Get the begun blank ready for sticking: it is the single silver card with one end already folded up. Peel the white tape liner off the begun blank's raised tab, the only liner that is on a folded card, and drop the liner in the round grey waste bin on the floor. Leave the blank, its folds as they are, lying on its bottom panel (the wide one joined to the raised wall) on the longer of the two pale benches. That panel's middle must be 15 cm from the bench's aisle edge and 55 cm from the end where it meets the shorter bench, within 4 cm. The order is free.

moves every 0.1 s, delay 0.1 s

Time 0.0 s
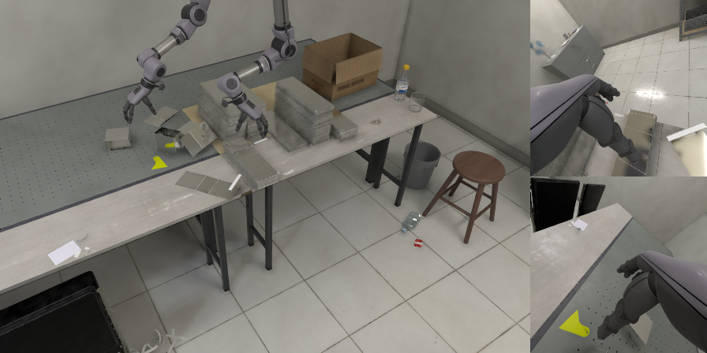C541 R362757650500600500415500447096t515488623i526605624m505606625r484606622l460602603e418675730 L482761626493600496404494528096t515512623i526395624m505394625r484394622l460398603e518695690

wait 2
Lr501511501l500502501
Lr504542494l505524507
Lr505563467l511553495
Lr504551447l512561467
Lr501523457l507539453
Lr500504479l502511465
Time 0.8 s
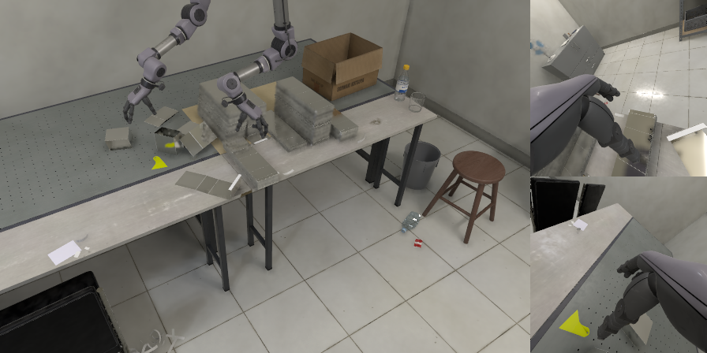C541 R362757650500600500415500447096t515488623i526605624m505606625r484606622l460602603e418675730 L482761626493600496404494528096t515512623i526395624m505394625r489460581l473460587e518695690

Lr500501493l499498485
Lr500500495l500499494
hold
Rr501490501l500498501 Lr500499498
Rr504458494l505476507
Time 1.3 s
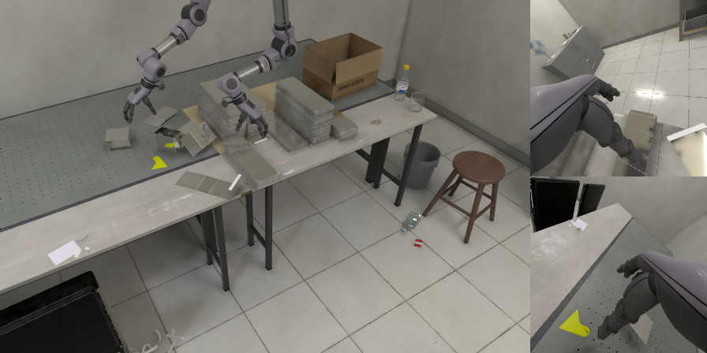C541 R362757650500600500415500447096t515488623i526605624m505606625r484606622l460602603e418675730 L482761626493600496404494528096t515512623i526395624m505394625r489460567l473462560e518695690

Rr505437467l511447495
Rr504448447l512439467
Rr501477457l507461453
Rr500496478l502489465
Rr500499493l499502485
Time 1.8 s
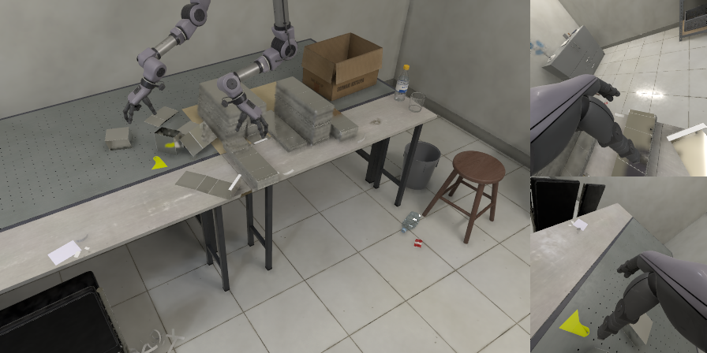C541 R362757650500600500415500447096t515488623i526605624m505606625r489540575l474536577e418675730 L482761626493600496404494528096t515512623i526395624m505394625r489460566l473463560e518695690

Rr500500495l500501494
R499502503499501501500t500503501i500497501m500496500 L497502501502502501500t500497501i500503501m500504500
R497506507498501502500t500507501i499493501m500493500r500501498 L493504502504505503500t500493501i499507501m500507500
R496510512497502503500t500510501i499490501m500490500 L488507504507508505500t500490501i499510501m500510500
R494512515496503504500t500511501i499490500m500489500 L483509506510511506500t500489501i499510500m500511500
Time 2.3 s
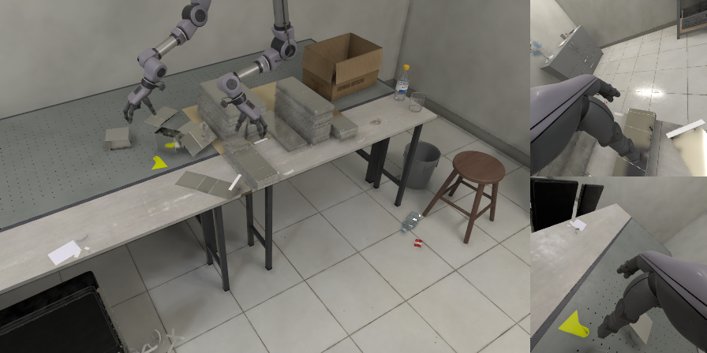C541 R361758651499600499415498448096t515491624i526602625m505603625r489540567l473537560e419676731 L481762626491600499405492530096t515509624i526398625m505397625r489460566l473463560e518695690

R493515519495504505500t500510500i499490500m500489500 L480509506511513507500t500490500i499510500m500511500
R492516523494504506500t500511500i499490500m500489500 L479509507512514508500t500489500i499510500m500511500
R492516526494504507500t500511500i499489500m500489500 L480508507511514508500t500489500i499511500m500511500
R493515527493503508500t500511500i499490500m500489500 L480508508510514508500t500489500i499510500m500511500
R494513527493502508500t500511500i499490500m500489500 L480507508510514508500t500489500i499510500m500511500
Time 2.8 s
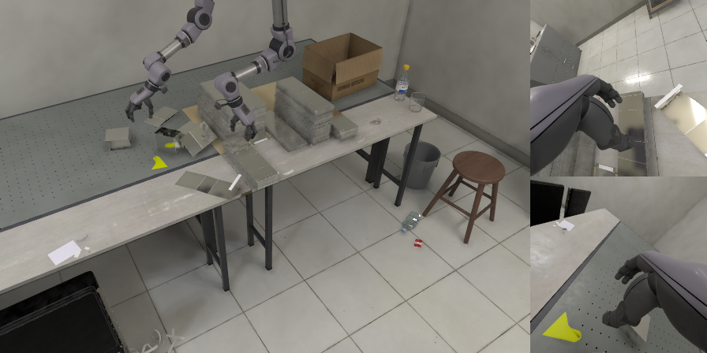C541 R357766661489599490412486454063t515508625i524585626m505586625r489540566l473537560e423683740 L471766630481596521416474547063t515492625i524415626m505415625r489460566l473463560e516696689

R494512529493502508500t500510500i499490500m500489500 L480507509510514509500t500490500i499510500m500511500
R496509528492501508500t500509500i499489500m500489500 L480505509509515510500t500491500i499505500m500505500
R497507527492500508500t500509500i499489500m500489500 L480505510509515510500t500497500i499506500m500505500
R499505527492500508500t500510500i499489500m500489500 L480504510508515510500t500497500m500503500
R499502525492499508500t500511500i499493500m500495500 L481503510507515510500t500498499i500503499m500502499
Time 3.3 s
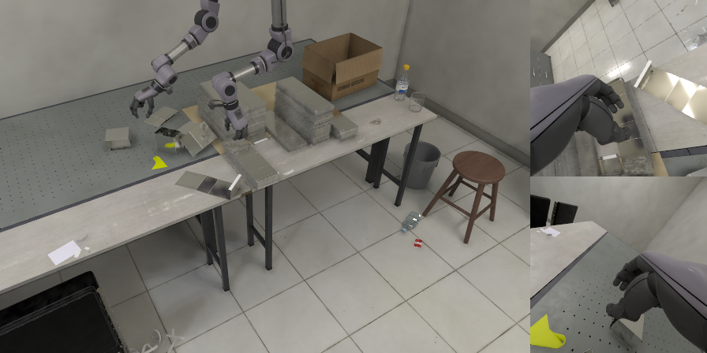C541 R354771675476594478415468459031t515522625i522569626m505568625r489540566l473537560e429690752 L461769636475587542436453560036t515479625i523427626m505428625r489460566l473463560e514696687

R501500524493498507500t500504500i500495500m500495500 L482502510507515511500t501488497i500506498m500505498r500500498l500500498
R502498523493497507500t500504500m500498500 L481502511507515511500t500498500i500501500m500501500r500500499l500500499
R503496521493496507500t500503499i500497499m500496499r500500499l500500499 L482501510506514511500t500496500i500503500m500502500
R505495521492495507500t500503500i500500499m500499500r500500499 L481501511505514512500t499504501i500498501m500498501r500500501l500500501
R506494520492495506500r500499500 L483500511504514512500i500498500
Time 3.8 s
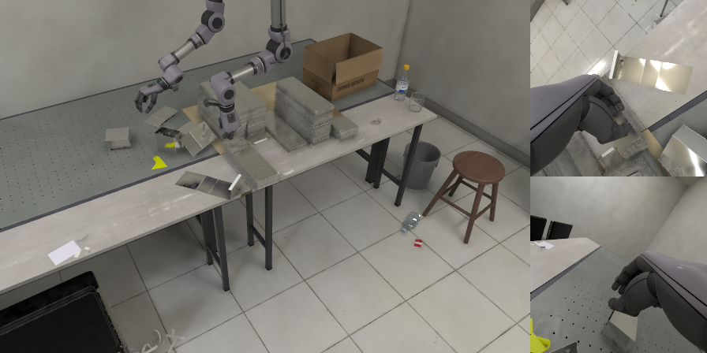C541 R354770687464586463422451461012t515533624i522560625m505560625r489540566l473537559e436695766 L450770642473575560467434567025t515473624i522433625m505432625r489460565l473463559e513696685

R507493518493494506500i500501500m500501500r500500501 L483500510504514512500
R508491517494493506500l500500501 L483499510504514512500
R510490516494493505500 L484499511504515513500
R511490514494493504500 L485498511503514513500
R512490513493492504500 L485498511502514514500
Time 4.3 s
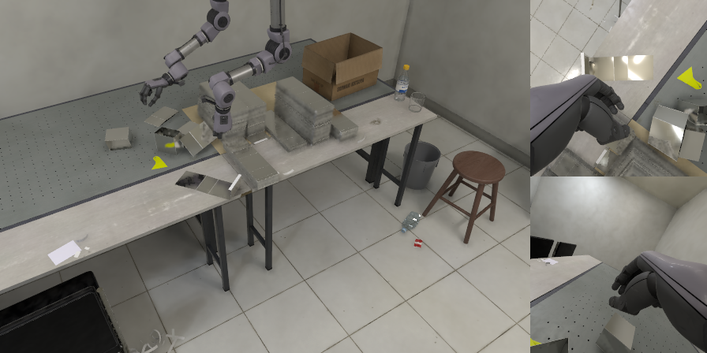C541 R358766695461578451431440459012t515534625i522560625m505560625r489540567l473537560e441696775 L442770648475566571496426567030t515475624i522431625m505430625r489460566l473463559e512696684

R511489513494491504500 L485497511501513514500
R512489512494491504500 L485497511501513514500
R513489511495491503500 L486496511500512514500
R514489510495491503500 L486496511500512515500
R515489510495491503500 L487496511499512515500
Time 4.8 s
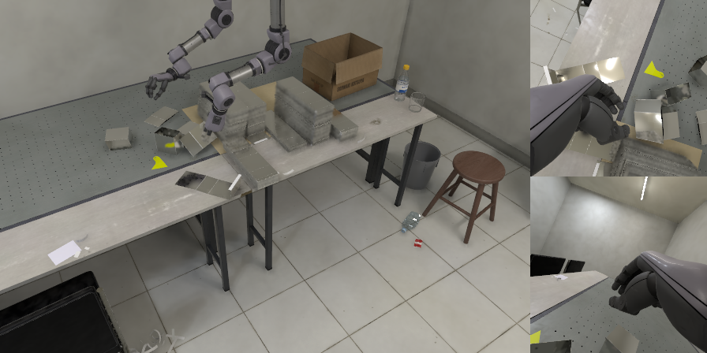C541 R365760701465569437442431456012t515534625i522560625m505560625r489540567l473537560e444696785 L434768654478558578530428562030t515475624i522431625m505430625r489460566l473463559e512696684

R515489510495490502500 L487496510498511516500
R515489510496490502500 L488495510498511516500
R515489509496490502500 L489495510497510516500
R517489509496490501500 L489495509496510517500
R517489509496489501500 L489495510496509517500
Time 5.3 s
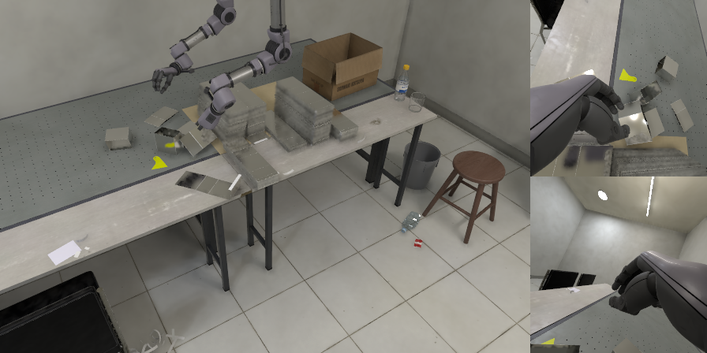C541 R373754705473563427453425453012t515534625i522560625m505560625r489540567l473537560e447695793 L428766659478555581561443555030t515475624i522431625m505430625r489460566l473463559e512696683

R517490509497489501500 L490495509496508517500
R516489508497490501500 L491495509495507517500
R517490508498490501500 L492496508493506517500
R518490508498489500500 L493496508493505516500
R517490508498489500500 L493496507492504517500
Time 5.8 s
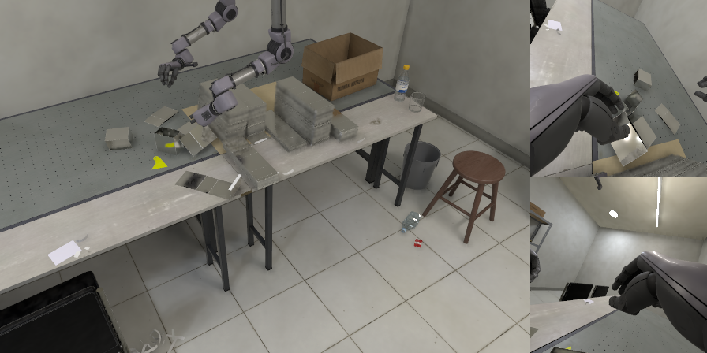C541 R382749710486559420463422449012t515534625i522560625m505560625r489540567l473537560e449694800 L422763664473555579582470549030t515475624i522431625m505430625r489460566l473463559e514696684

R516492508498490500500 L494496506491503517500
R515493507498491500500 L495497506490502516500
R512493507499492500500 L496497505490501516500
R510494506499493500500 L497498505490500515500
R510495505499494500500 L499499503490499512500
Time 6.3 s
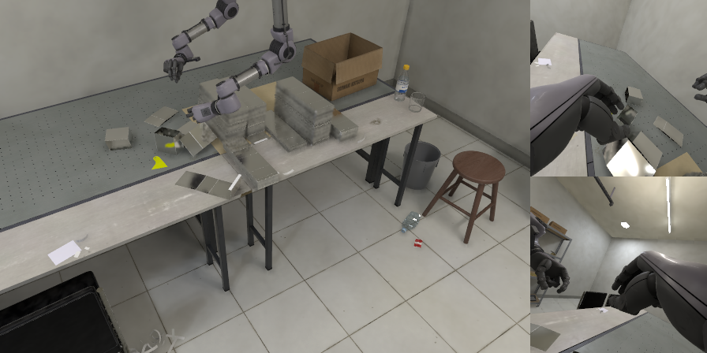C541 R391744713500556417472421446012t515534625i522560625m505560625r489540567l473537560e449692805 L419761667461558571588503547030t515475624i522430625m505430625r489460566l473463559e517696685

R508496504499495500500 L500500502492498509500
R506497504500496500500 L501500502494498506500
R503498502500497500500 L500501501496499504500
R502499501 L500500500
hold
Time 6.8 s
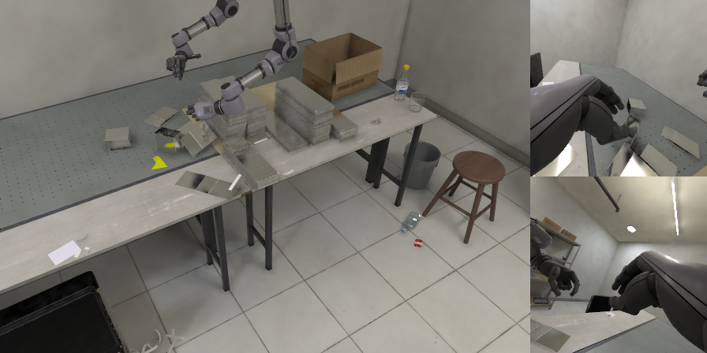C541 R395742716507556417477420444012t515534625i522560625m505560625r489540567l473537560e449692807 L418761668450560563586522547030t515475624i522430625m505430625r489460566l473463559e520695686

hold
hold
B500502499
B498506496
B497512492
B495519487
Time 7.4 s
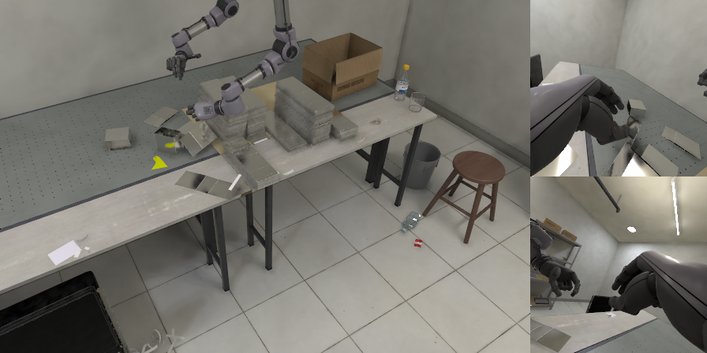C541 R395742715507556417477420444012t515534625i522560625m505560625r489540567l473537560e450692807 L418761667450560563586523546030t515475624i522430625m505430625r489460566l473463559e520695685

B493525482
B492531478
B491537475
B490542471
B488547467
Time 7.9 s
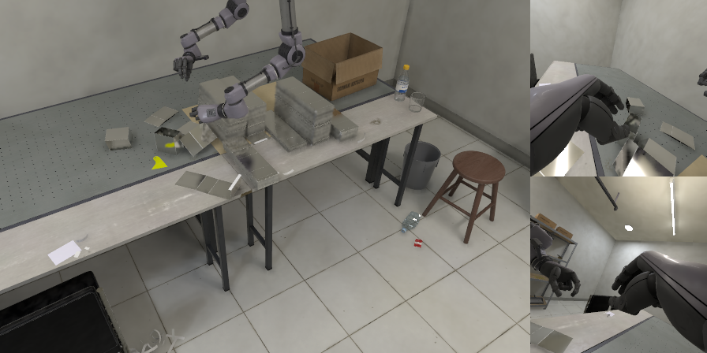C541 R404742712501556417473420446012t515534625i522560625m505560625r489540567l473537560e465692799 L424761662454560566589523541030t515475624i522430625m505430625r489460566l473463559e527695673

B487552463
B486557461
B486562458
B485565456
B484567453
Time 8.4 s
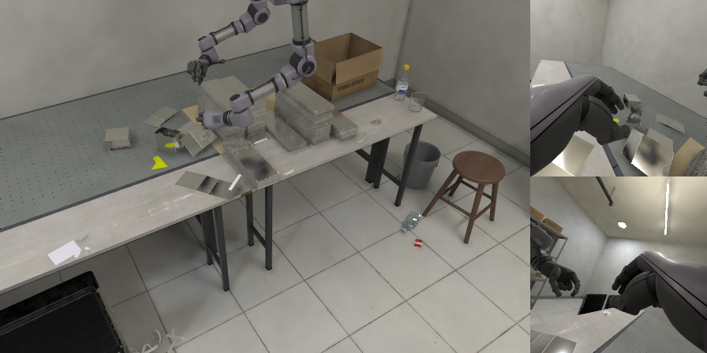C541 R421742702490556418466420450012t515534625i522560625m505560625r489540567l473537560e493692781 L435761650464560571593523529030t515475624i522430625m505430625r489460566l473463559e538695648

B484569452
B484572451
B483574449
B483575448
B483577447
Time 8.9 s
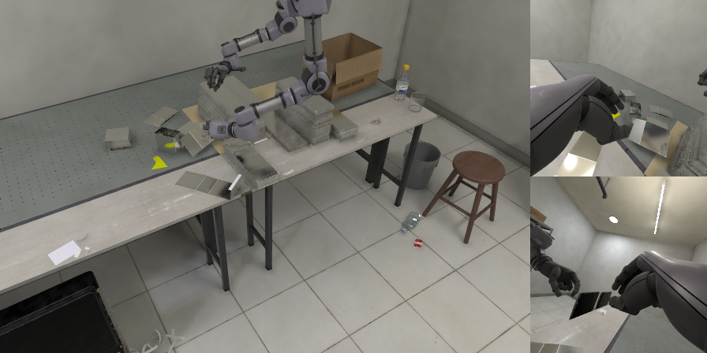C541 R441742686476556420458420456012t515534625i522560625m505560625r489540567l473537560e525692752 L445761633476560576597523512030t515475624i522430625m505430625r489460566l473463559e546695613

B483576448
B483576448
B483575448
B483573450
B484570451
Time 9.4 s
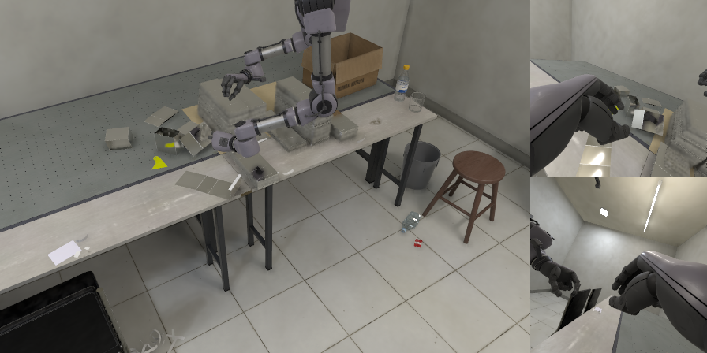C541 R459742666462556426451420465012t515534625i522560625m505560625r489540567l473537560e554692714 L454761613491560579597523494030t515475624i522430625m505430625r489460566l473463559e549695574

B484567453
B485564456
B486561458
B487557461
B487552464
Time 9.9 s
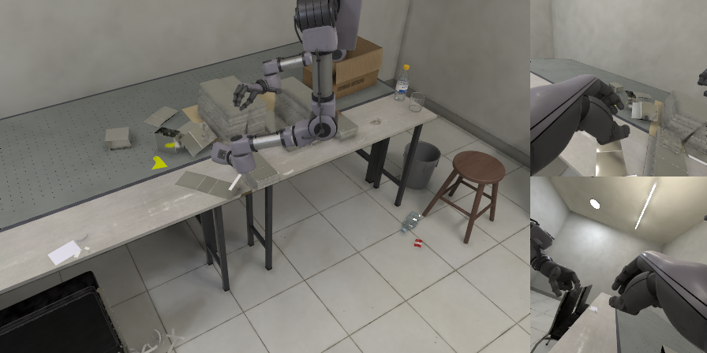C541 R472742645450556434446420474012t515534625i522560625m505560625r489540567l473537560e573692678 L457761594504560580595523478030t515475624i522430625m505430625r489460566l473463559e545695540

B488546468
B490542471
B491536475
B493529480
B494524483
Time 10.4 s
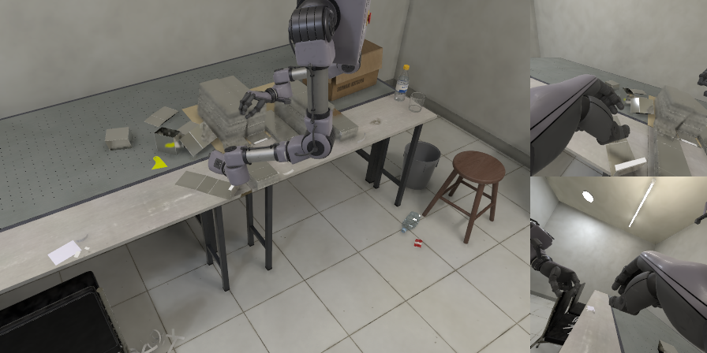C541 R478742629443556440443420480012t515534625i522560625m505560625r489540567l473537560e584692648 L458761580514560579592523467030t515475624i522430625m505430625r489460566l473463559e538695514

B495518488
B496511492
B498505496
hold
hold
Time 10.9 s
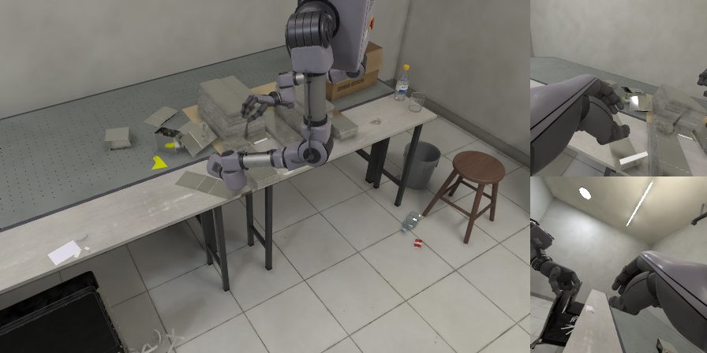C541 R480742625441556442442420482012t515534625i522560625m505560625r489540567l473537560e586692641 L458761576516560578590523464030t515475624i522430625m505430625r489460566l473463559e537695509

hold
hold
R500503500 L500503500
R500508500e500508500 L500508500e500508500
R500514500e501515500 L500514500e501515500
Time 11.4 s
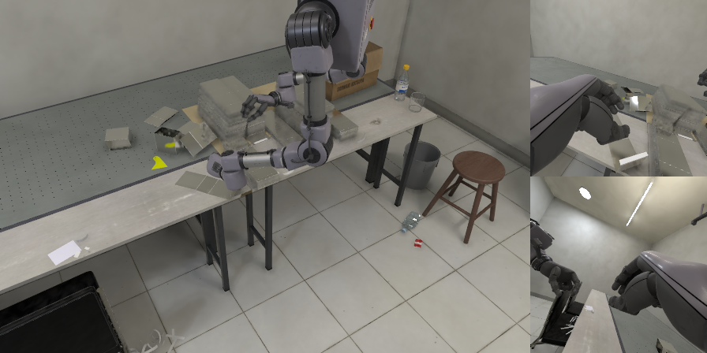C541 R480743625441556442442420482012t515534625i522560625m505560625r489540567l473537560e585693641 L458762576516560578590523464030t515475624i522430625m505430625r489460566l473463559e536696510

R500520500e501521500 L500520500e501521500
R500524500e499522500 L500524500e498522500
R500527500e497523499 L500527500e496523500
R500525500e498522500 L500525500e498522500
R500523500e499522500 L500523500e499522500
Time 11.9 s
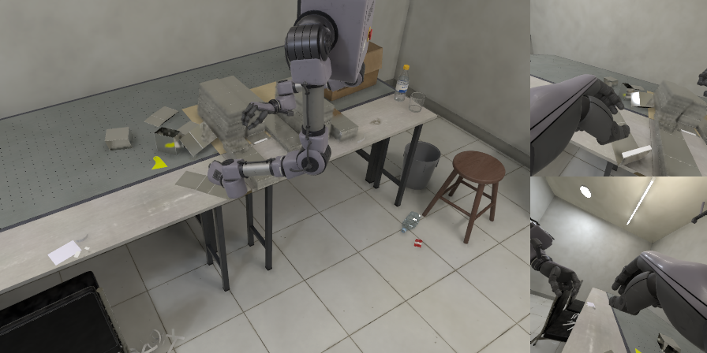C541 R480753625441556442443420482012t515534625i522560625m505560625r489540567l473537560e585702641 L458772576516560578590523464030t515475624i522430625m505430625r489460566l473463559e536705510

R500522500e500522500 L500522500e500522500
R500522500e500522500 L500522500e500522500
R500520500e501521500 L500520500e501521500
R500521500e501521500 L500520500e501521500
R501522500e501522500 L500522500e500522500
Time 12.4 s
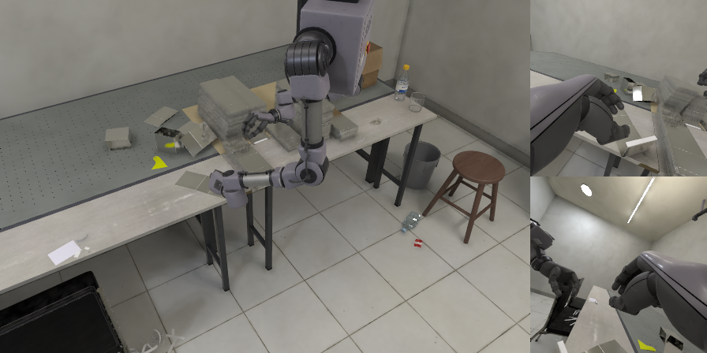C541 R480765625441556442443420482012t515534625i522560625m505560625r489540567l473537560e584713641 L458784576516560578590523464030t515475624i522430625m505430625r489460566l473463559e535716510

R500522500e500522500 L500523500e500522500
R500521500e501521500 L500521500e500522500
R500522500e500522500 L500521500e500522500
R500521500e500522500 L500521500e501522500
R500521500e501522500 L500522500e500522500
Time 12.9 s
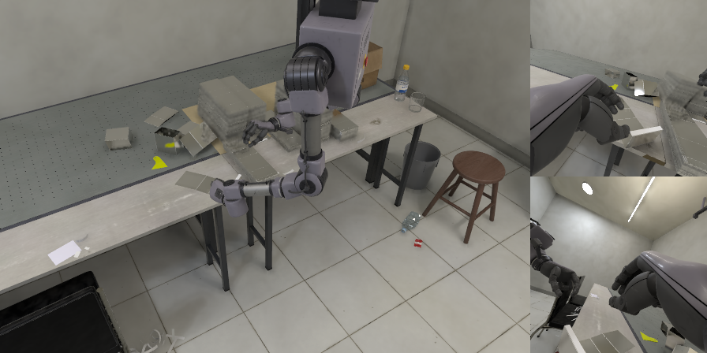C541 R480777625441556442443420482012t515534625i522560625m505560625r489540567l473537560e584726641 L458796576516560578590523464030t515475624i522430625m505430625r489460566l473463559e536730510

R500521500e500522500 L500522500e500522500
R500521500e501522500 L500520500e501522499
R500515500e504521501 L500515500e505521499
R500509500e504514501 L500509500e504514499
hold
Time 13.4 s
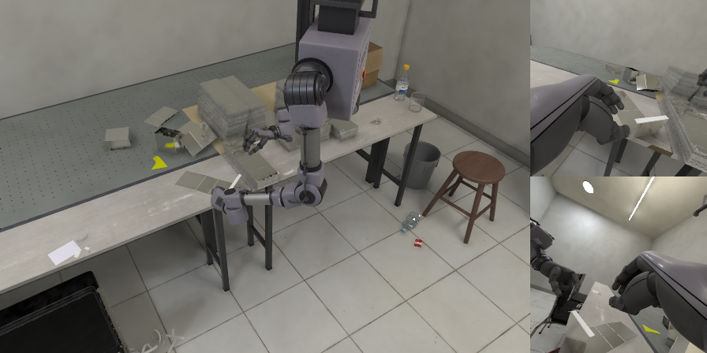C541 R480786625441556442442420482012t515534625i522560625m505560625r489540567l473537560e585735641 L458805576516560578590523464030t515475624i522430625m505430625r489460566l473463559e536739509

hold
hold
hold
L500508505
L499517511
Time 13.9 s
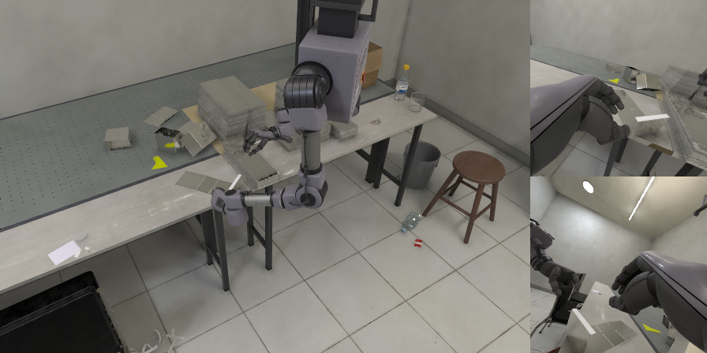C541 R480787625441556442442420482012t515534625i522560625m505560625r489540567l473537560e586736641 L458806576516560578590523464030t515475624i522430625m505430625r489460566l473463559e537740509

L499525517
L500528519
L501526519
L502520519
L504513518
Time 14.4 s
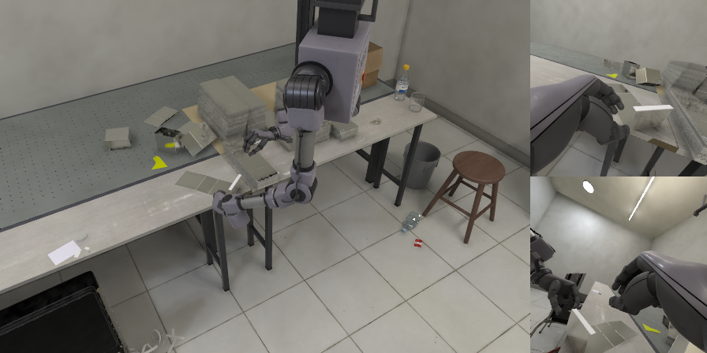C541 R480787625441556442442420482012t515534625i522560625m505560625r489540567l473537560e586736641 L458817584516560578590523464030t515475624i522430625m505430625r489460566l473463559e528741517

L506508518t500499500i500501500m500501500
L506504517t500496500i500504500m500504500
L505503513
L503501508t500501500i500499500m500499500
Lt501493498i500503499m500503499r500500499l500500499
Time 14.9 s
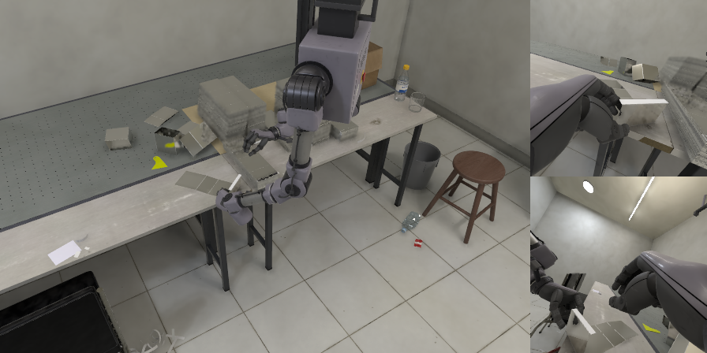C541 R480787625441556442442420482012t515534625i522560625m505560625r489540567l473537560e586736641 L460822593516560578590523464024t515472624i522433625m505433625r489460566l473463559e525741523

Lt500500501i500501500m500501500r500501500l500499500
Lt500497500i500504500m500504500l500500501
Lt499499501m500504501r500500501l500500501
Lt500496500i500504500
Li500504500m500505500
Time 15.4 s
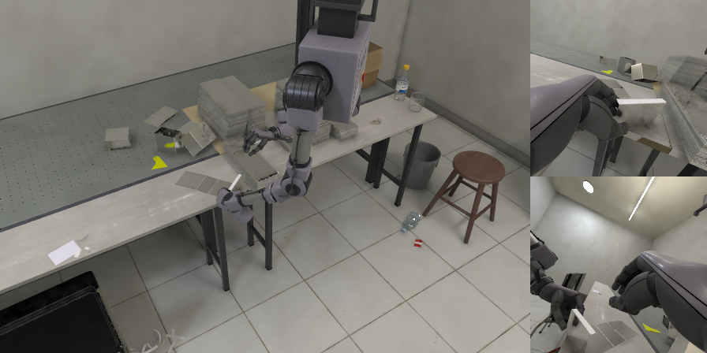C541 R480787625441556442442420482012t515534625i522560625m505560625r489540567l473537560e585736641 L461822594516560578590523464019t515470624i522436625m505436625r489460566l473462560e525741524

Lt500496500i500504500m500505500
Lt500496500i500504500m500505500
Lt500496500i500504500m500505500
Lt500496500i500504500m500505500
Lt500496500i500504500m500505500
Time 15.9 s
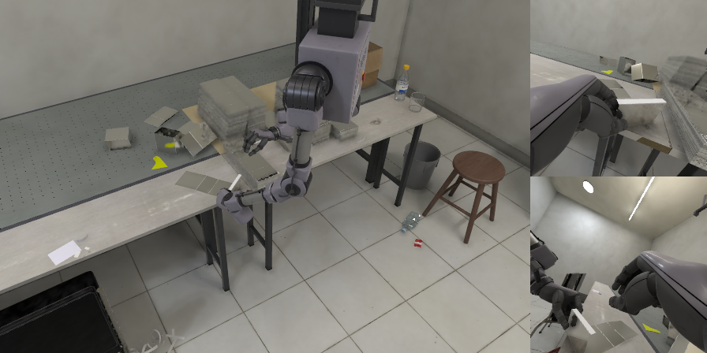C541 R480787625441556442442420482012t515534625i522560625m505560625r489540567l473537560e585736641 L461822594516560578590523464006t515464624i521442625m505444626r489460567l473462560e525741524

Lt500496500i500504500m500504500
Lt500496500i500505500
L500498500i500502500m500502499
L500497500t501487495i500506497m500507496r500500498l500500498
L500497500t503475488i499511494m500513492r500500497
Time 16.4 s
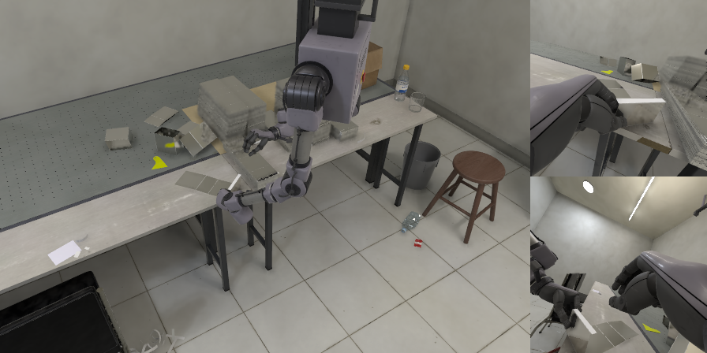C541 R480787625441556442442420482012t515534625i522560625m505560625r489540567l473537560e585736641 L461821593516560578590523464000t515460625i521447626m505448626r489460567l473462560e526741524

L500497500t504469483i499515492m500516490r500500497l500500497
Lr500500497
Li499516493m500516491r500500497l500500498
Lt504471485r500500497l500500498
Lr500500497l500500498
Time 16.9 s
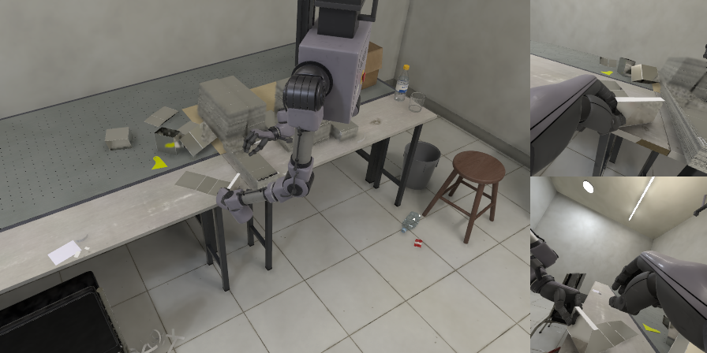C541 R480787625441556442442420482012t515534625i522560625m505560625r489540567l473537560e585736641 L461820593516560578590523464000t515457623i521447625m505449625r489460562l473462557e527741524

hold
Lr500499497l500499498 B505500503
B514501508
B525503514
Lr500499498l500499498 B536504520
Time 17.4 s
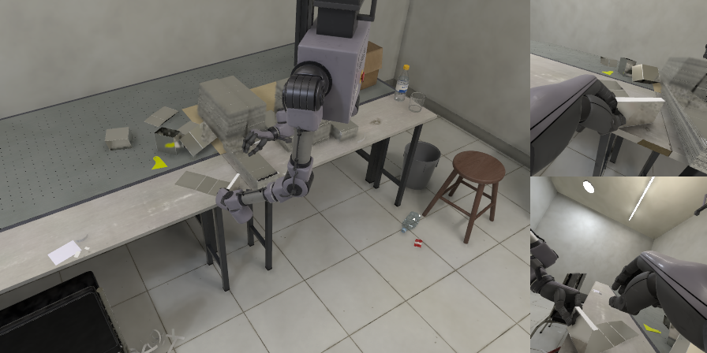C541 R478787625441556441442420482012t515534625i522560625m505560625r489540567l473537560e583736642 L459820593516560578591522465000t515458623i521447625m505450625r488459558l473462554e525741524

B544505526
B553506531
B559507534
Lt505471485r500499500l500499499 B566508537
B568508539
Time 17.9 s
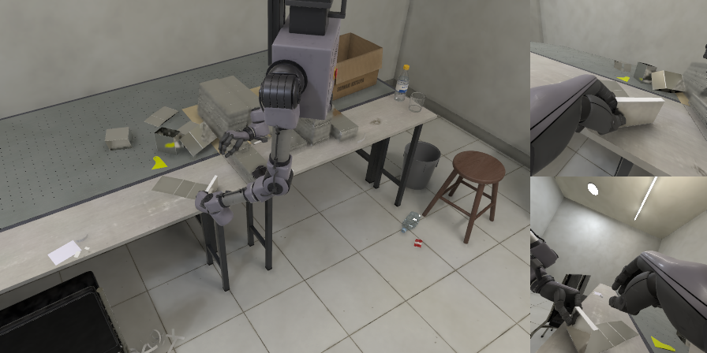C541 R445787621448556436445420476012t515534625i522560625m505560625r489540567l473537560e544736650 L430820588507560580594523475000t515458623i521447625m505450625r488458556l472461552e501741526

B572509542
B572509542
B571509542
B569509541
B564508537
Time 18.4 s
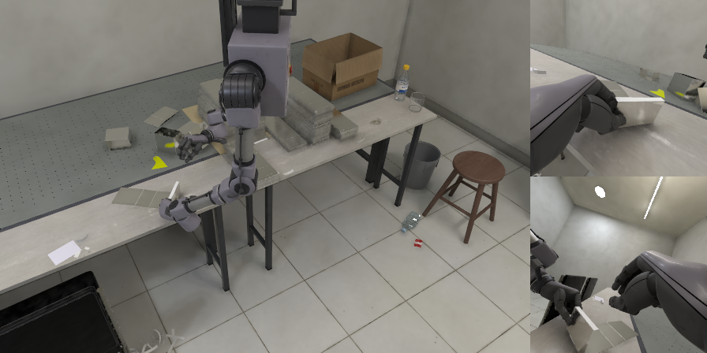C541 R402787610458556428449420468012t515534625i522560625m505560625r489540567l473537560e496737654 L392820575495560580597523489000t515458623i521447625m505450625r488457556l472460551e471741525

B560507534
B553506530
B545505526
B535504521
B526503516
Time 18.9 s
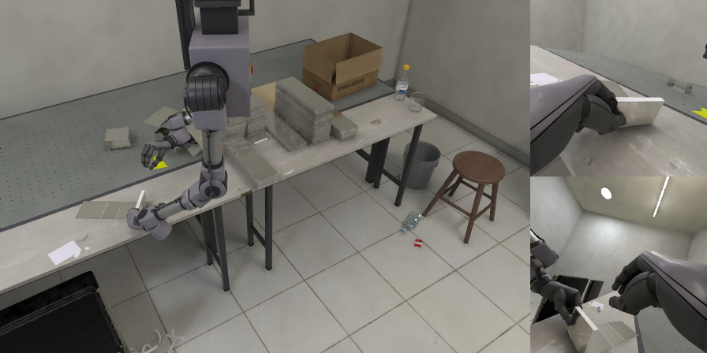C541 R373787599465556424453420463012t515534625i522560625m505560625r489540567l473537560e466737652 L366820563487560579597523499000t515458623i521447625m505450625r488457556l472460551e453741522

B516502509
hold
hold
hold
hold
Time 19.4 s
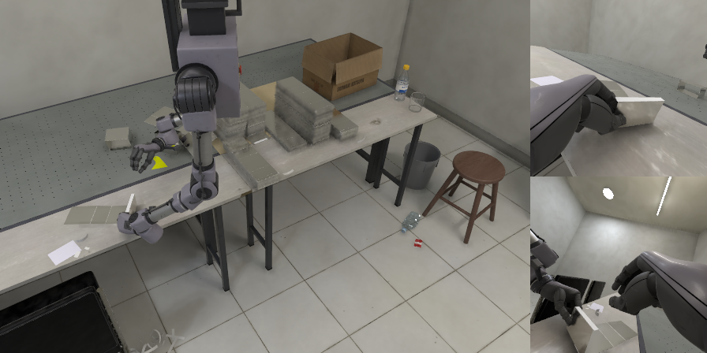C541 R365787595468556423454420461012t515534625i522560625m505560625r489540567l473537560e456736651 L360820559485560578597523502000t515458623i521447625m505450625r488457556l472460551e447741520

hold
hold
hold
R496512498 L503501501
R492525497 L505503502
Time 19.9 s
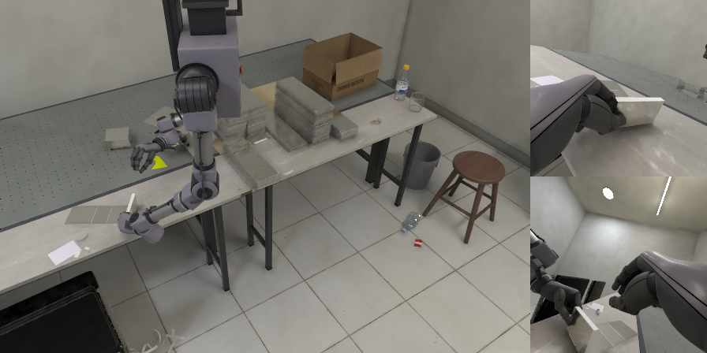C541 R365787595468556423454420461012t515534625i522560625m505560625r489540567l473537560e455737651 L360820559485560578597523502000t515458623i521447625m505450625r488457556l472460551e448741520

R489535495 L504505501
R488541495 L501505500
R488538493 L499503499
R490532492
R493524490501501499500
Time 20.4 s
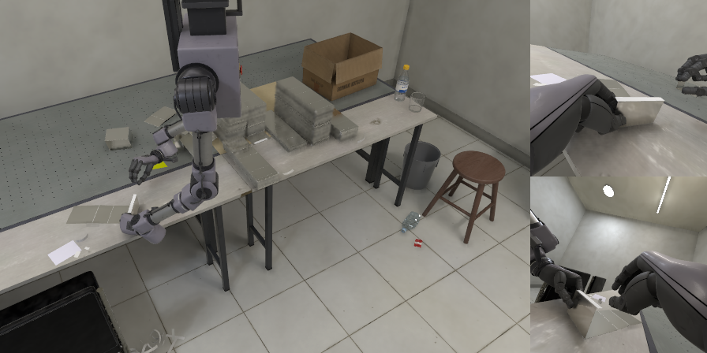C541 R360804593468555423454420462012t515534625i522560625m505560625r489540567l473537560e439740644 L361822559485560579597523502000t515458623i521447625m505450625r488457556l472460551e447741520

R496516489
R498509491
hold
hold
hold
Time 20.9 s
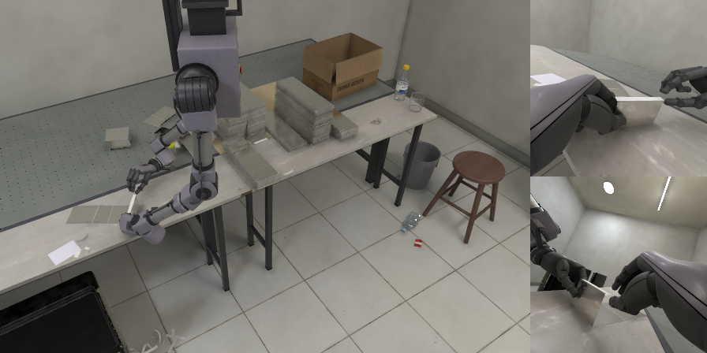C541 R358811589467556424453420462012t515534625i522560625m505560625r489540567l473537560e429740639 L361822559485560579597523502000t515458623i521447625m505450625r488457556l472460551e447741520

hold
R499502494505498500500
R498503488510497500500
R499502486512498501500
R500500490511500501500
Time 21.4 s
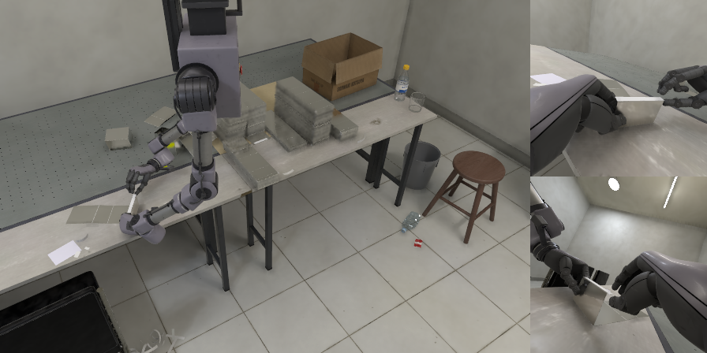C541 R357812586469561427454423455012t515534625i522560625m505560625r489540567l473537560e431740638 L361822559485560579597523502000t515458623i521447625m505450625r488457556l472460551e447741520

R500498494507501500500
R500496498
R500495500
R501495500501500500500 Lt503471485i499517492m500514491
R500495499503499500500
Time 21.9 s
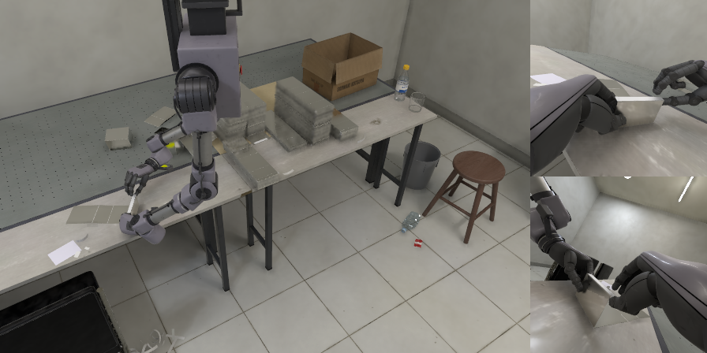C541 R357811584469568434454428448012t515533625i522560625m505560625r489540567l473537560e439741636 L361822559485560579597523502000t515458623i521447625m505450625r488457556l472460551e447741520

R500494498506499501500t500500499
R501494497510500501500
R501494496512501501500
R501494496513501500500
R500494496513500500500t500502500
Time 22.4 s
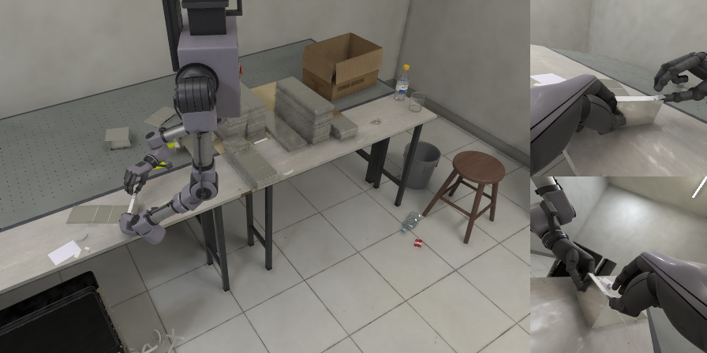C541 R358809583468576443455435438013t515532624i522560625m505560625r489540567l473537560e446741633 L361822559485560579597523502000t515458623i521447625m505450625r488457556l472460551e447741520

R501495495511500500500
R501497494508500501500
R501498494
R501500495502500500500t501501500
R501502495
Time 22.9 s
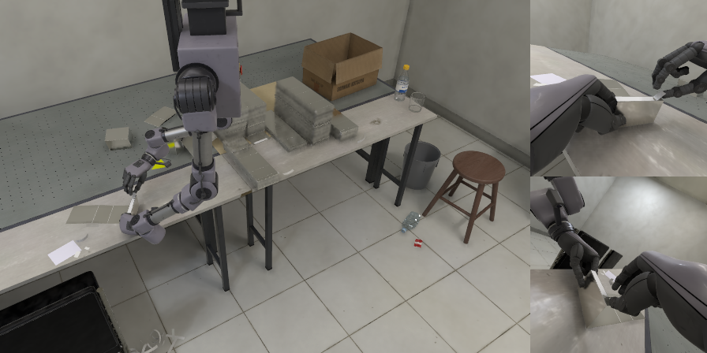C541 R358807581467584456456446429012t515534624i522560625m505560625r489540567l473537560e452741624 L361822559485560579597523502000t515458623i521447625m505450625r488457556l472460551e447741520

R501503495
R500502498t500499500
hold
hold
hold
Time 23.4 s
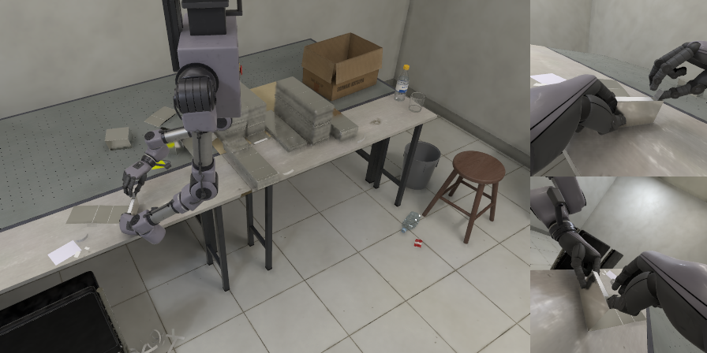C541 R358807580468584457456446428012t515533624i522560625m505560625r489540567l473537560e452741623 L361822559485560579597523502000t515458623i521447625m505450625r488457556l472460551e447741520

R500502501t500503500i500497500m500497500
R501504502t500505500i500496500m500495500
R501505502i500496500
R501504501t500504500i500495500m500495500
Rt500503500i500495500m500495500
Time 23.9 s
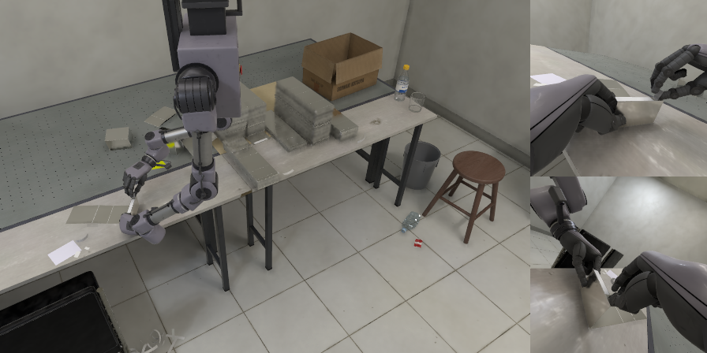C541 R358809580468584457456446428003t515538624i521557625m505556625r489540567l473537560e452741624 L361822559485560579597523502000t515458623i521447625m505450625r488457556l472460551e447741520

Rt500502501i500495500m500495500
R500501500t500502501
Rt501509496i500494497m500496497r500500498l500500499
Rt503521489i499488494m500490493r500500497l500500497
Rt504530482i499483491m500486490r500500497
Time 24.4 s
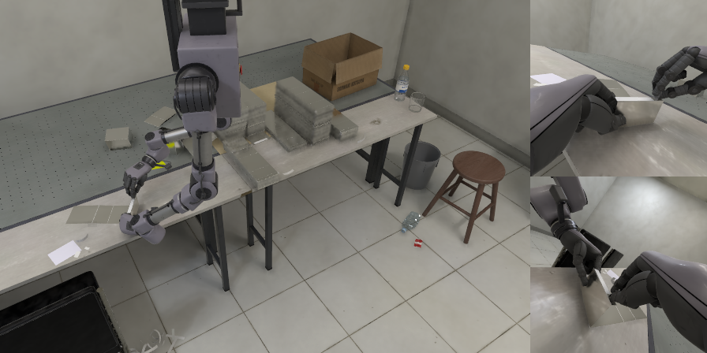C541 R358809580468584457456446428000t515543624i521553626m505551625r489540566l473537560e452741624 L361822559485560579597523502000t515458623i521447625m505450625r488457556l472460551e447741520

R499498500498500500500t504528484m500487492r500500497
R499495500496500500500t505526486i499482492r500500497l500500498
R500494501495500500500t505525486r500500497l500500498
R500494500495500500500r500500497l500500498
R500493499494500500500r500501497l500500498
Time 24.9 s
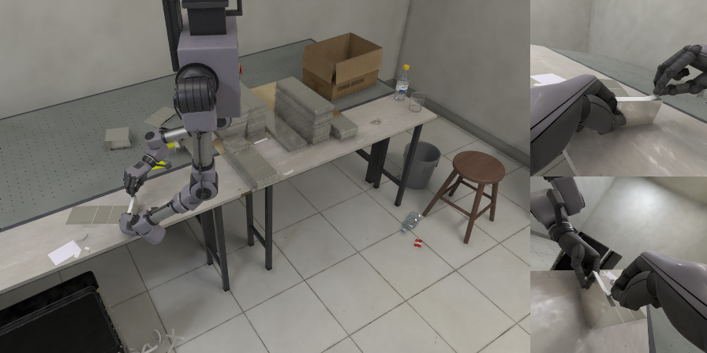C541 R358808580468582453455443431000t515546622i521553625m505548623r489540561l473537556e451741626 L361822559485560579597523502000t515458623i521447625m505450625r488457556l472460551e447741520

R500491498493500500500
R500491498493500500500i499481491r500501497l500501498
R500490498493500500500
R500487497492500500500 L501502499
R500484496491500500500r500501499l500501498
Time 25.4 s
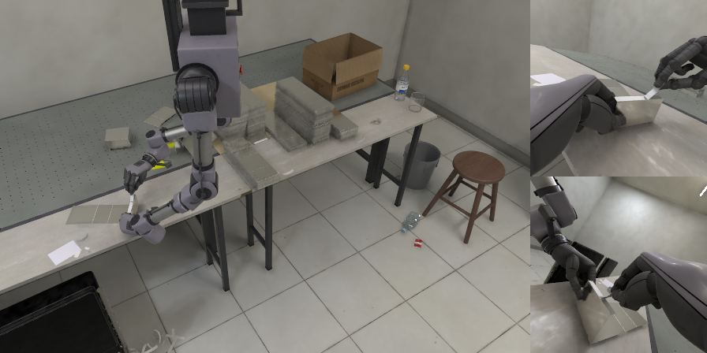C541 R358804579468577444455436438000t515546622i521552625m505548623r488541557l473538553e451741628 L361822560485560579597523502000t515458623i521447625m505450625r488457556l472460551e447741520

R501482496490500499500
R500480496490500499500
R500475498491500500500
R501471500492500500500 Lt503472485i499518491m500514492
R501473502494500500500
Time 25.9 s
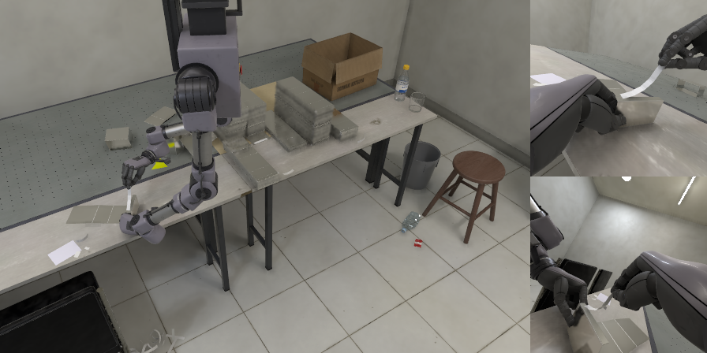C541 R358793577468567433455427449000t515547621i521552625m505548623r488542556l472539551e452741631 L361822559485560579597523502000t515458623i521447625m505450625r488457556l472460551e447741520

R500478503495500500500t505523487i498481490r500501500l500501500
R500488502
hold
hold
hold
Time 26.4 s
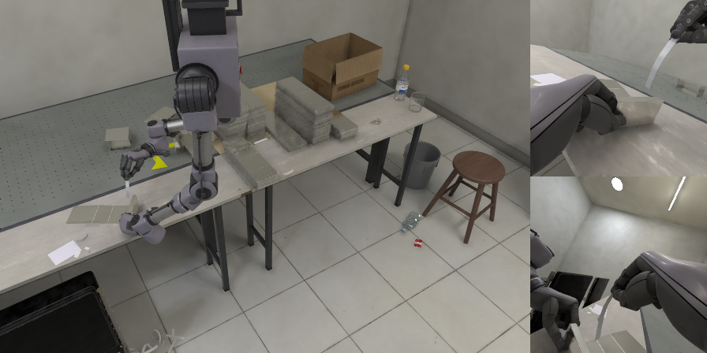C541 R359784578468562428455424454000t514547621i521552625m505548623r488543556l472540551e455740633 L361822559485560579597523502000t515458623i521447625m505450625r488457556l472460551e447741520

R499497501 L501500500t502478490i499514494m500510495
R497494502501501501500 L501499500t501492497i500505498m500504498
R496492503501502502500 Lt500501500i500499500m500500499
R496491504501502502500 Lm500499500
R496489505501503503500 Li500499500
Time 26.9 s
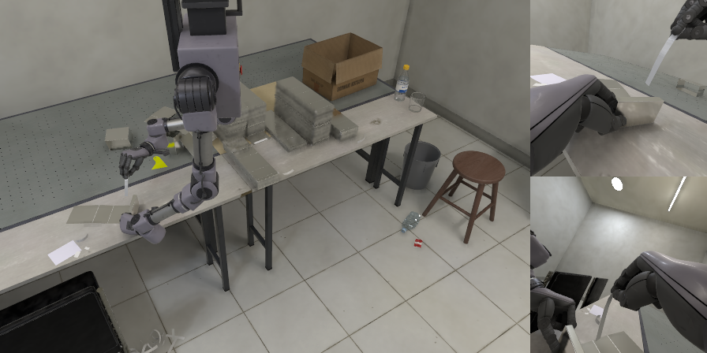C541 R357782578467562429455423454000t514547621i521552625m505548623r488543556l472540551e456740633 L361822559485560578597523502000t515459624i521447625m505449625r488457556l472460551e447741520

R495487506502503503500 Lt500500499i500499500m500499500
R495485505502503503500t506523488i498480490 Lt500502500i500497500m500497500
R495484506501504503500 Lt500507500i501493500m500491499r500501503l500501502
R495483506501504504500 Lt500512501i501490500m500487500r500501505l500501504
R495482506501504504500 L500499498t500513500i501489500m500487500r500501505l500501504
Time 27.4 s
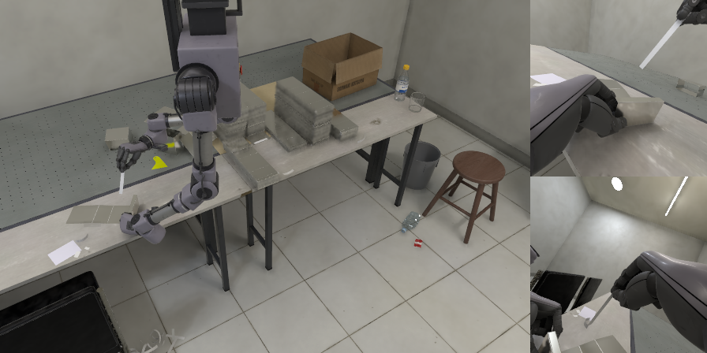C541 R355775581460562433456422454000t514547621i521552625m505548623r488543556l472540551e459739635 L361822559485560578597523502004t515462624i521443625m505445625r488457556l472460551e447741520

R495482506501504504500 L500497491t500513500i501489500m500488500r500501505l500501505
R496482506501504504500 L501495483t500508500m500492500r500501505l500501504
R497482506501504504500 L502492478r500501504l500501504
R497481505501504504500 L501487479
R497481505500503504500 L500476482
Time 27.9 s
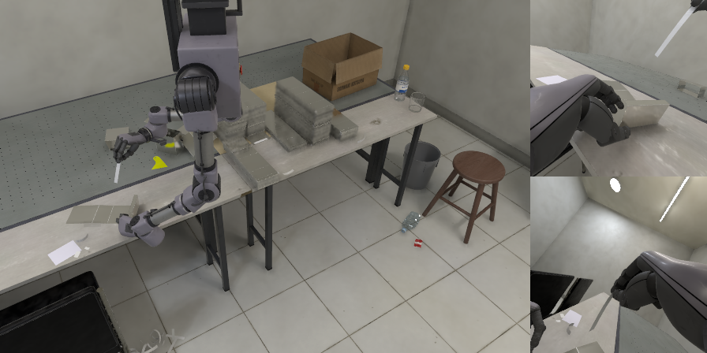C541 R352766585451560437459420456000t514547622i521552625m505548623r488543556l472540551e462738636 L361820554485560578597523502035t515478624i523428625m505428625r489459565l473462558e450741517

R497481505500503504500 L501464485
R498481505500503504500 L505456484497500503500
R498481505500504504500 L511456481494501506500
R499482504500503504500 L518464477491502510500
R499484504500503503500 L522473476489503512500
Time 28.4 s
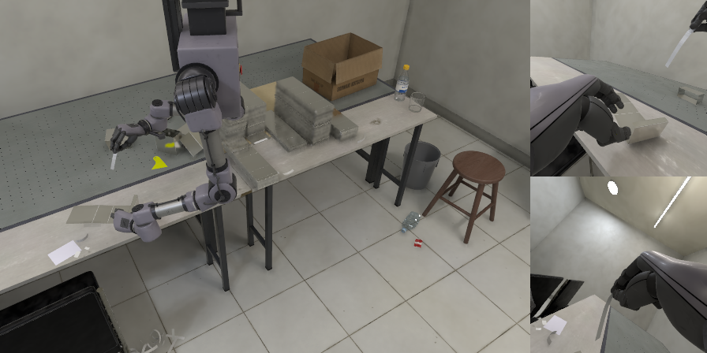C541 R351756587444557440462418458000t515547622i521552625m505548623r488543556l472540551e465737638 L363802544483563576597526500036t515479624i523428625m505428625r489460565l473462559e465740514

R499485504500503503500t506522489i498479489m500488493 L524476479487504514500
R499485504500503503500 L526473481486505515500
R500486503500502503500 L526470486487506515500
R500488502500502502500 L526468490488507514500
R500489502500502502500 L526465495489508514500
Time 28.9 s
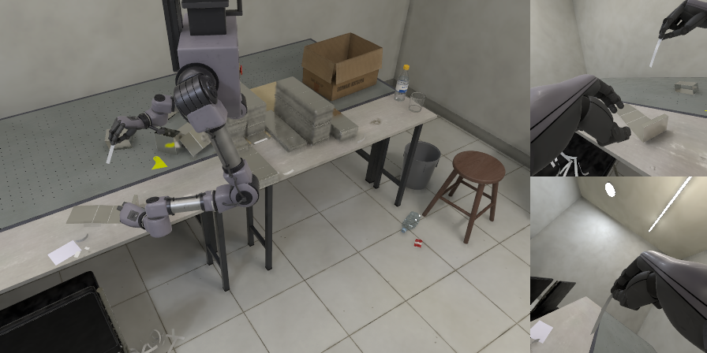C541 R350748590438554443464416459000t515547622i521552625m505548623r488543556l472540551e467737639 L375788534472573562587546485036t515479624i523428625m505428625r489460565l473462559e484734504

R500490502499502502500 L526463498489508514500
R500491502499501502500 L524464501490507514500
R500493502500501502500 L520469504493507512500
R500493502 L516474504495506509500
R500495501500501501500 L512481504496505506500
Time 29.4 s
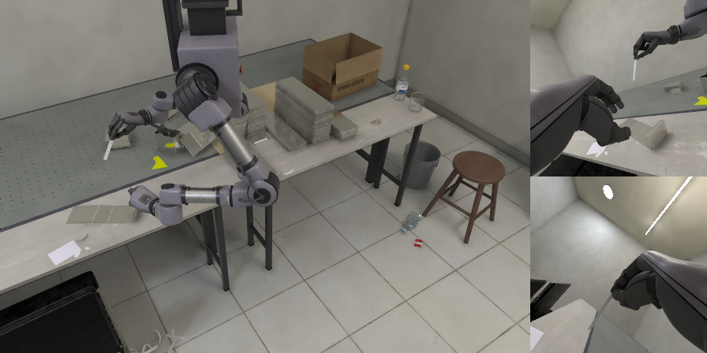C541 R350743591435552444466415460000t515547622i521552625m505548623r488543556l472540551e468736640 L387770532462576552571560465036t515479624i523428625m505428625r489460565l473462559e498723494

R500497500 L507490503498502504500
R500499500
hold
hold
hold
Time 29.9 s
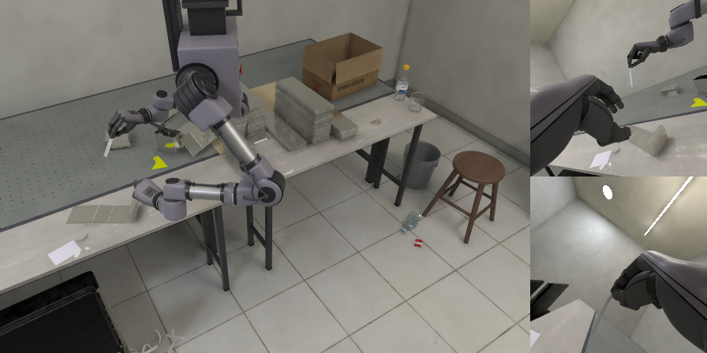C541 R350741591434551445467414461000t515547622i521552625m505548623r488543556l472540551e468736639 L390765533459575551566563460036t515479624i523428625m505428625r489460565l473462559e501719491

B497498500
B493496499
B489493498
B484489498
B479485497
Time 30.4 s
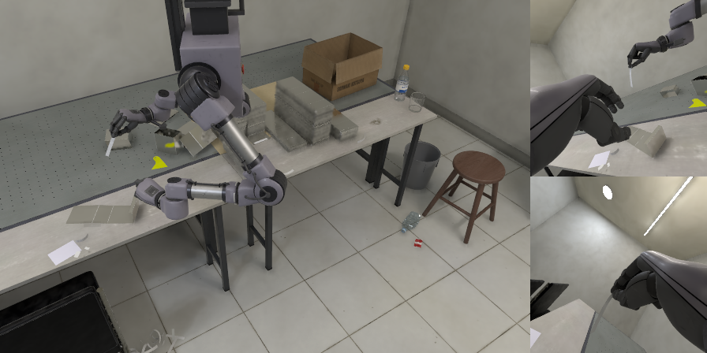C541 R353741593434551445466414461000t515547622i521552625m505548623r488543556l472540551e473736642 L393765536459575551566563460036t515479624i523428625m505428625r489460565l473462559e505719493

Rt507522489 L501500501 B475482497
B471480496
B466477495
Ri498478488 B462475495
B458472494
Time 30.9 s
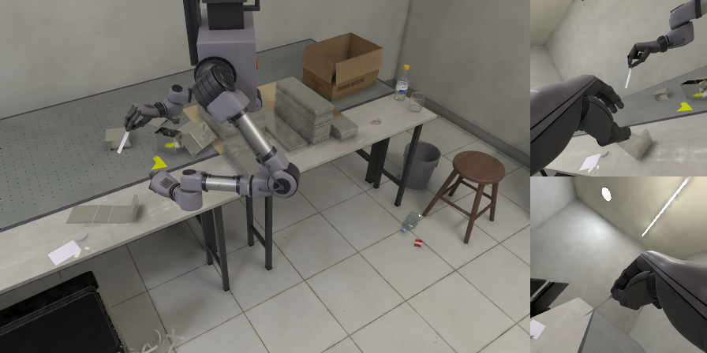C541 R365741604433551446466414461000t515547622i521552625m505548623r488543556l472540551e484736651 L404765546460575552565563459036t515479624i523428625m505428625r489460565l473462559e515719501

B455469494
B451467493
B447464493
B445463492
B444462492
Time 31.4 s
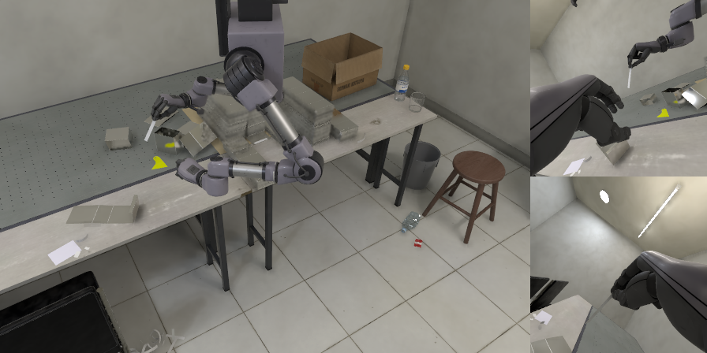C541 R392742626432551448465414462000t515547622i521552625m505548623r488543556l472540551e515736672 L430765567461575553565563457036t515479624i523428625m505428625r489460565l473462559e541719522

B441460492
B440459492
B437457492
B435456491
B436457491
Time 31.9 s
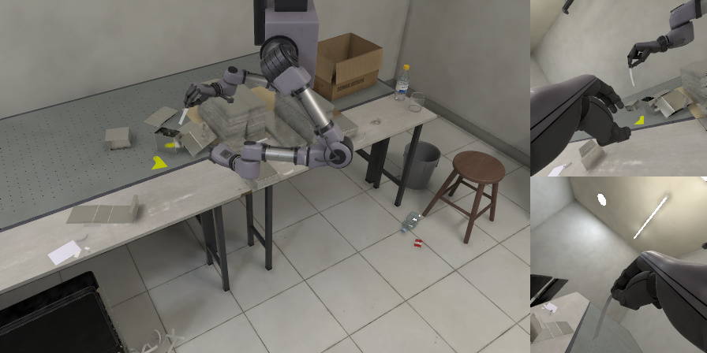C541 R419741649430551449464414463000t515547622i521552625m505548623r488543556l472540551e541736689 L455765589462575554563563455036t515479624i523428625m505428625r489460565l473462559e563719538

B435457491
B436457491
B434455491
B436456491
B435456491
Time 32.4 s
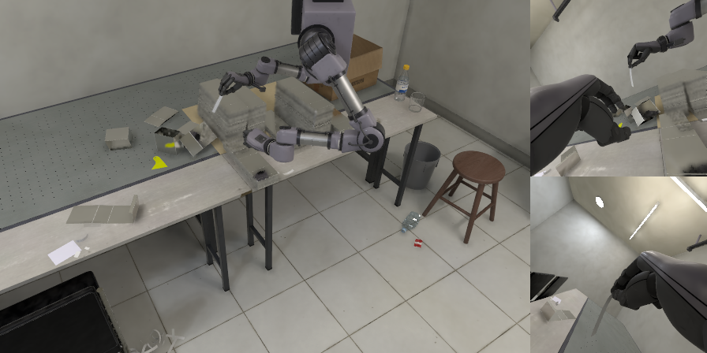C541 R454742675429551452463414464000t515547622i521552625m505548623r488543556l472540551e576736711 L488765613464575555562563453036t515479624i523428625m505428625r489460565l473462559e594719559

B437457491
B439459492
B442461492
B443462492
B445463493
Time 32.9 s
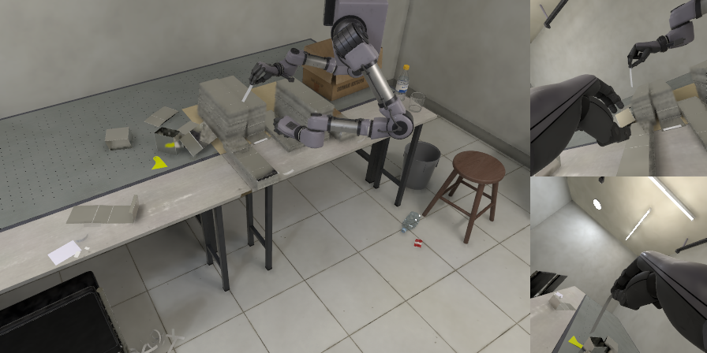C541 R486741698427551454462414465000t515547622i521552625m505548623r488543556l472540551e610736731 L519765636466575556560563452036t515479624i523428625m505428625r489460565l473462559e624719579

B449465494
B452467494
B456470494
Rt508521489i498477488 B459472494
B463475494
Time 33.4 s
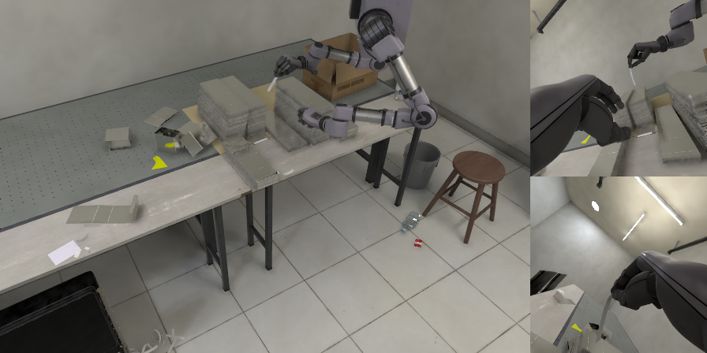C541 R515741717426551456461414466000t515547622i521552625m505548623r488543556l472540551e639736746 L546765654467575557559563450036t515479624i523428625m505428625r489460565l473462559e649719594

B467478495
B471481496
B475483497
B480486497
B485489498
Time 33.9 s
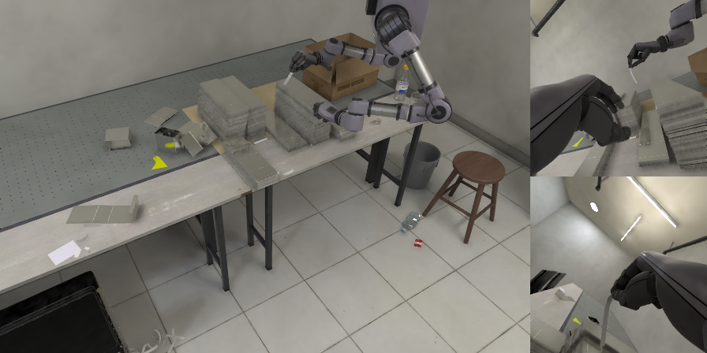C541 R533741728426551457460414467000t515546622i521552625m505548623r488543556l472540551e657736756 L563765664468575557558563449036t515479624i523428625m505428625r489460565l473462559e665719603

B490493499
B494496499
B497498499
B497497499
B493493499
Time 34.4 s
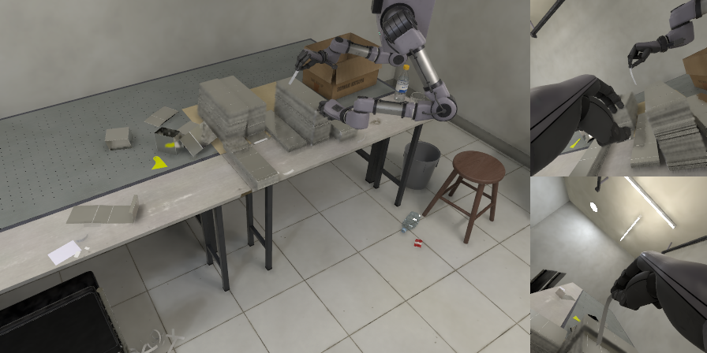C541 R538741732425551457460414467000t515546622i521552625m505546622r488543556l472540551e663736758 L568765668468575557558563449036t515479624i523428625m505428625r489460565l473462559e669719606

B489489499
B484485498
B480481497
B476477496
B472473496
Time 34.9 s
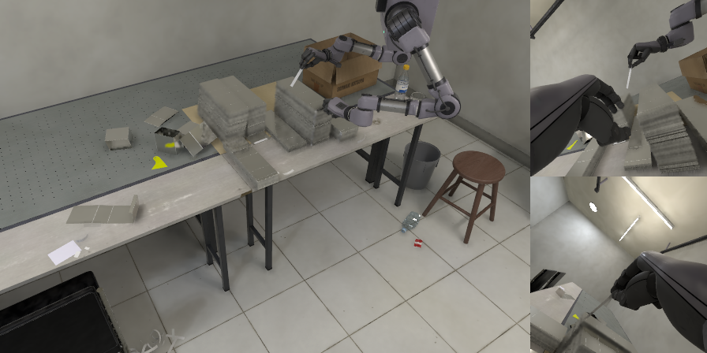C541 R545741737425551458460414467000t515546622i521552625m505546622r488543556l472540551e670736764 L574765673469575558558563448036t515479624i523428625m505428625r489460565l473462559e676719611

B469471495
B467468495
B463465494
R500500501 B459461494
B456458493
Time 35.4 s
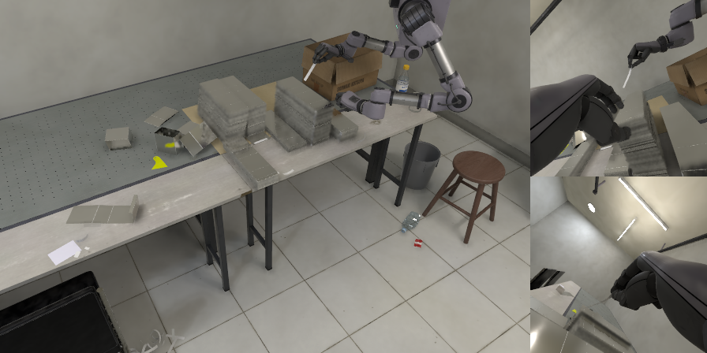C541 R565741755424551459459414468000t515546622i521552625m505546622r488543556l472540551e694736780 L593765690470575558557563447036t515479624i523428625m505428625r489460565l473462559e696719628

B455456493
B453455492
Ri498477486 B449452492
B448451492
B446448492
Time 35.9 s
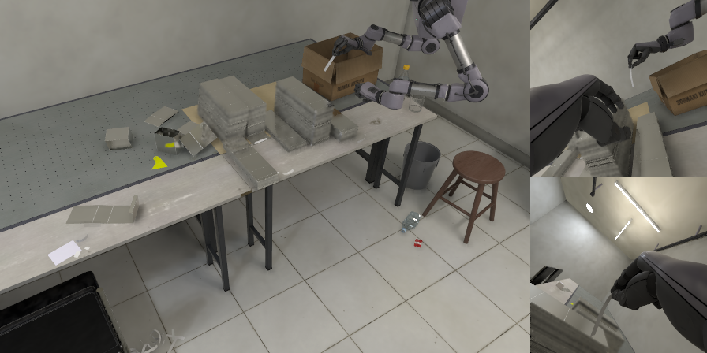C541 R594741777423551461459414469000t515546622i521552625m505546622r488543556l472540551e724736800 L620765712471575559555563446036t515479624i523428625m505428625r489460565l473462559e722719647

B445448491
B443446491
B443446491
B443446491
B443446491
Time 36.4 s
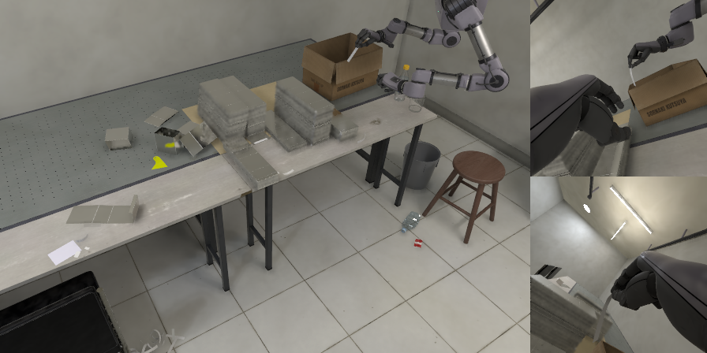C541 R625741800422551463458414471000t515546622i521552625m505546622r488543556l472540551e752736817 L649765734473575560554563444036t515479624i523428625m505428625r489460565l473462559e746719665

B443446491
B443445491
B444446491
B445447492
B446449492
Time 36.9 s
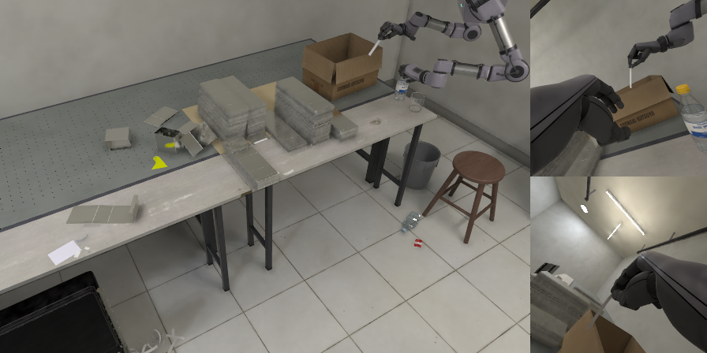C541 R663741828421551466457414472000t515546622i521552625m505546622r488543556l472540551e794736842 L685765761475575561552563442036t515479624i523428625m505428625r489460565l473462559e783719690

B449451492
B451453492
B452455493
B455458493
B457460493
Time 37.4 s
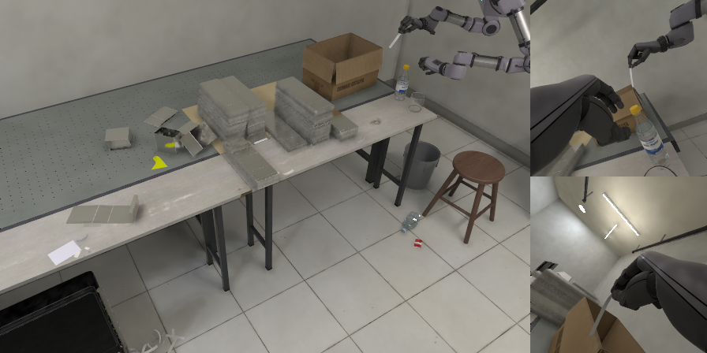C541 R693741847420551468456414473000t515546622i521552625m505546622r488543556l472540551e820736856 L713765779477575561550563441036t515479624i523428625m505428625r489460565l473462559e805719704

B460461493
B463464494
B468469495
B471472496
B474475496
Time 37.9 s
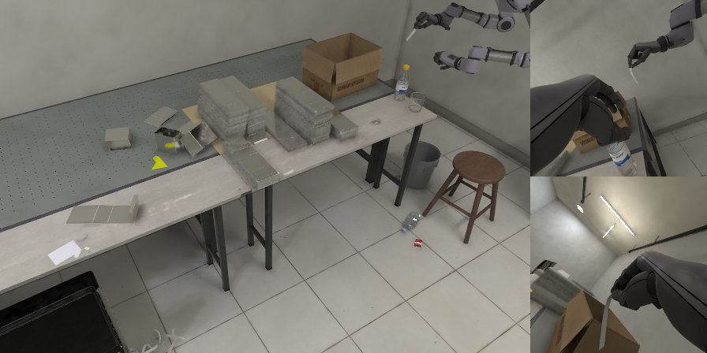C541 R718741862419551470455414474000t515546622i521552625m505546622r488543556l472540551e845736868 L736765795478575562549563440036t515479624i523428625m505428625r489460565l473462559e827719717

B477478497
B481482497
B486486498
B489490498
B494494499
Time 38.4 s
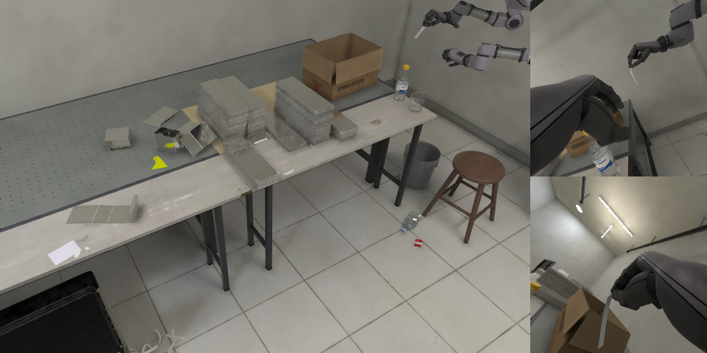C541 R732741871419551471455414475000t515546622i521552625m505546622r488543556l472540551e859736875 L750765803479575562548563440036t515479624i523428625m505428625r489460565l473462559e839719724

hold
hold
hold
hold
hold
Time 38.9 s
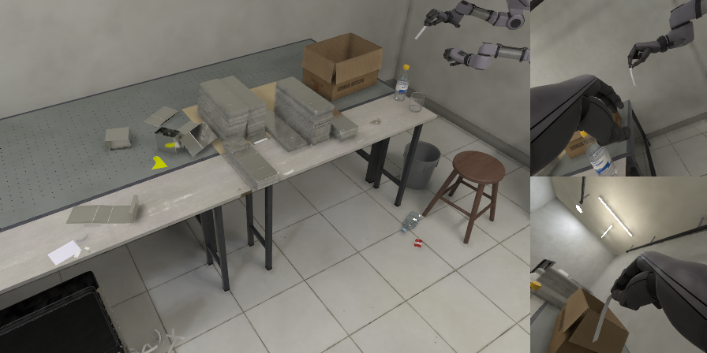C541 R733741872419551471455414475000t515546622i521552625m505546622r488543556l472540551e861736876 L751765804479575562548563440036t515479624i523428625m505428625r489460565l473462559e841719725

hold
hold
R500503500e500503500 L500503500e500503500
R500508500e500508500 L500508500e500508500
R500514500e500514500 L500514500e500514500
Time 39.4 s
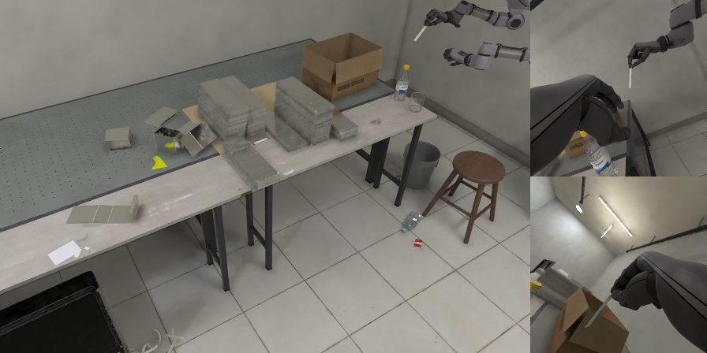C541 R733742872419551471455414475000t515546622i521552625m505546622r488543556l472540551e861737876 L751766804479575562548563439036t515479624i523428625m505428625r489460565l473462559e841721725

R500519500e500519500 L500519500e500519500
R500523500t507521490i498476487e500521501 L500523500e500522500
R500527500e500522502 L500527500e499523501
R500525500e500522501 L500525500e500523501
R500524500e500522501 L500524500e500523501
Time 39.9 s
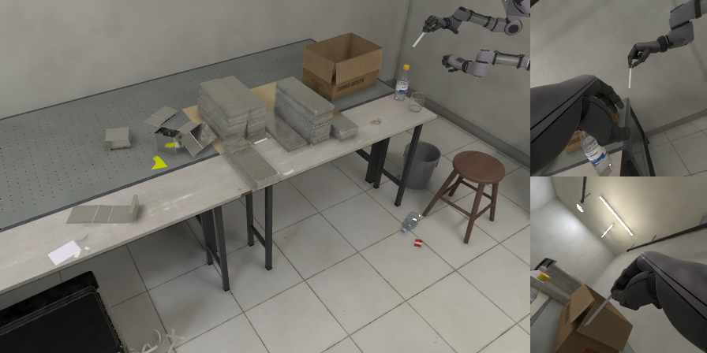C541 R733752872419551471455414475000t515546623i521552625m505546622r488543556l472540551e861746877 L751776804479575562548563439036t515479624i523428625m505428625r489460565l473462559e841729726

R500522500e500522501 L500523500e500522500
R500521500e500521500 L500521500e500521500
R500521500e500521500 L500520500e500521500
R500521500e500522500 L500520500e500521499
R500521500e500522500 L500521500e500522500
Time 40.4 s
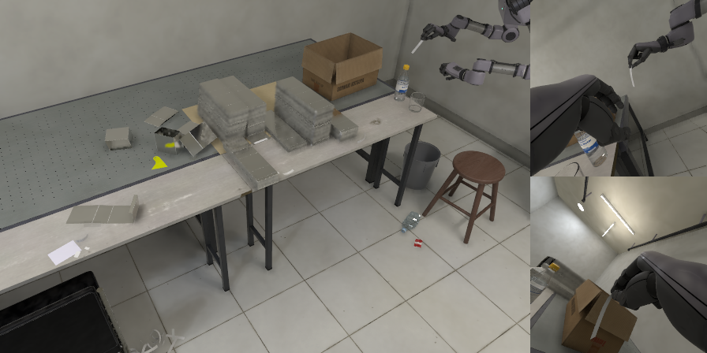C541 R733764872419551471455414475000t515546623i521552625m505546622r488543556l472540551e861757877 L751787804479575562548563440036t515479624i523428625m505428625r489460565l473462559e841741726

R500520500e500522500 L500521500e500521499
R500521500e500522500 L500522500e500522500
R500522500e500522500 L500523500e500522500
R500523500e500522500 L500522500e500522500
R500522500e500522500 L500521500e500521500
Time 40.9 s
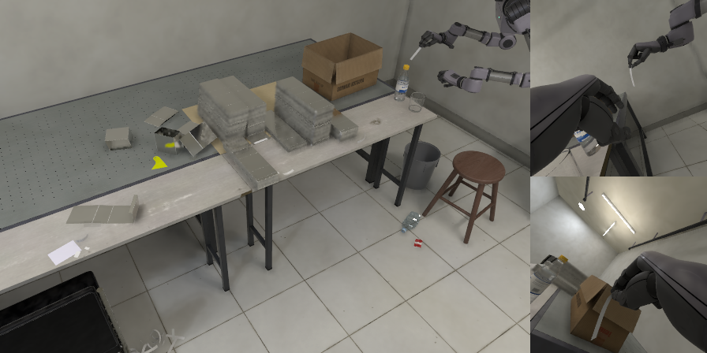C541 R733775872419551471455414475000t515546623i521552625m505546622r488543556l472540551e861768877 L751799804479575562548563440036t515479624i523428625m505428625r489460565l473462559e841752726

R500521500e500522500 L500521500e500521499
R500521500e500522500 L500522500e500522500
R500521500e500522500 L500521500e500521499
R500521500e500522500 L500521500e500521500
R500522500e500522500 L500522500e500522500
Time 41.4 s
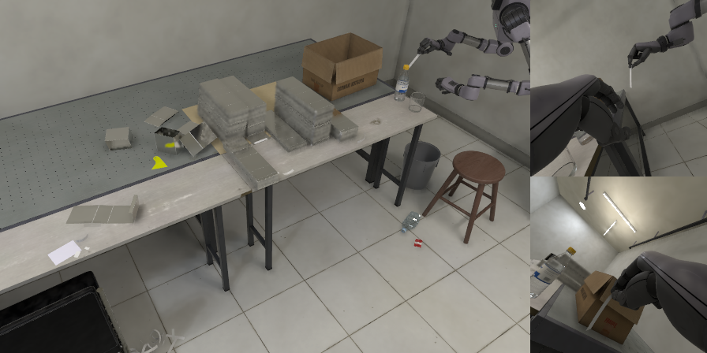C541 R733786872419551471455414475000t515546623i521552625m505546622r488543556l472540551e861779877 L751810804479575562548563440036t515479624i523428625m505428625r489460565l473462559e841763726

R500519500e500522499 L500519500e501521499
R500515500e500521498 L500514500e501519498
R500509500e500514498 L500508500e501512498
L500504500
L500501500
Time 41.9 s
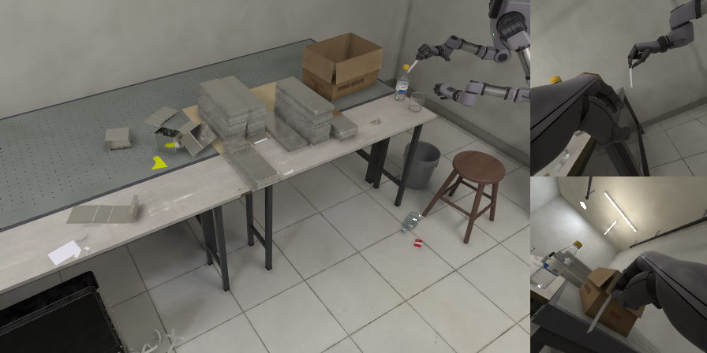C541 R733795872419551471455414475000t515546623i521552625m505546622r488543556l472540551e861790876 L751818804479575562548563439036t515479624i523428625m505428625r489460565l473462559e841773725

hold
hold
hold
R499512500499500498500
R498525500498501496500
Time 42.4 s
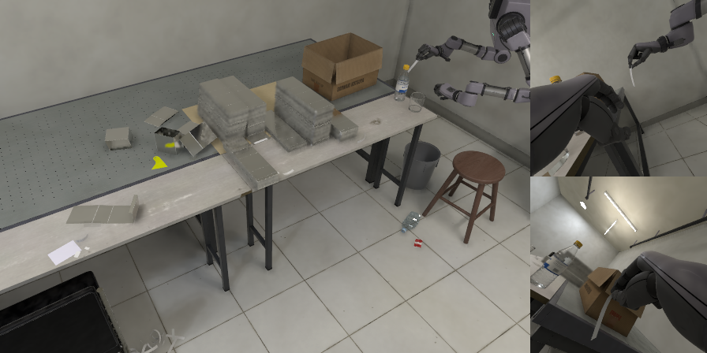C541 R733795872419551471455414475000t515546623i521552625m505546622r488543556l472540551e861789876 L751818804479575562548563440036t515479624i523428625m505428625r489460565l473462559e841773725

R498539500497501494500
R499548499496502492500
R502553498495502491500
R504554497495502490500
R506553496495502490500
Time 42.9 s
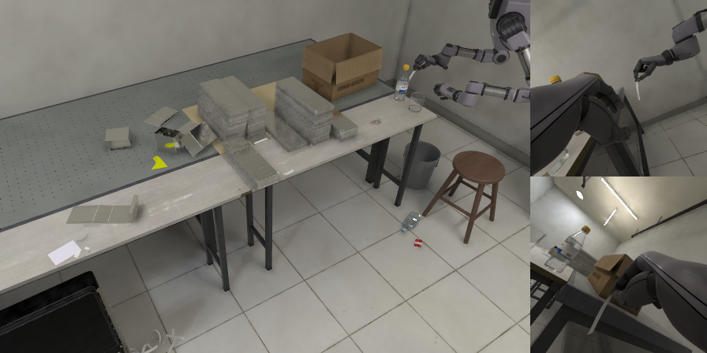C541 R733818871425559469444419482000t515546623i521552625m505546622r488543556l472540551e858790875 L751818804479575562548563439036t515479624i523428625m505428625r489460565l473462559e841773725

R507553494495502490500
R509553493495502490500
R512551492496502490500
R515551491496502490500
R517551489495502490500
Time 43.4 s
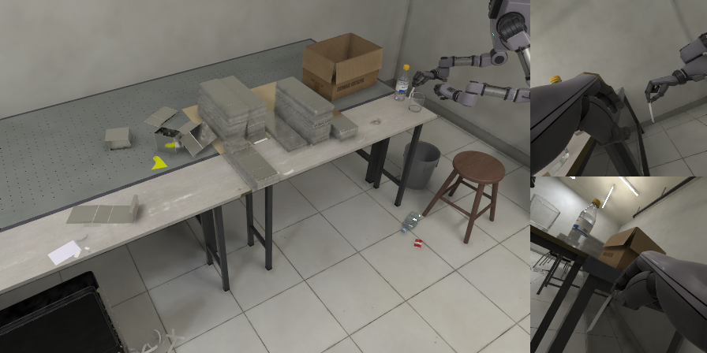C541 R737842868434567467432428490000t515546623i521552625m505546622r488543556l472540551e856791873 L751818804479575562548563439036t515479624i523428625m505428625r489460565l473462559e841773725

R518549487495502490500
R520547486495503490500
R523547485495503489500
R525544484496503489500
R526542483496502490500
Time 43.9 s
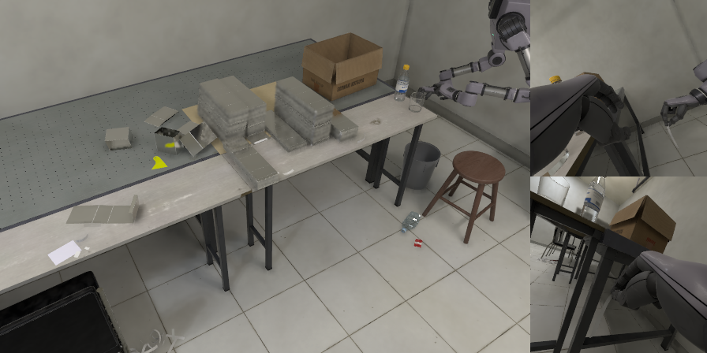C541 R748868861445575463420440500000t515546623i521552625m505546622r488543556l472540551e852792871 L751818804479575562548563439036t515479624i523428625m505428625r489460565l473462559e841773725

R528541481496502490500
R530540480495502489500
R531536480496503489500
R530531481496502490500
R526525483497502491500
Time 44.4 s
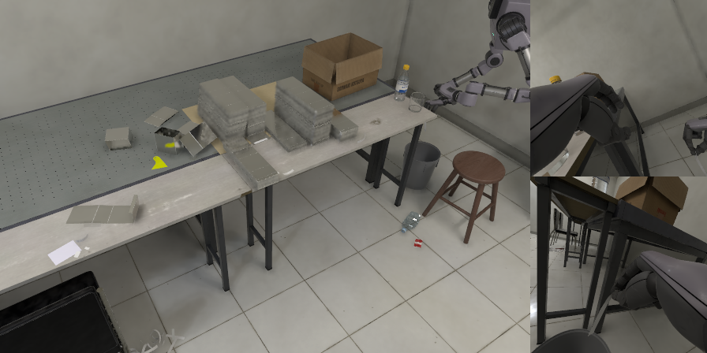C541 R765890850458581459410458508000t515546623i521552625m505546622r488543556l472540551e847793868 L751818804479575562548563439036t515479624i523428625m505428625r489460565l473462559e841773725

R520518487498501493500
R515513490499501495500
R508507495499500497500
hold
hold
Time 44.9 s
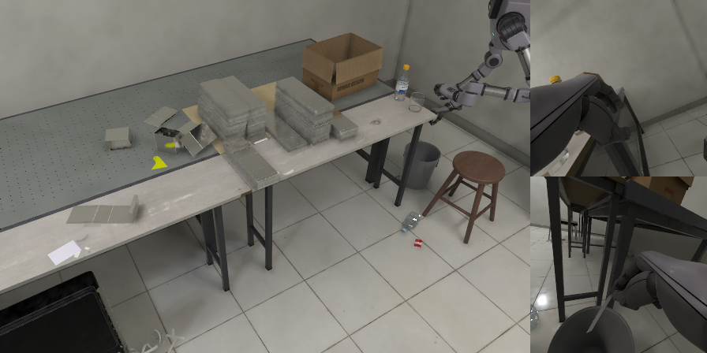C541 R773897845465583457406467511000t515546623i521552625m505546622r488543556l472540551e846793867 L751818804479575562548563439036t515479624i523428625m505428625r489460565l473462559e841773725

hold
hold
R496508500499500498500
R491515501499500495500
R485517502498500494500
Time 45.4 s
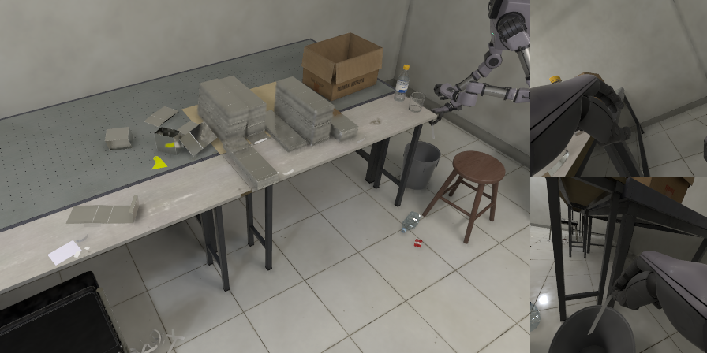C541 R772899845467584456406469511000t515546623i521552625m505546622r488543556l472540551e841794869 L752818804479575562548563439036t515479624i523428625m505428625r489460565l473462559e841773725

R485516502498499493500t505516493i499482491m500493496
R488514502498499493500t502506498i499494498m500497499
R490510501498499494500t500499500i500501500m500501500
R494505501499500496500
Ri500500499
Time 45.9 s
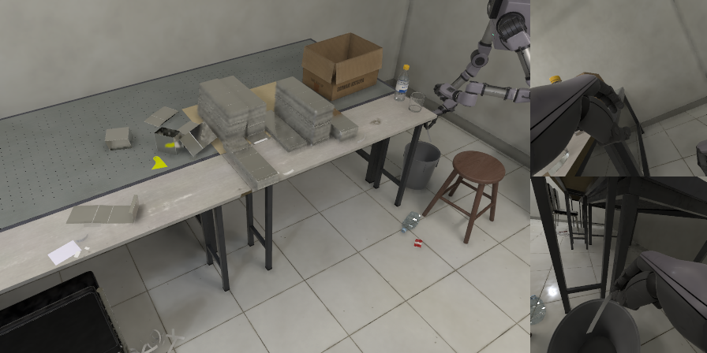C541 R766906846476585453403479511000t516544623i521553626m505547623r488543556l472540551e826795873 L751818804479575562548563440036t515479624i523428625m505428625r489460565l473462559e841773725

R501501499t499500499i500500499m500501499
Rt499498500i500502500m500502500
Rt499492501i501506500m500509501r500499503l500499502
R499499501500500501500t499487502i501510500m500514502r500498506l500498505
R500495500499500503500t499484501i501512500m500516502r500497507l501498506
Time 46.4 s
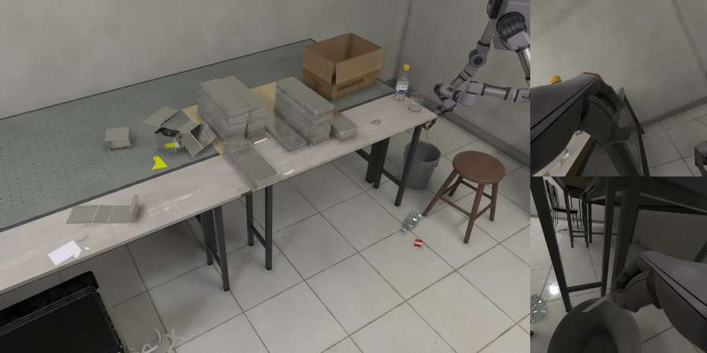C541 R766906846477585453403480511001t515539623i521558625m505553623r488543557l472539552e824794873 L751818804479575562548563440036t515479624i523428625m505428625r489460565l473462559e841773725

R501489500498501506500t500488500i501509500m500513501r500498506l500499505
R502481500497501509500t500493500r500499504l500500504
R503474500497502511500l500500502
R504472499497501511500
R504473498497501510500t500499500r500500501
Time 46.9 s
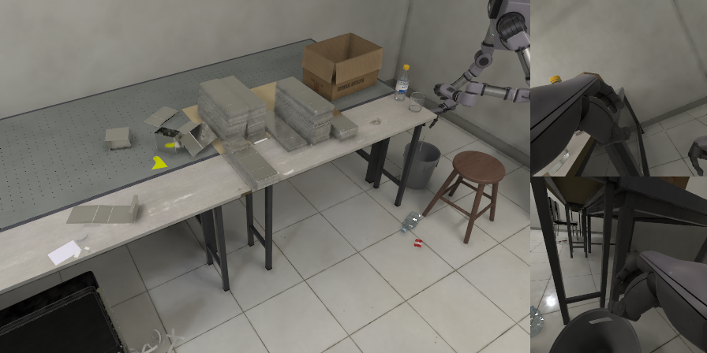C541 R766897846465580451406468514029t515525624i522569625m505569625r489540565l473538559e839794870 L751818804479575562548563439036t515479624i523428625m505428625r489460565l473462559e841773725

R503478499497501508500
R502483500498500506500
R501490500
hold
hold
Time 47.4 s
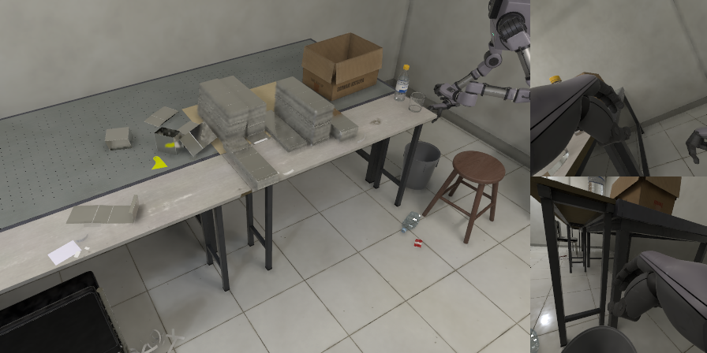C541 R767889845457574448410459515030t515525624i522569625m505569625r489540566l473538559e847793869 L751818804479575562548563439036t515479624i523428625m505428625r489460565l473462559e841773725

hold
hold
hold
hold
hold
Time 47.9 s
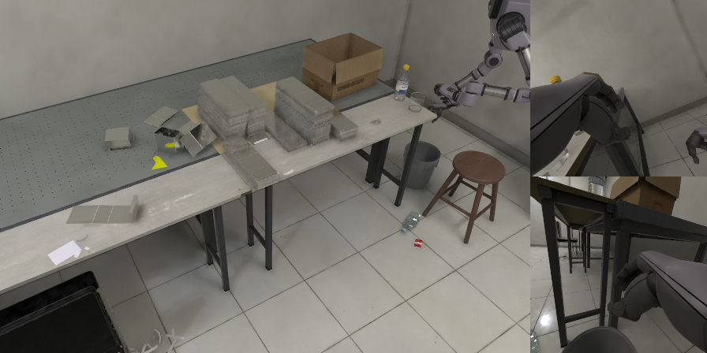C541 R767888845457574448410459515030t515525624i522569625m505569625r489540566l473538559e847793869 L751818804479575562548563439036t515479624i523428625m505428625r489460565l473462559e841773725

hold
hold
hold
hold
hold
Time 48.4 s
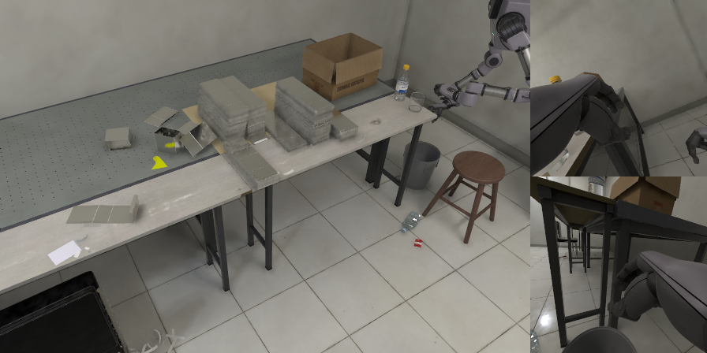C541 R767888845457574448410459515030t515525624i522569625m505569625r489540566l473538559e846793869 L751818804479575562548563440036t515479624i523428625m505428625r489460565l473462559e841773725

hold
hold
hold
hold
hold
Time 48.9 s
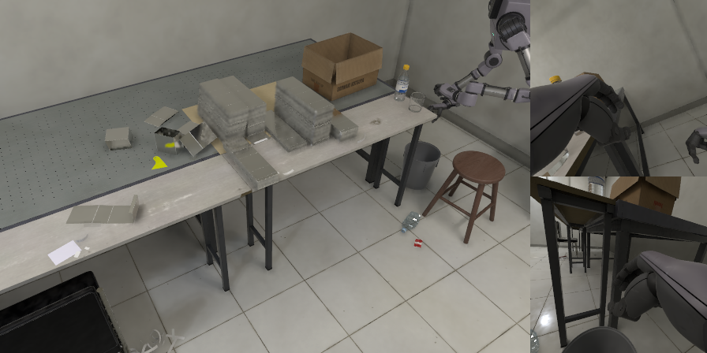C541 R767888845457574448410459515030t515525624i522569625m505569625r489540566l473538559e846793869 L751818804479575562548563440036t515479624i523428625m505428625r489460565l473462559e841773725

hold
hold
hold
hold
hold
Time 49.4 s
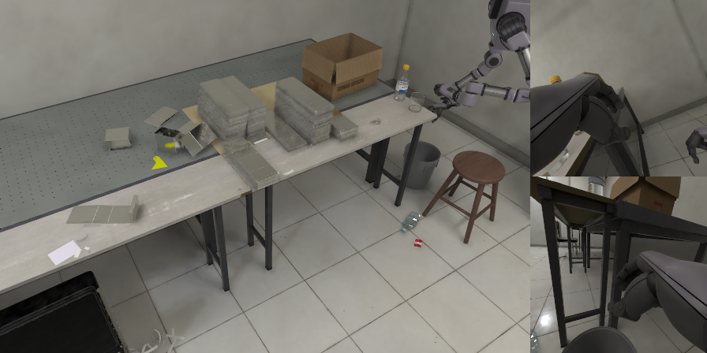C541 R767888845457574448410459515030t515525624i522569625m505569625r489540566l473538559e846793869 L751818804479575562548563439036t515479624i523428625m505428625r489460565l473462559e841773725

hold
hold
hold
hold
hold
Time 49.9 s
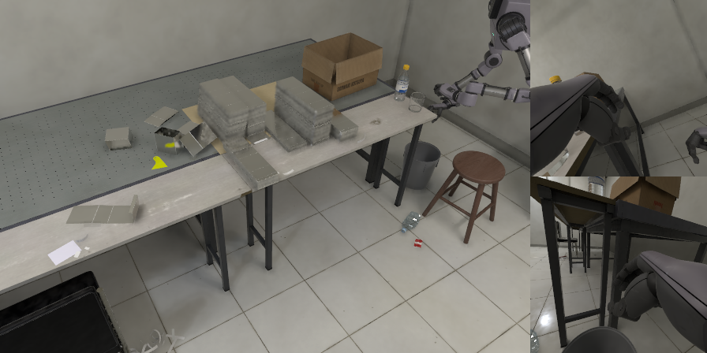C541 R767888845457574448410459515030t515525624i522569625m505569625r489540566l473538559e846793869 L751818804479575562548563439036t515479624i523428625m505428625r489460565l473462559e841773725

done
